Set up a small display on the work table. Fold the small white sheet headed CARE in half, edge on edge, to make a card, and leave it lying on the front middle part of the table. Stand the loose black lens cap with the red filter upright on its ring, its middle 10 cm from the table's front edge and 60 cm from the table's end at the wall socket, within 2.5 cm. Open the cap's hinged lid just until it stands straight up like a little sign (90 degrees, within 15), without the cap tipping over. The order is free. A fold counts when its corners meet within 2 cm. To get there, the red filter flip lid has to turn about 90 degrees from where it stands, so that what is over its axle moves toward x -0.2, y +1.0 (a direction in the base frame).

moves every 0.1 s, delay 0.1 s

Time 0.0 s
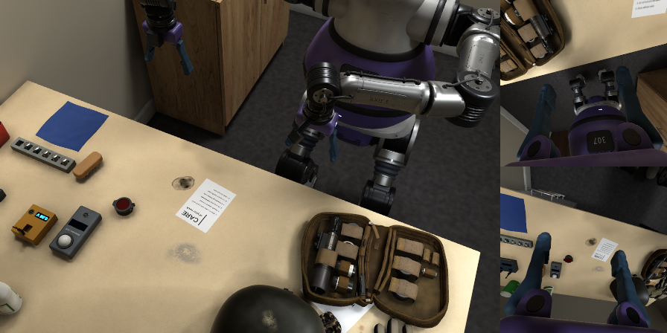C554 R448710483500600500590500457100e466649561 L537729429500600500410500543100e616685430

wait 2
R499500501
R497501502499500499500
R495501503497500499500
R493502504496500498500
R492503505496500498500
R490504506495501498500e497506513
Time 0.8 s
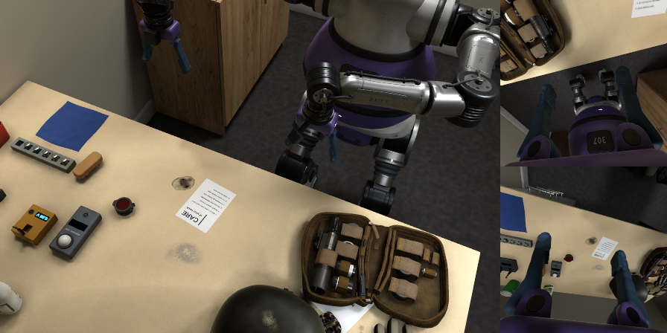C554 R446711484502600496590497457100e464652564 L537729429500600500409500543100e616685430

R489504507494501497500e497508515
R489506508493500497500e495512517
R488508508492500497500e493515519
R488509508492500496500e493518520
R487511508491499496500e493521520
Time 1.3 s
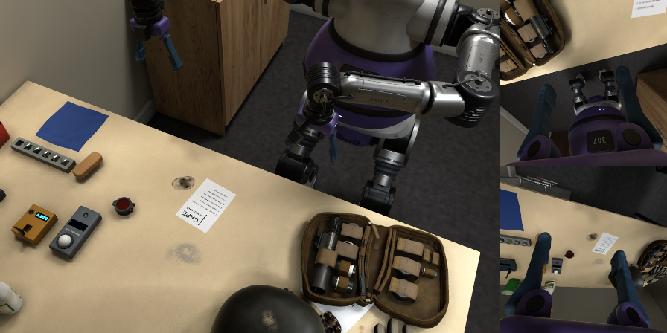C554 R440714488507599484590487458100e461657573 L537729429500600500409500543100e616685430

R488514507489499496500e493524521
R489516506488499495500e493527521
R491518504488499495500e494531521
R493520501487499495500e494534518
R496522497487498495500e495537516
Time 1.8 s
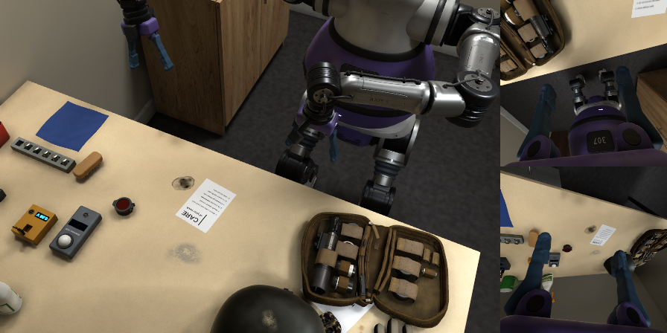C554 R433722492516592464588470464100e458672584 L537729429500600500409500543100e616685430

R499524494486497495500e495540513
R502526489485496495500e496544510
R506526484484496496500e496546505
R510526478483495497500e498548502
R513524470481493501500e499549495
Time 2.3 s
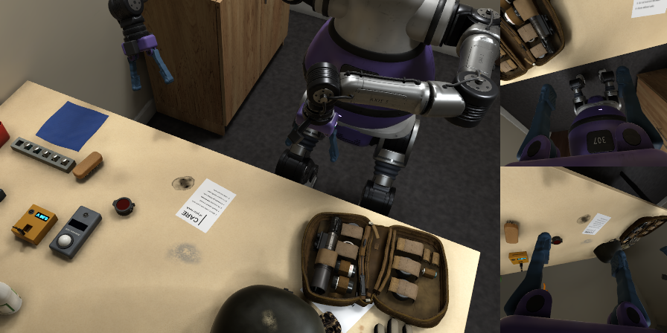C554 R434735487528577442586454480100e455695590 L537729429500600500409500543100e616685430

R514524463480491508500e500551488
R512517455479489521500e502548484
R506508454479488533500e503538483
R497495460481489541500e502525485
R490485468483491545500e502517489
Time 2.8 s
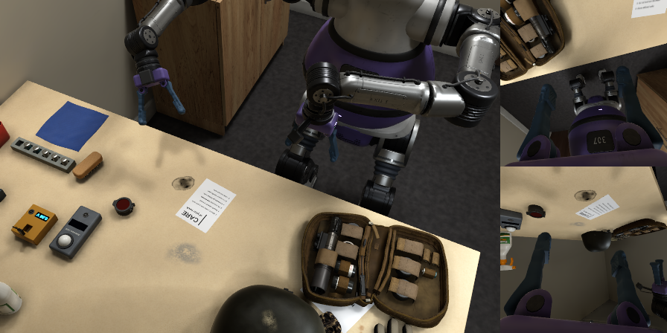C554 R440745466523558422597478513100e456720584 L537729429500600500409500543100e616685430

R487476473484493547500e502513492
R487466477485494549500e501509493
R490459480485495550500e501507494
R494452482485495550500e501507493
R500447485485496550500e501507492
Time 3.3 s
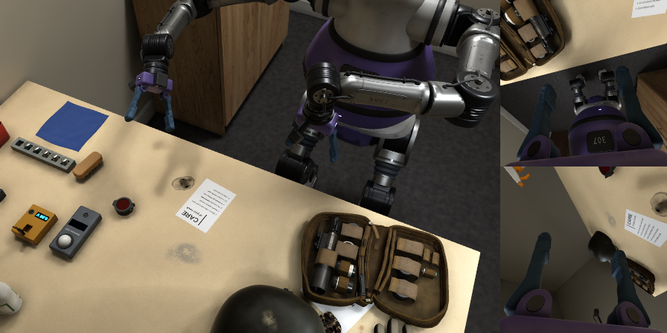C554 R435731451491538408572566520100e456728578 L537729429500600500409500542100e616686430

R506443487485497551500e501507492
R513441490485498551500e502508491
R518442493485499549500
R522445495484500547500
R526452495484500544500
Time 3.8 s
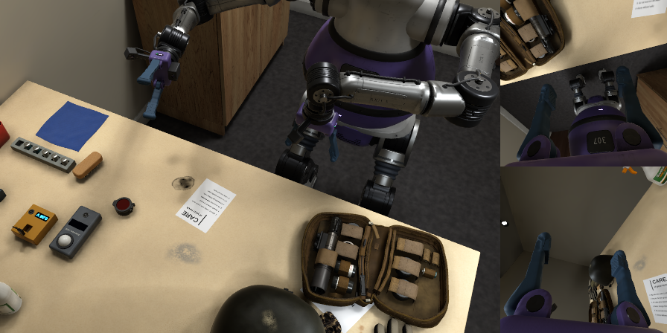C554 R440700444480494402485599497100e457731573 L537729429500600500409500543100e616685430

R530461494484500540500e501508484
R532471490485498536500
R534485484488495532500
R536499478491492528500
R540514472495488525500e501502472
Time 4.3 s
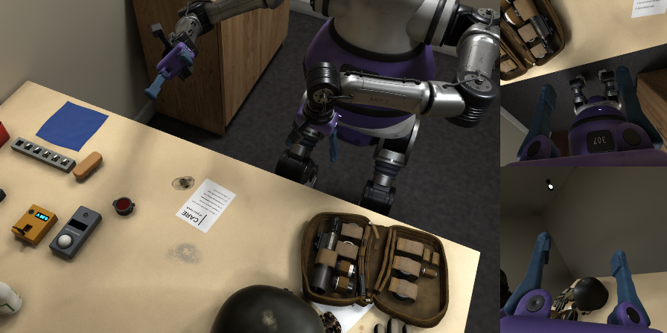C554 R456681439502459409424559472100e457735563 L537729429500600500409500543100e616685430

R543529468500484524500e501499469
R546543466506482523500e501496469
R546553467511481522500e501493468
R544561471515481522500e502491468
R539567477518482523500e502488469
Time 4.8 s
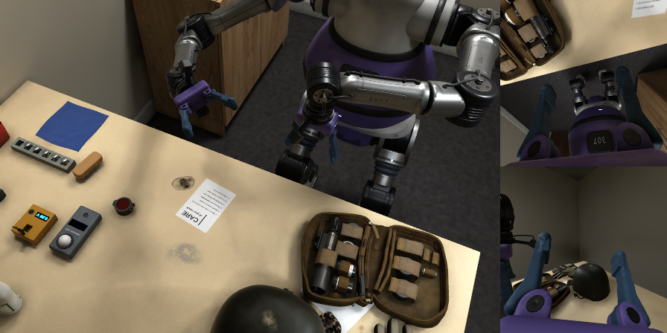C554 R481698422545472416417522448100e458734546 L537729429500600500409500543100e616685430

R532570484520483524500e502486471
R523571490522484524500e502484472
R513569496524486525500e503482473
R503565502524489526500e503482475
R495558506523491526500
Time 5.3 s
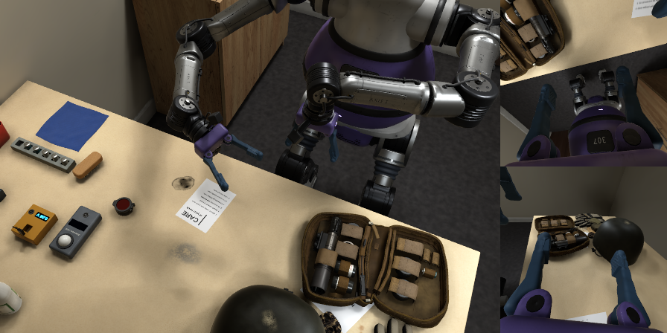C554 R497736414571528435430511429100e460728530 L537729429500600500409500543100e616685430

R488550509522492525500
R482541511520493525500
R479532512518493525500
R477523511516493524500e508484482
R476515510514494523500e508486484
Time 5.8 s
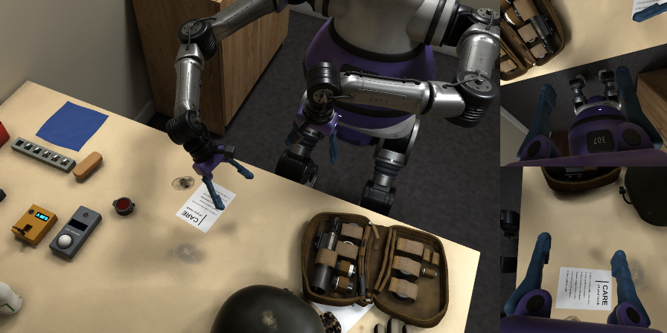C554 R490762419552578466437508423100e463718518 L537729429500600500409500543100e616686430

R476509510512495521500e507487484
R477504509511496520500
R478500507510496518500
R481496506508497515500
R483495505507497513500
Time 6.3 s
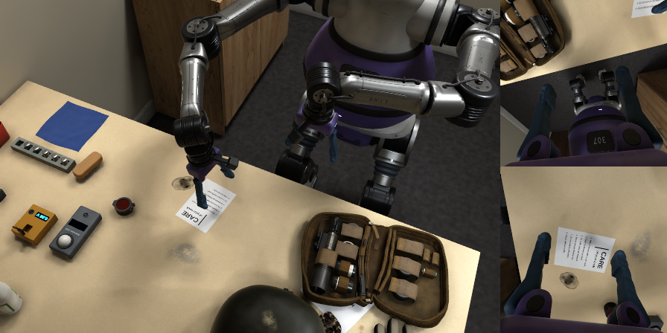C554 R476766424520598490442503418100e467710510 L537729429500600500409500543100e616685430

R486495504505498511500
R489495503504499508500
R492497503503499506500
R495498501502499504500
hold
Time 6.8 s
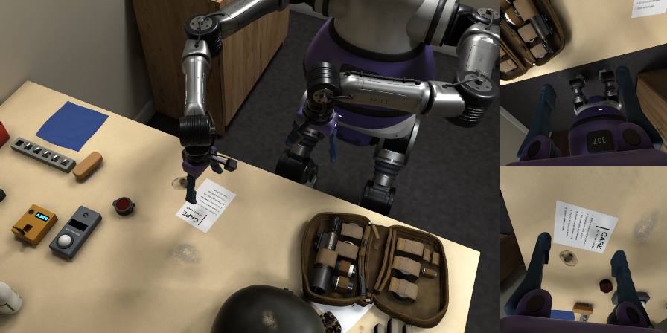C554 R469764426501600499445500417100e469706507 L537729429500600500409500543100e616685430

hold
R500515500500500500460
R500531500500500500460
R500538500500500500460
R500535500500500500460
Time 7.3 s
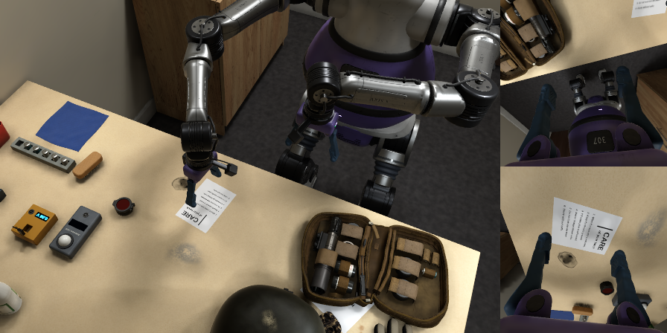C554 R469770426500600500445500416092e470708506 L537729429500600500409500543100e616685430

R500529500500500500477
R500523500
R500517500
R500511500
R500506500
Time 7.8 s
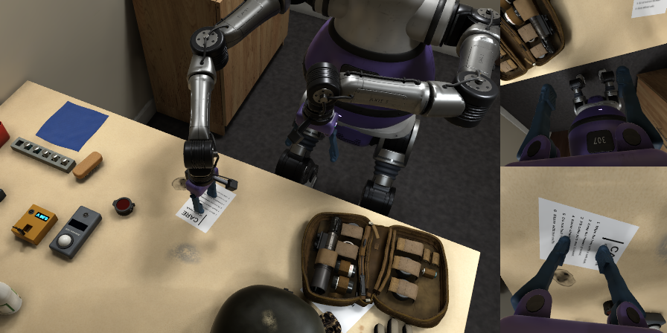C554 R468785426500600501445501416045e472715505 L537729429500600500409500543100e616685430

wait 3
R500503500
R500504500
R500506500
R500507500
R500501500
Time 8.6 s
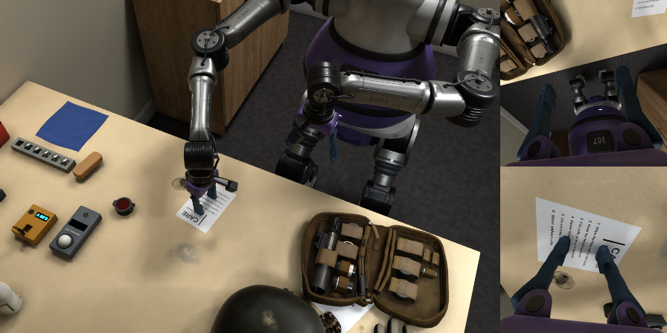C554 R468786426500600500445500416045e472716505 L537729430500600500409500543100e616685430

hold
hold
hold
hold
hold
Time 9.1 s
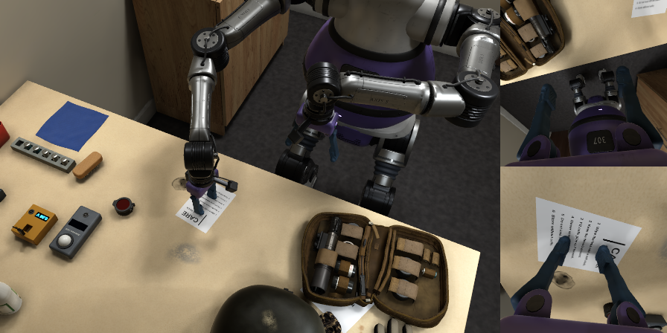C554 R468786426500600500445500416045e472716505 L537729429500600500409500543100e616685430

R500502501500500500490
R500503501500500500490
R500503501500500500490
hold
R500503500500500500490
R500503500500500500490
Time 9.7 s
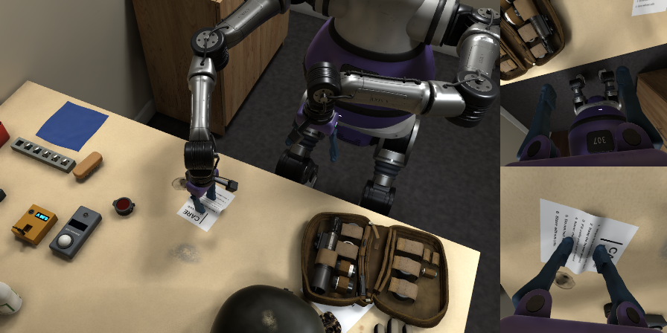C554 R469786427500600500445500416035e472716505 L537729429500600500409500543100e616685430

R500502500500500500497
hold
hold
R500487500
R500474500
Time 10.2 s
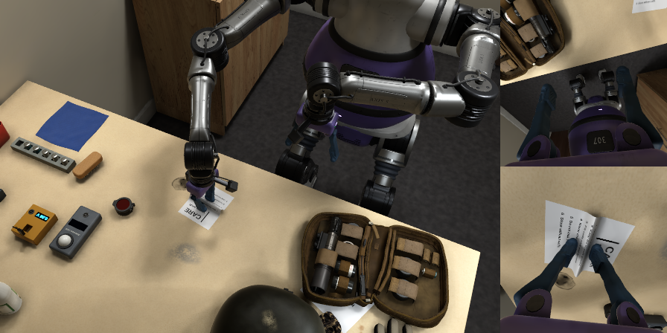C554 R469786426500600500445500416022e472716505 L537729429500600500409500543100e616685430

R499478500
hold
hold
hold
R501500500500500500490 L500500500500500500466
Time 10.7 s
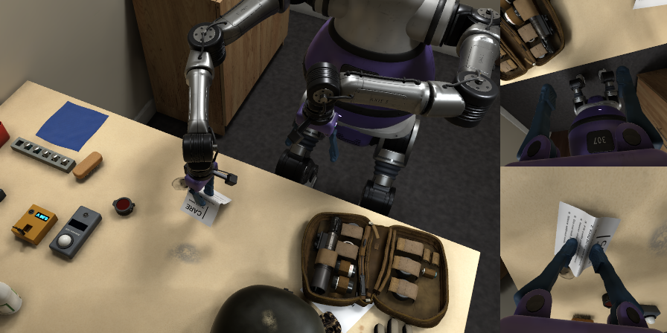C554 R468779427500600500445500416022e470712506 L537729429500600500409500543100e616685430

R501500500500500500490
R500500500500500500490
R500500500500500500494
R500500500500500500494
R500500500500500500495
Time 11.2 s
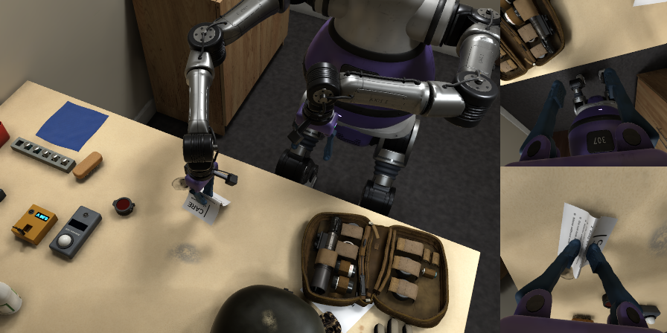C554 R469779427500600500445500416010e470712506 L537729429500600500409500543066e616685430

hold
hold
hold
hold
hold
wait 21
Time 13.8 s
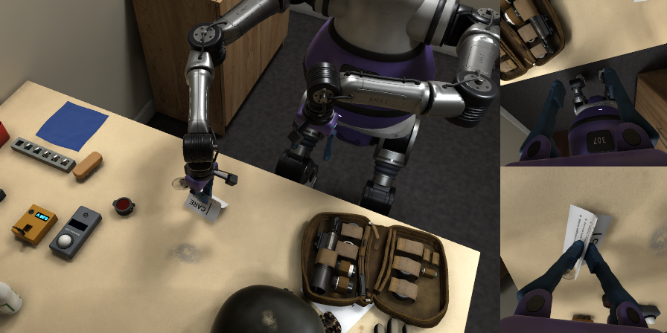C554 R469779427500600500445500416002e470712506 L537729429500600500409500543066e616685430

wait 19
R504486502497500496500 L500503499506496501500
R511467504494500490500 L499508498515490503500
R515463506490501484500 L498511497520487505500
R517471508486501480500 L498511496522487505500
R516479511485502478500 L498510496522487505500
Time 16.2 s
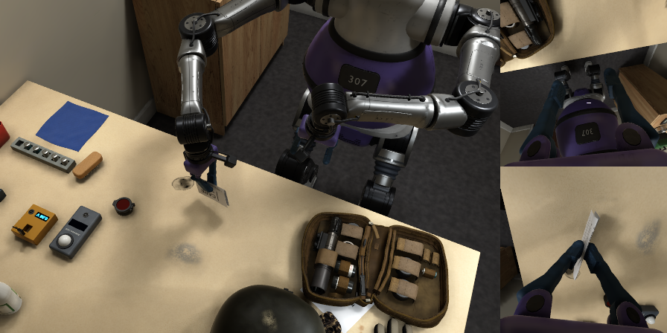C554 R474767429517598488444500417002e464710513 L536733428493597522405487527066e617691428

R515483511485502477500 L498510497521487505500
R515486511484502477500 L498510497521487505500
R515487511484502477500 L497510496521487504500
R517487511484502477500 L497510496521487504500
R520487510484502477500 L497509497521487505500
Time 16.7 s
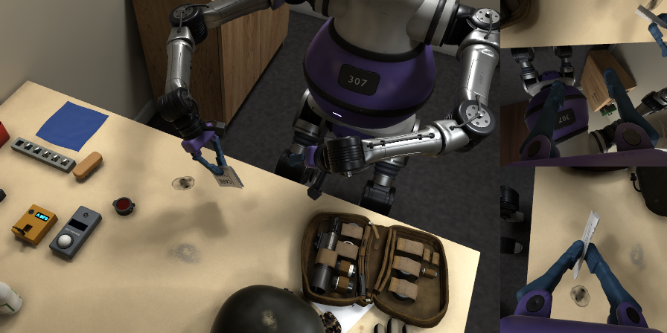C554 R482758435553575461441499419002e455717535 L535738426476580555404474495066e621704427

R525489509483502477500 L495509498521487505500
R530491508483502478500 L491509500521487505500e506522502
R532492507483502478500 L489509501521487505500
R533492507483503478500 L490509501521486504500
R531492504483503478500 L490509501521486504500
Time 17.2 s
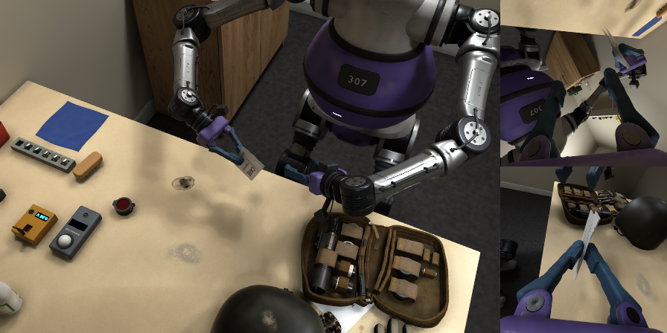C554 R499752440574528439437500423002e457733553 L530743426451547573413476457066e625720428

R528493499482502479500 L489509501521487505500
R518496497487501485500 L488509501521487505500
R507500498495500493500 L488508502522487505500
L490508501522487505500
L490509501521487505500
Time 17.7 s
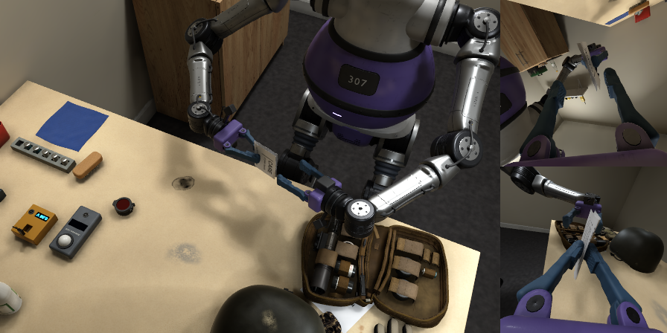C554 R507750439576500435435500424002e463745555 L524748427432514572427490432066e627733432

L484506507514490503500
L476502517506496501500
L473499523501499501500e485502507
L475501522e486500506
L480500517
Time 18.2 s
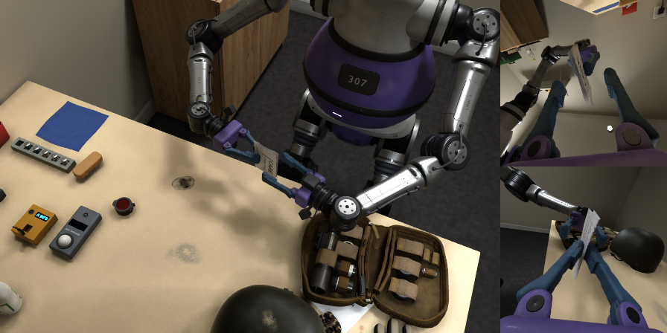C554 R507750439576500436436500424002e463745555 L513750434424500565435500424066e625743438

L486501512
L492500507
L497500503
hold
hold
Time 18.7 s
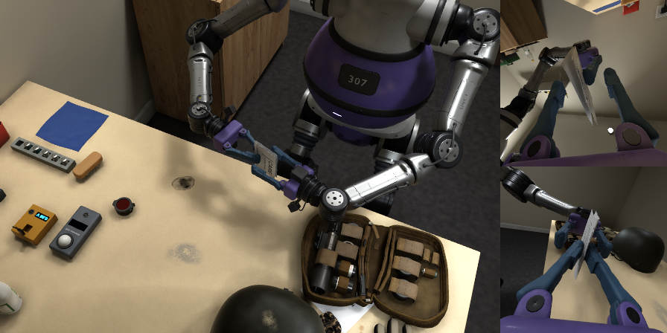C554 R507750439576500436436500424002e464745555 L508750438424500564436500424066e621743440

hold
hold
hold
hold
hold
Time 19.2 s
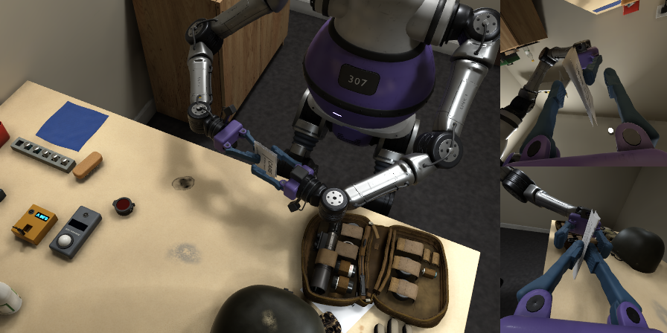C554 R507750439576500436436500424002e464745555 L508750439424500565435500424066e621743440

hold
hold
hold
hold
hold
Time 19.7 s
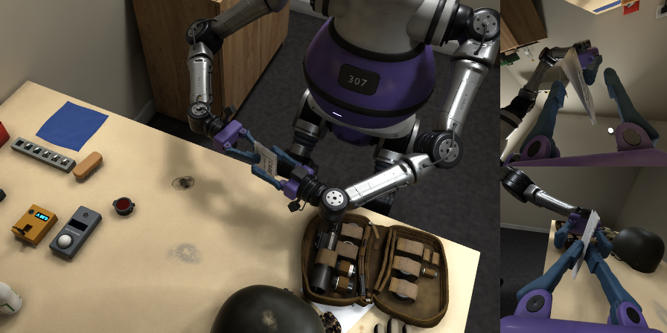C554 R507750439576500436436500424002e464745555 L508750439424500565435500424066e621743440

hold
hold
hold
hold
hold
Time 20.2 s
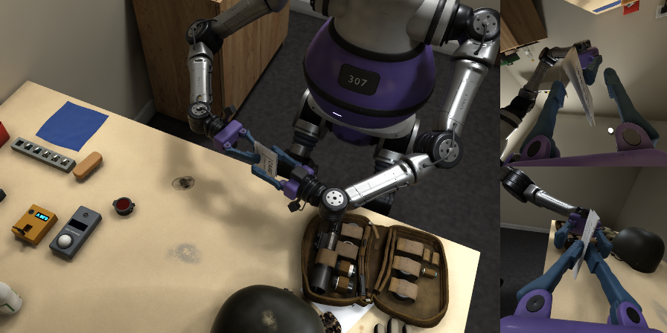C554 R507750439576500436436500424002e464745555 L508750438424500565435500424066e621743440

hold
hold
hold
hold
hold
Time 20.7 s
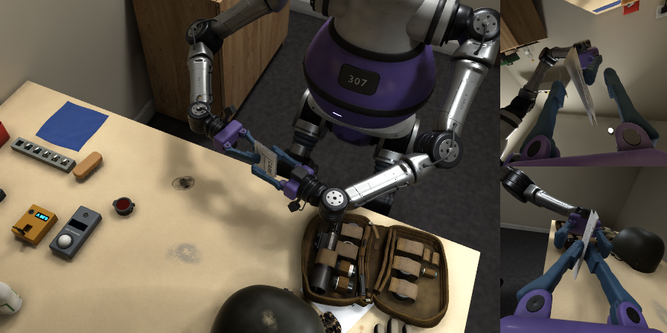C554 R507750439576500436436500424002e464745555 L508750438424500565435500424066e621743440

hold
hold
hold
hold
hold
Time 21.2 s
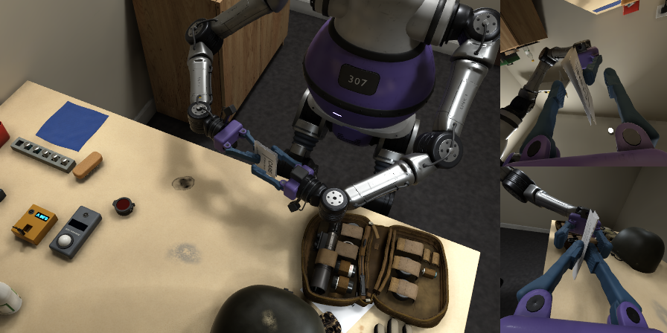C554 R507750439576500436436500424002e464745555 L508750439424500565435500424066e621743440

hold
hold
hold
hold
hold
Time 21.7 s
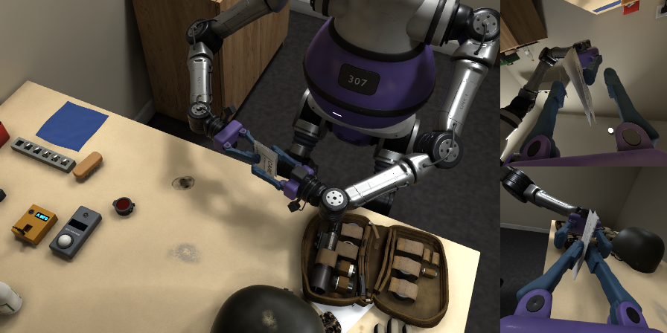C554 R507750439576500436436500424002e464745555 L508750439424500565435500424066e621743440

hold
hold
hold
hold
hold
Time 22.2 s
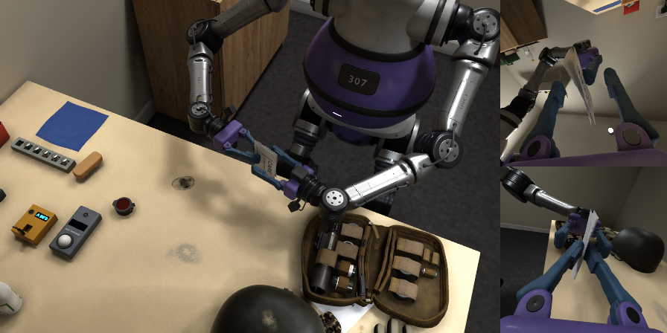C554 R507750439576500436436500424002e464745555 L508750439424500565435500424066e621743440

hold
hold
hold
hold
hold
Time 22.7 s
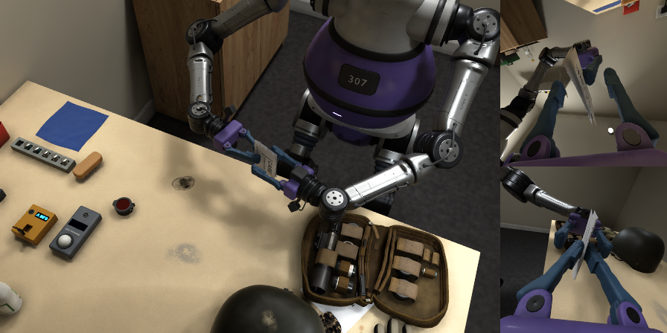C554 R507750439576500436436500424002e464745555 L508750439424500565435500424066e621743440

hold
hold
hold
hold
L500500500500500500460
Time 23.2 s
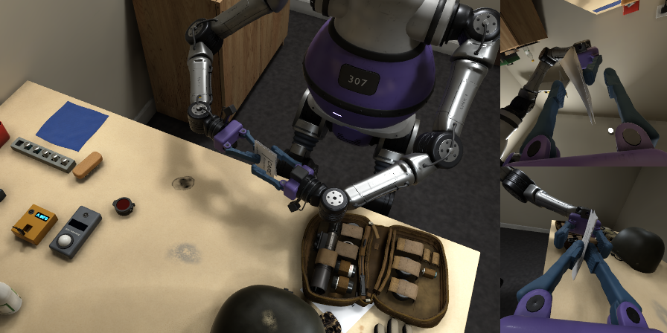C554 R507750439576500436436500424002e464745555 L508750439424500565435500424066e621743440

L500500500500500500460
L500500500500500500460
L500500500500500500460
L500500500500500500472
hold
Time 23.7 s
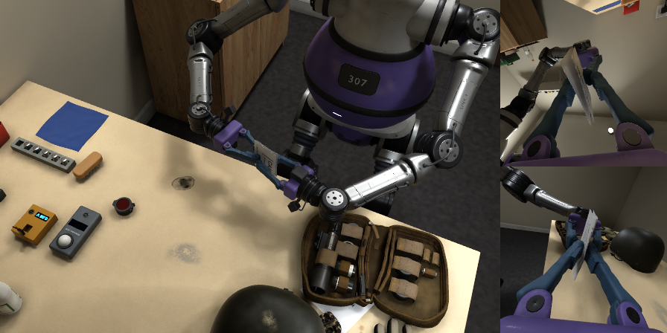C554 R507750439576500436436500424002e464745555 L508750438424500565435500424025e621743440

hold
hold
hold
hold
R500500500500500500538
hold
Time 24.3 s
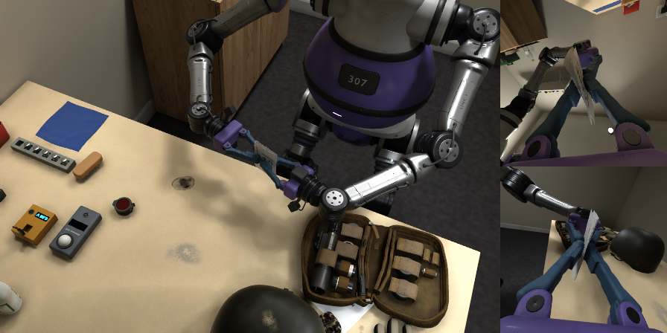C554 R507750439576500436436500424002e464745555 L508750439424500565435500424001e621743440

hold
hold
hold
hold
hold
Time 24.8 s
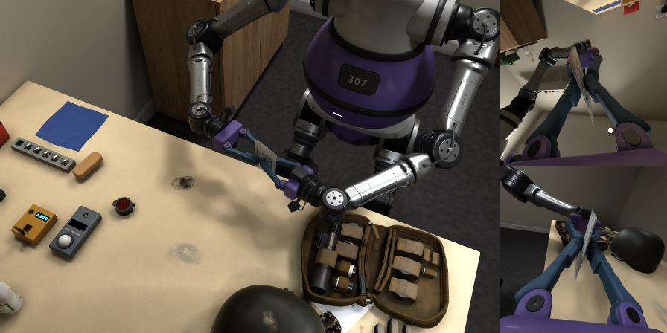C554 R507750439576500436436500424026e464745555 L508750438424500565435500424001e621743440

hold
R499500501 L500501500499500499500
R488500511 L502505498494500493500
R473500522501500501500e491487522 L505511496487500485500
R464500525504500505500e486477524 L508514495483500480500
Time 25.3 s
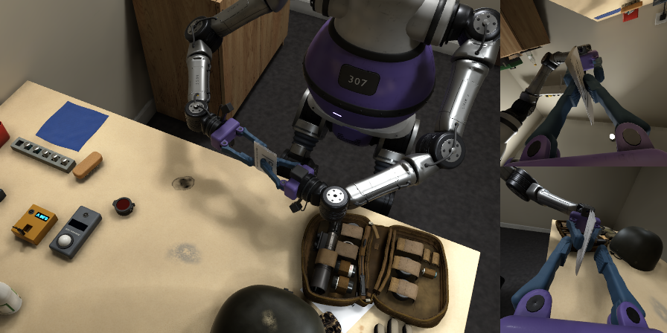C554 R503750443576501435435500424040e463745557 L508751438424510564436500424001e621741439

R464502522508500510500e484470518 L508515495482500479500
R467503516512500514500 L507514496481503480500
R470503511514500516500 L505513498481506481500
R471503510514499516500 L502511500481509482500
R471503510514500516500 L501510501481511483500
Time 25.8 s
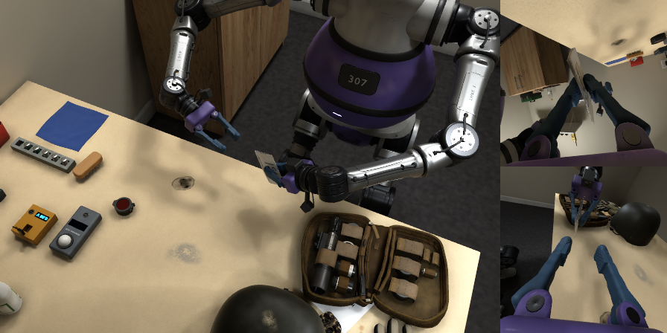C554 R485751452573530438435500424040e455729565 L512759436440557556431498428001e622726431

R471503510514500517500 L500509501481511483500
R471502510514500517500 L501509501481511484500
R470502510514500517500 L501510501480512484500e468473513
R470503510514500517500 L501511501480511484500e468475516
R470502511514500516500 L501515500479510486500
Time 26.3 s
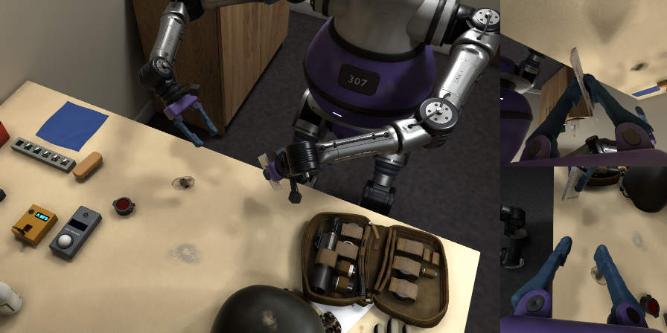C554 R469753458557566451435500424040e452718564 L512764437473588539416499445001e606710435

R471502511515500516500 L501520499478509488500
R471502510515500517500 L501523499478509489500
R471501510514500517500 L501525499479508489500
R481501507509500511500 L501522499485506493500
R493500502 L500518500493503497500
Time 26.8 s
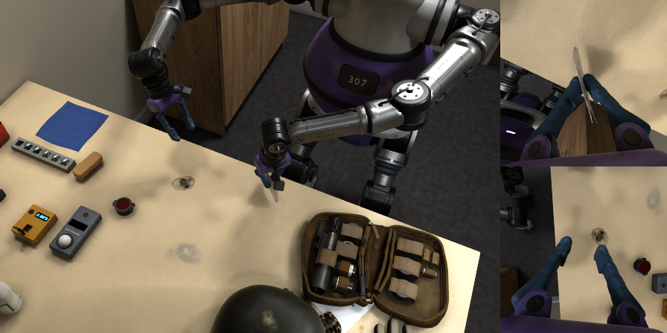C554 R453753464534590471435500424040e450713558 L513776436499600503408500460001e593706445

L500514500
L500511500
L500509500
L500508500
L500506500
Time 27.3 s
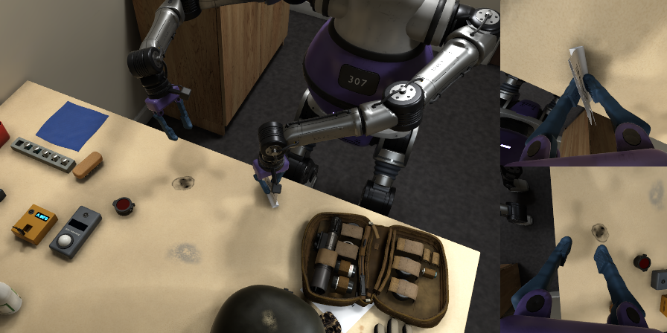C554 R452753464533590472435500424040e450713557 L513783436500600500408500461001e590710447

L500502500
L495492500499500503500
L488482500497500507500
L478484500495500512500e504488495
L469493500493500517500e500491498
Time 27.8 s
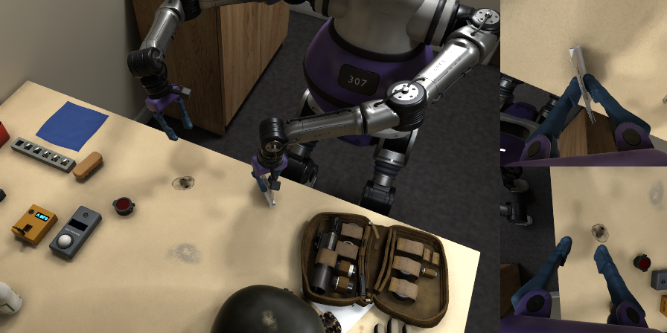C554 R452753464533590472435500424040e450713557 L509779436493600497408492461001e591708446

L464500500493500518500e497500503
L464501500493500517500
L464503500493500516500
L465504500494500514500
L477503500496500509500
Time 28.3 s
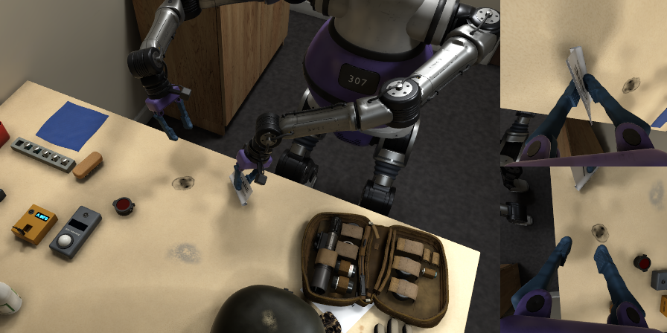C554 R452754464533590472435500424040e450712557 L490779436464592485415460464001e589708449

R500500500
L499500500
L500500500500500501500
hold
hold
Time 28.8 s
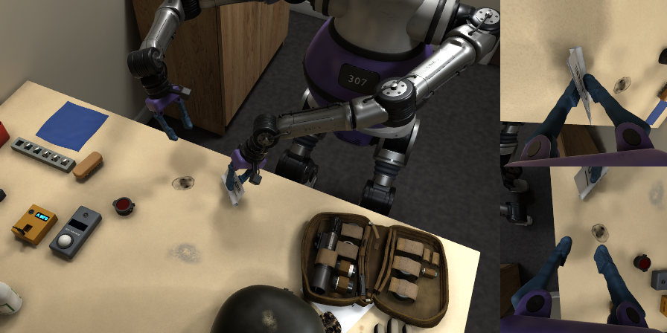C554 R452754464533590472435500424040e450712557 L486780436458589482418454465001e587710451

hold
hold
hold
hold
hold
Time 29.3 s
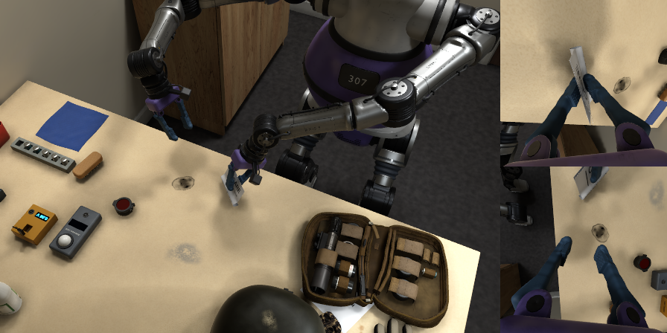C554 R452754464533590472435500424040e450712557 L486780436458589482418455465001e587710451

hold
L499500500500500500540
L499500500500500500540
L500500500500500500540
L500500500500500500540
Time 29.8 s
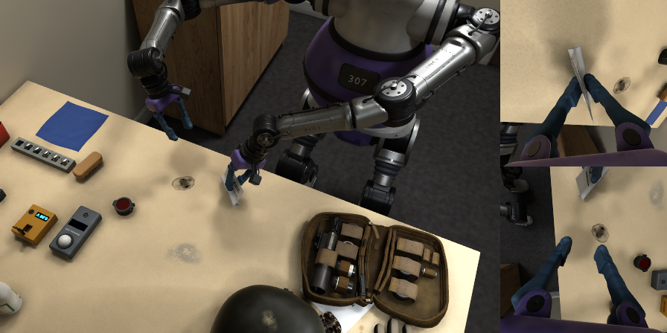C554 R452754464533590472435500424040e450712557 L486780436458589482418455465008e587710452

L500500500500500500540
L500500500500500500540
L500500500500500500538
hold
hold
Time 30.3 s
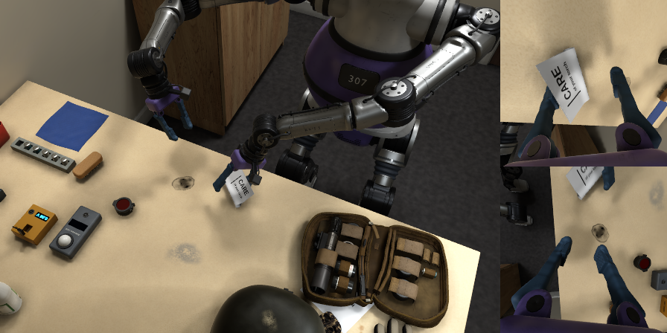C554 R452754464533590472435500424040e450712557 L486780436458589482418455465084e587710452

hold
L503495501
L509483504
L514473505e516475480
L515469506e515472482
L514468506e515475485
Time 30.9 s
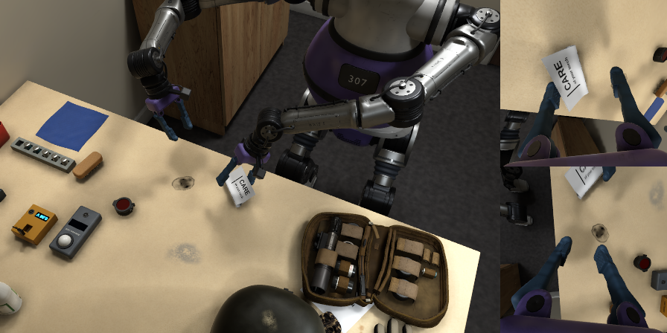C554 R452754464533590472435500424040e450712557 L490773437458589482418454465084e591704446

L513467506e513477488
L511472504e510479492
L505486502
hold
L500500500
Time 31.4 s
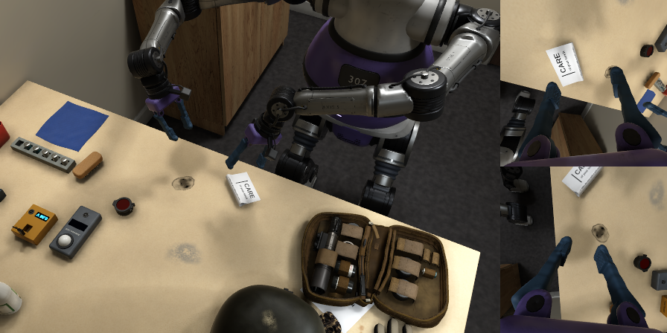C554 R452754464533590472435500424040e450713557 L496759440458589482418454465084e597693441

hold
R495503495499505500540
R482510481497518498540
R470515469495529497540
R466516466494533497536
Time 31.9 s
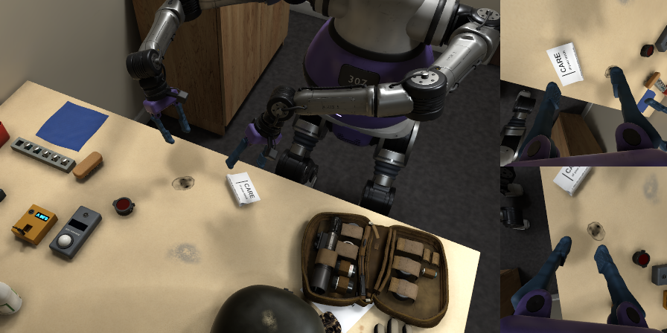C554 R447756458529589464423499437059e451715555 L496758440458589482418455465084e597693441

R465516466494534497500
R465516466493534498500
R465517465493534499500
R464516466493534500500
R464516467492534501500
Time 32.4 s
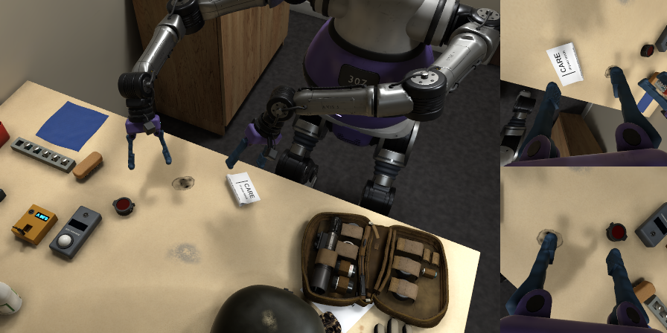C554 R430764441506583445401500489084e452719547 L496759440458589482418455465084e597693441

R464516467492534502500
R470513472494529502500
R484506485496516502500
R495501496
hold
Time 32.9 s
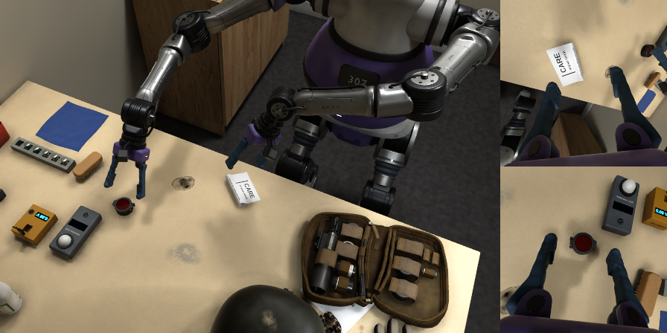C554 R414771426475577441408501539084e457723534 L496759440458589482418455465084e597693441

R500500500500500500500
hold
hold
R498512495
R496523490
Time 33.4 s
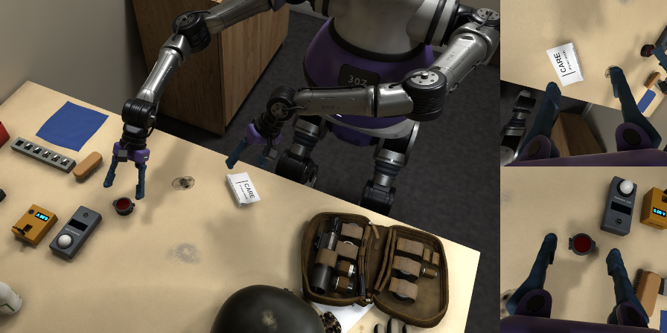C554 R414771426475576441408500539084e457723534 L496759440458589482418455465084e597693441

R496525488
R496520490
R497516493
R498512495
R498506497
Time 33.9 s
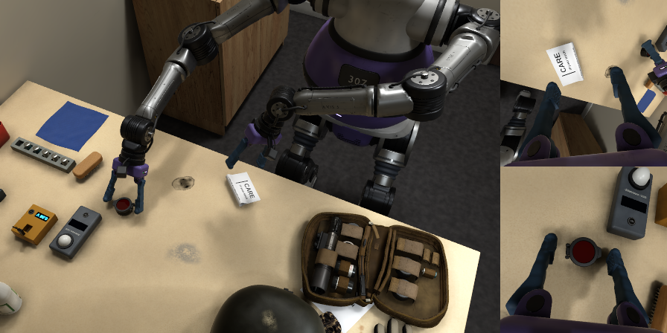C554 R412783421475577441408501539084e463727524 L496759440458589482418455465084e597693441

hold
hold
R500500500
R500500500500500500468
hold
hold
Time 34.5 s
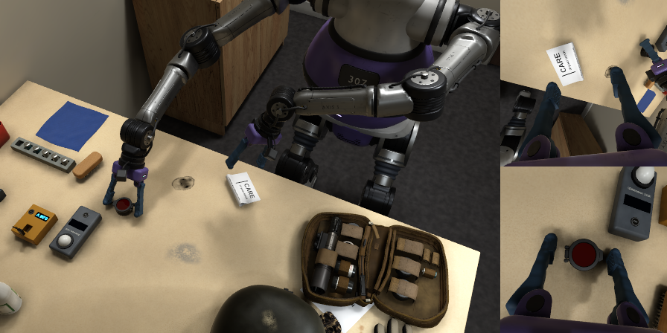C554 R412784421475576441408500539084e464727522 L496759440458589482418455465084e597693441

hold
hold
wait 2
R500500500500500500493
R500500500500500500504
hold
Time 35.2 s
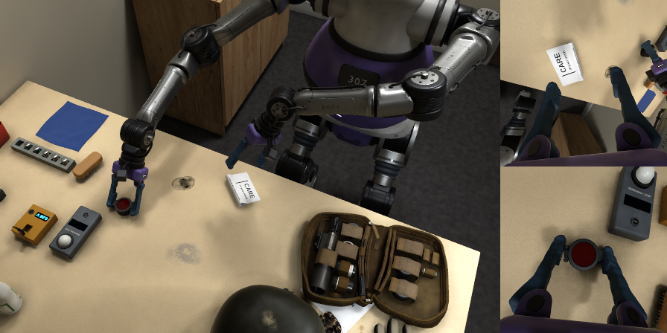C554 R412784421475576441408500539058e464727522 L496759440458589482418455465084e597693441

hold
hold
hold
R506485504500492500500
R514472508500483500500
R521478512500475500500
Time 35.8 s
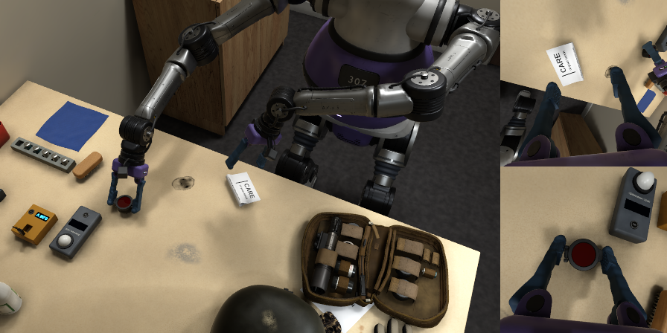C554 R414778422482576438404500528058e461726527 L496759440458589482418455465084e597693441

R526491513500469500500 L500500500
R528498515500466499500
R529498516500465499500
R528498517500465500500
R528499517500465500500
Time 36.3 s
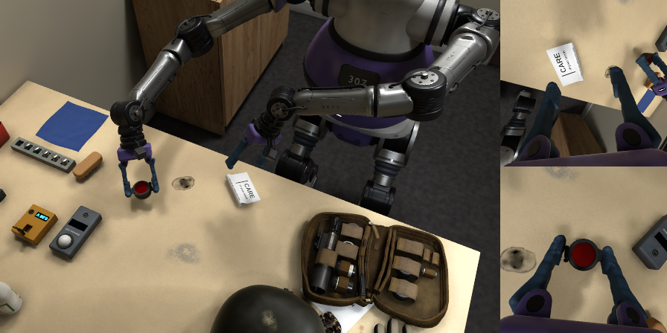C554 R427776430516577438403500474058e459726533 L496759440458589482418455465084e597693441

R529500517500465499500
R529500517500465499500
R528500517501465500500
R528499518501465500500
R528500519500465500500
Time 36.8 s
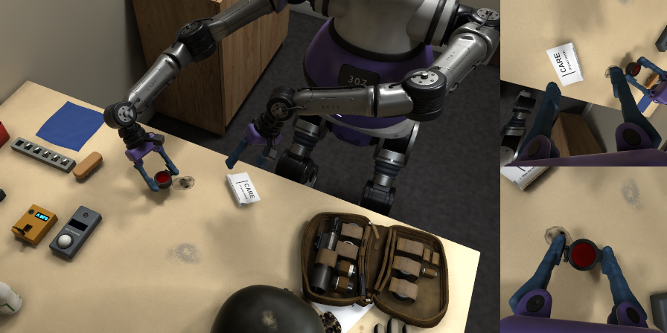C554 R442776439551577460439500421058e461725526 L496759440458589482418455465084e597693441

R527500519500465500500
R526499518501465500500
R526500519501465500500
R526500519501465500500
R526500519501465500500
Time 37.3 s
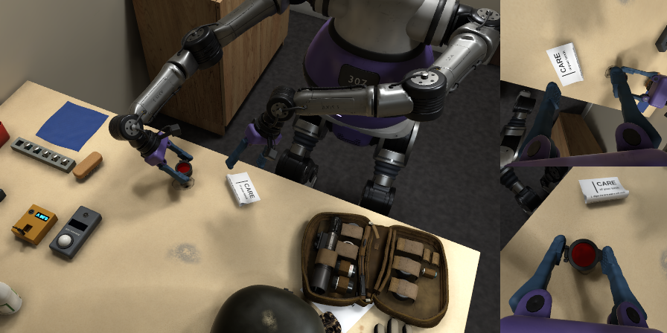C554 R458776450564577503506500400058e467722514 L496759440458589482418455465084e597693441

R525499519500465500500
R524501518500467499500
R518510514501475499500
R512519509501483500500
R506520505500491500500
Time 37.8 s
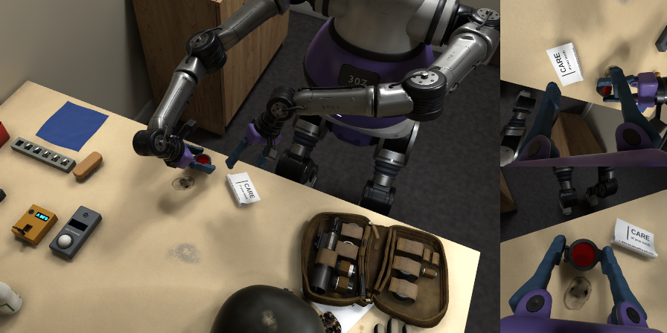C554 R468779458555577534553500415058e469724512 L496759440458589482418455465084e597693441

R502516502
R500509500
hold
hold
R500500500500500500526 L500500500500500500460
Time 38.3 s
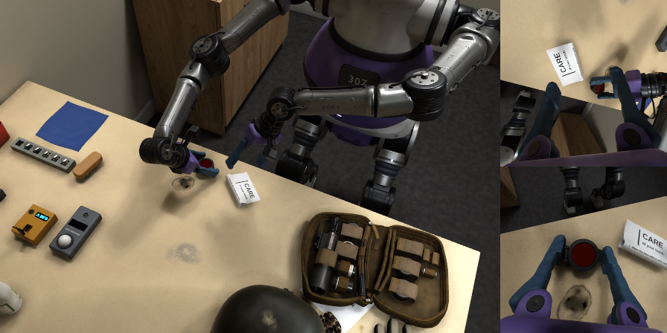C554 R469784459553577537557500418058e471726511 L496759440458589482418455465084e597693441

L500500500500500500460
L500500500500500500460
L500500500500500500460
L500500500500500500469
hold
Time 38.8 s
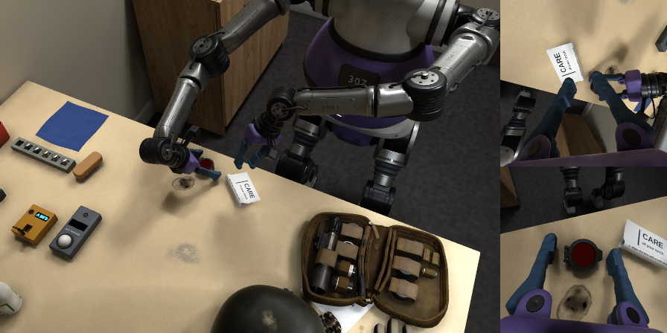C554 R469784459553577537557500418084e471726511 L496759440458589482418455465015e597693441

R500500500500503500500 L500501501500501501500
R500500499500516500500 L499505507499507507500
R501499498500529500500 L499509513498513513500
R501498497500535500500 L500510516498515515500
R500498497500537500500 L501510516498516516500
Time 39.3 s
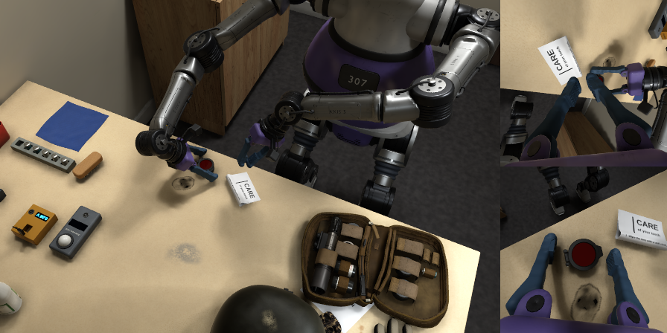C554 R470784458561577520531500405084e466728518 L495761444445582487421443477011e601695438

R500499497500538499500 L501511516498516516500
R500500497500537499500 L501511517498516516500e517521490
R499500497500537499500 L501510518498516516500e517523492
R498500497499537499500 L501509516498514515500e516525494
R498501498499537500500 L501506510499509510500
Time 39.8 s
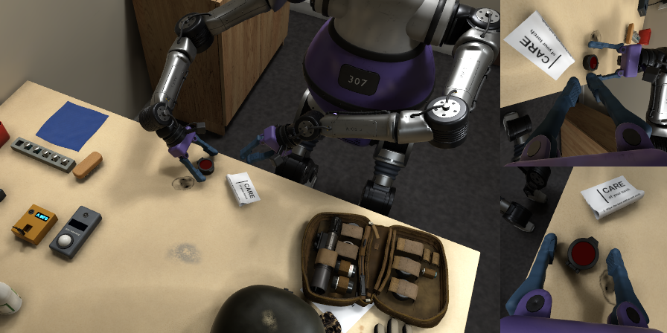C554 R469784456559577476462500408084e458732544 L496767453422562504438421502011e611705431

R498502498500534500500
R499500499499521499500
R500500500499507499500
R500501500500501500500
hold
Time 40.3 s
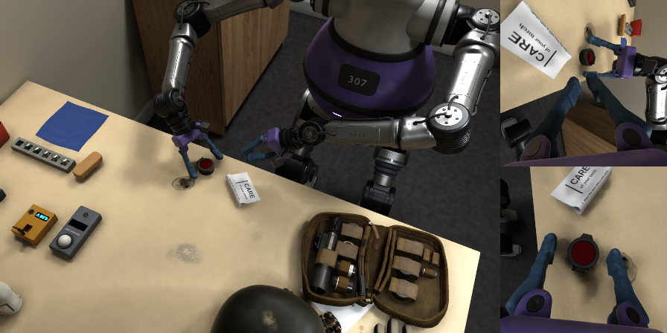C554 R469784456545576454429500430084e455730560 L496768455418557508443418505011e614710430

hold
R500500500500500500460
R500500500500500500460
R500500500500500500460
R500500500500500500470
hold
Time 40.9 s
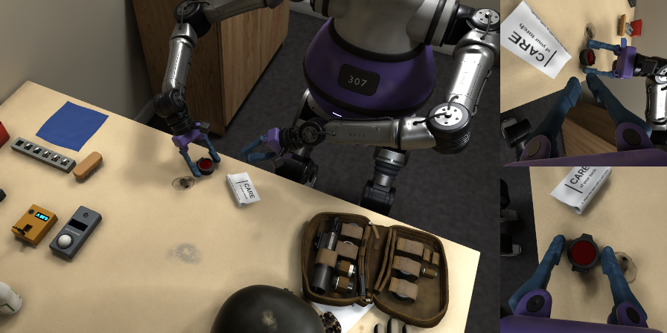C554 R469784456545577454429500430047e455730560 L496768454418557508443418505011e614710430

hold
R500500500500500500495
hold
hold
R501499500500487500500
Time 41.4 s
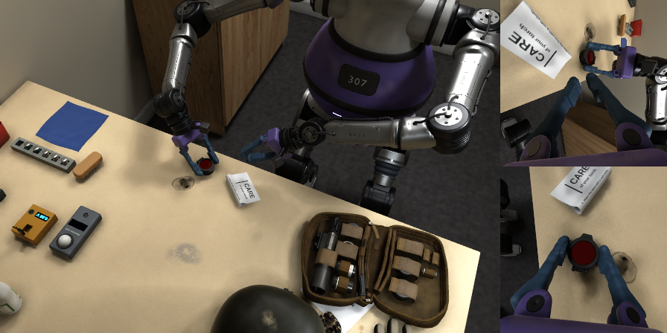C554 R469784456545577454429500430046e455730560 L496768454418557508443418505011e614710430

R501497501500474500500
R501498501500469500500
R501500502500469500500
R501501502501470500500
R501502502501472501500
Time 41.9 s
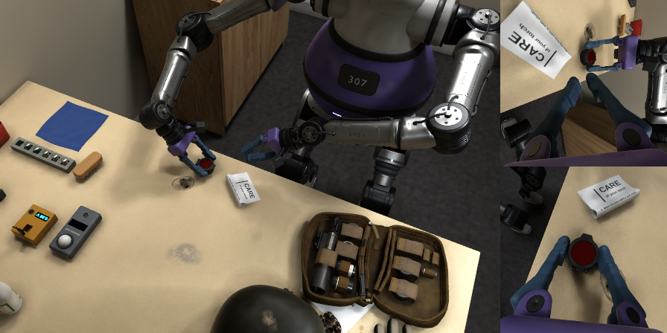C554 R469784457563576484475500403046e458732541 L496768454418557508443418505011e614710430

R501502501500482501500
hold
hold
R500500500 L488510501
L476520502
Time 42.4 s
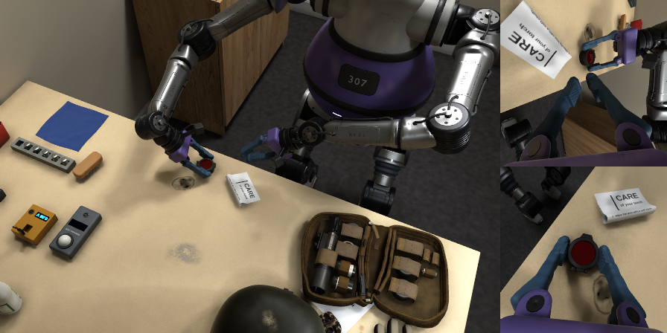C554 R469784457564577494491500400046e460732535 L495768454418557508443418505011e614710430

L471523504
L471522503
L472520503e466501525
L474517503e468498526
L479510502e475498522
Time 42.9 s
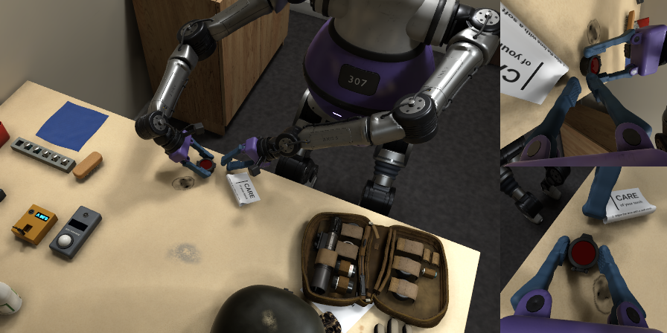C554 R469784457564577494491500400046e460732536 L480780456418557508443418505011e598713441

L484505501e485502516
L487502499
L490502500
hold
L498500500
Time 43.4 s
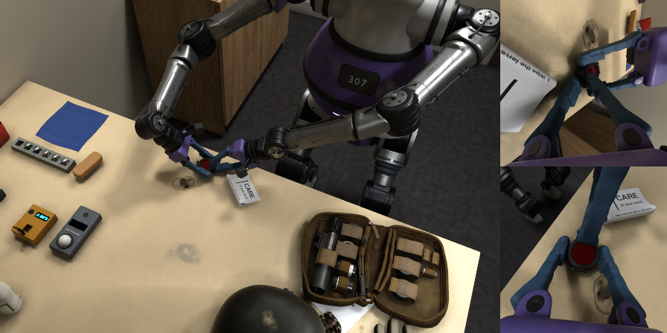C554 R469784457564577494491500400046e460732536 L473783457418557508443418505011e590717449

hold
hold
L500497500
L500494500
L500493500
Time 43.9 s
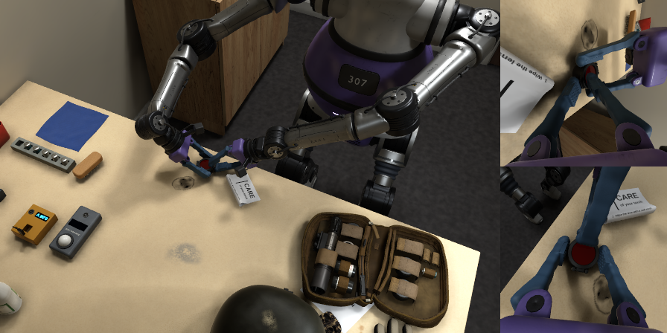C554 R469784457564577494491500400046e460732536 L472782457418557508443418505011e590716450

L499492500e501497498
L498490500500500502500e503500497
L497489500500500504500e505502496
L496489500500500506500
L495488501501500508500e507507496
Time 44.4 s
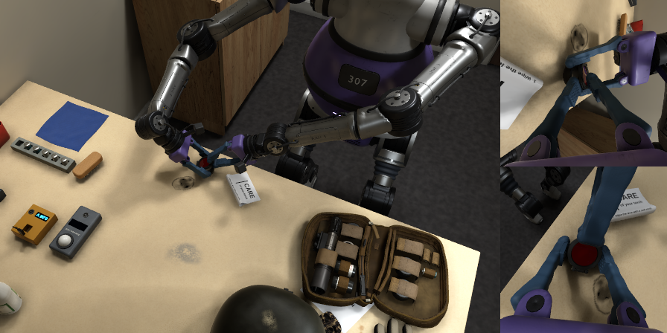C554 R469784457564577494491500400046e460732535 L471776457416554507446416505011e591715448

L493487501502500509500e507513498
L492487501501500509500e504518501
L490488501501500510500e503517504
L489490501501500509500e498515507
L488493501501500506500e493505509
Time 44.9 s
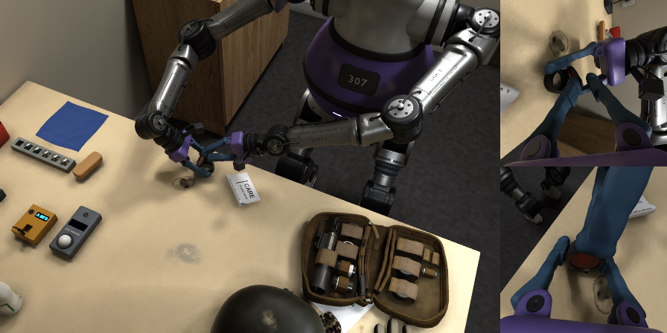C554 R469784457564577494491500400046e460732535 L467770457408539509461408503011e593721448

L488495501500500504500e489495510
L489496501e487488510
L491497500e488488509
L494498499e491492507
L496499499e495495505
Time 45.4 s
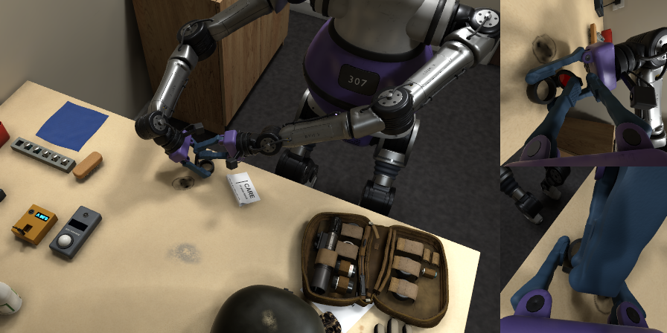C554 R469784457564577494491500400046e460732535 L461767458406534509466406503011e588719453

Le496497503
hold
hold
hold
L513501501
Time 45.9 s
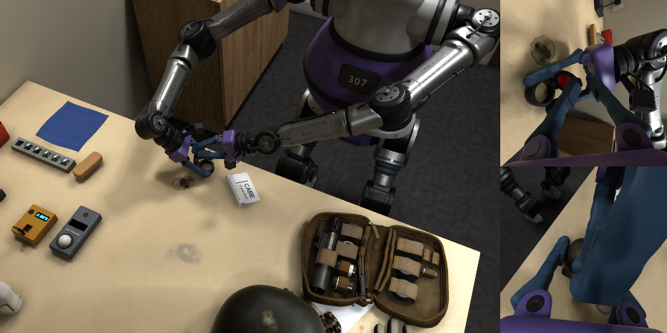C554 R469784457564577494491500400046e460732536 L461767458406534509466406503011e586717454

L526500499
L531497495
L536496496500500499500
L544494496500500498500
R500500500 L536494496500500498500
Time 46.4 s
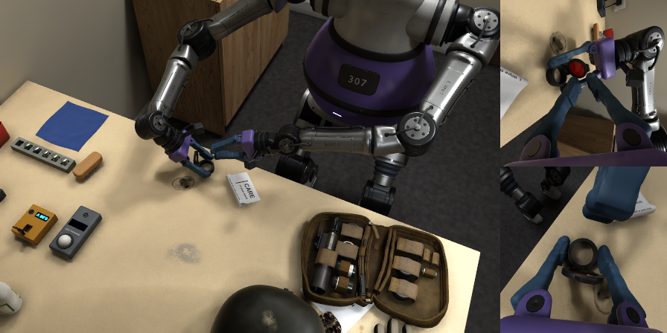C554 R469784457564577494491500400046e460732535 L476766456407536508464407503011e603731444

L516497499
L502500501
hold
L500500500500500500540
R491495502500504500500 L510493499499500496540
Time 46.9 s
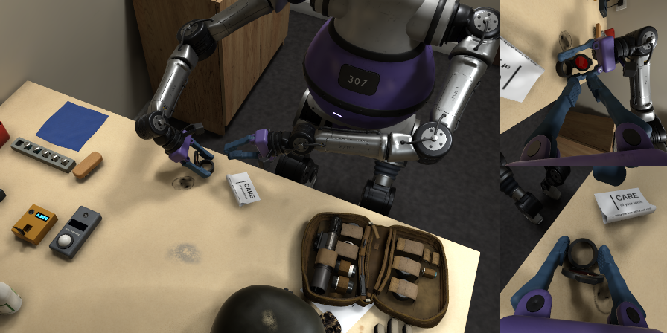C554 R469784457564577494491500400046e460732535 L483765456407537508463407503011e613735439

R478486505500510500500 L526483498499500489540
R466485507500515500500 L535477497499500484537
R459493508500519500500 L536475497499501482500
R455500509500521499500 L535475497499501481500
R454501510500521500500 L535475497498500481500
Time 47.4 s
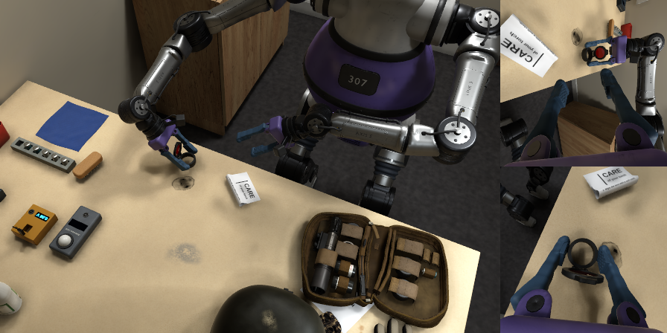C554 R451780461560576476462500407046e456729544 L500753454421561507439421505060e621716429

R460502508500518501500 L527482499499500485500
R469505506500514501500 L512492500
R480509504500509500500
R491511502500504500500
R498509500
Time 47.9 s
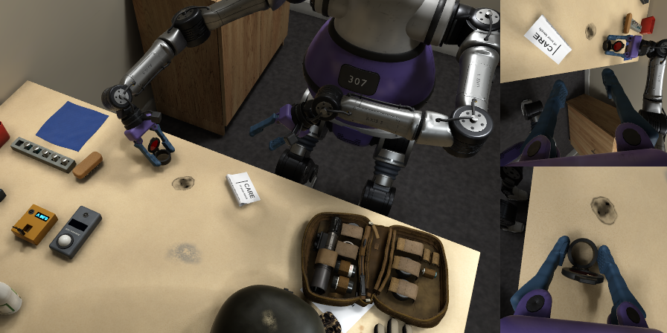C554 R436783464553576463443500418046e455728547 L507748454429571506430429506060e623709427

L501500500
R501501500
hold
R500500500500501500526
hold
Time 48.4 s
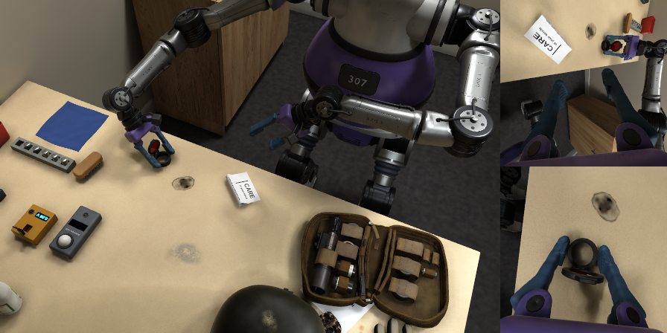C554 R436784464553577463442500418046e456729546 L507748454429571506430429506060e623708427

R500500500500500500500
hold
hold
R499490501
R497473502
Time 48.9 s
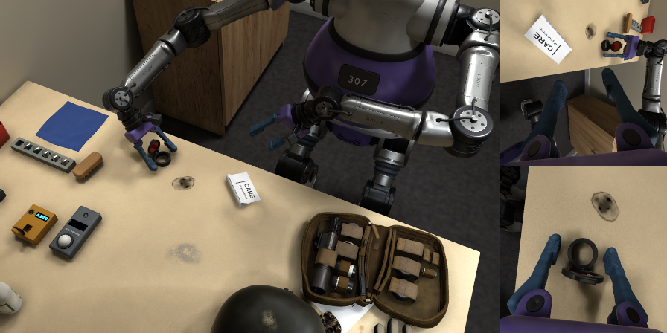C554 R436783464553577463442500418072e456728547 L507748454430571506430429506060e623709427

R494461504
R494459504
R494461504
R494461504
R494460505
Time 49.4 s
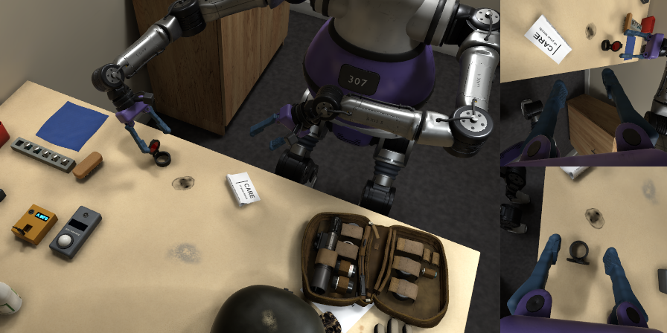C554 R433763466552577463442500419072e453722550 L507748454429571506430429506060e623709427

R494460505
R495471503
R498488501
R500499500
hold
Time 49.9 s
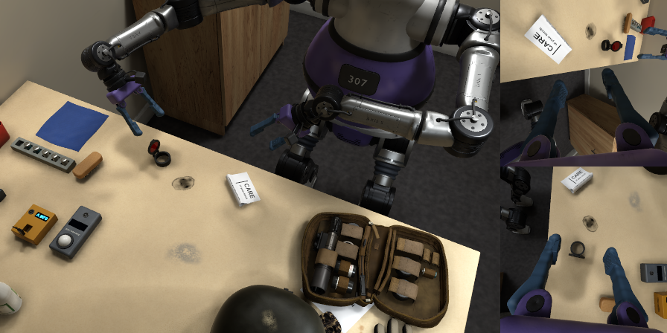C554 R431749467552577463442500418072e451716550 L507748454429571506430429506060e623709427

R500500500
hold
hold
hold
hold
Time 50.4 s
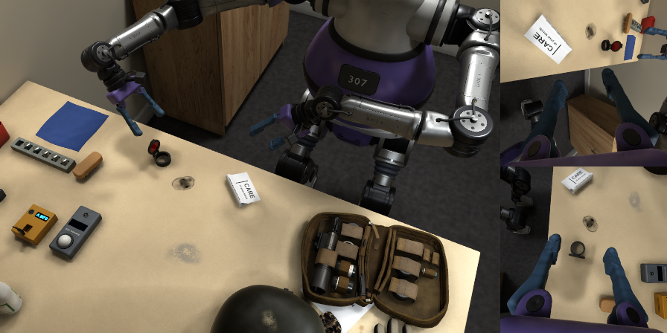C554 R431749467553577463442500418072e451716550 L507748454429571506430429506060e623708427

hold
hold
hold
hold
hold
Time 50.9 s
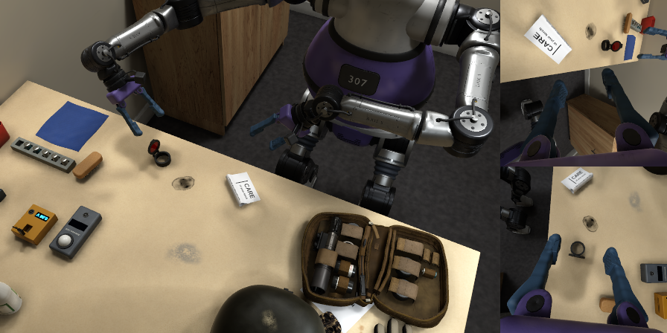C554 R431749467553577463442500418072e451716550 L507748454429571506430429506060e623708427

done
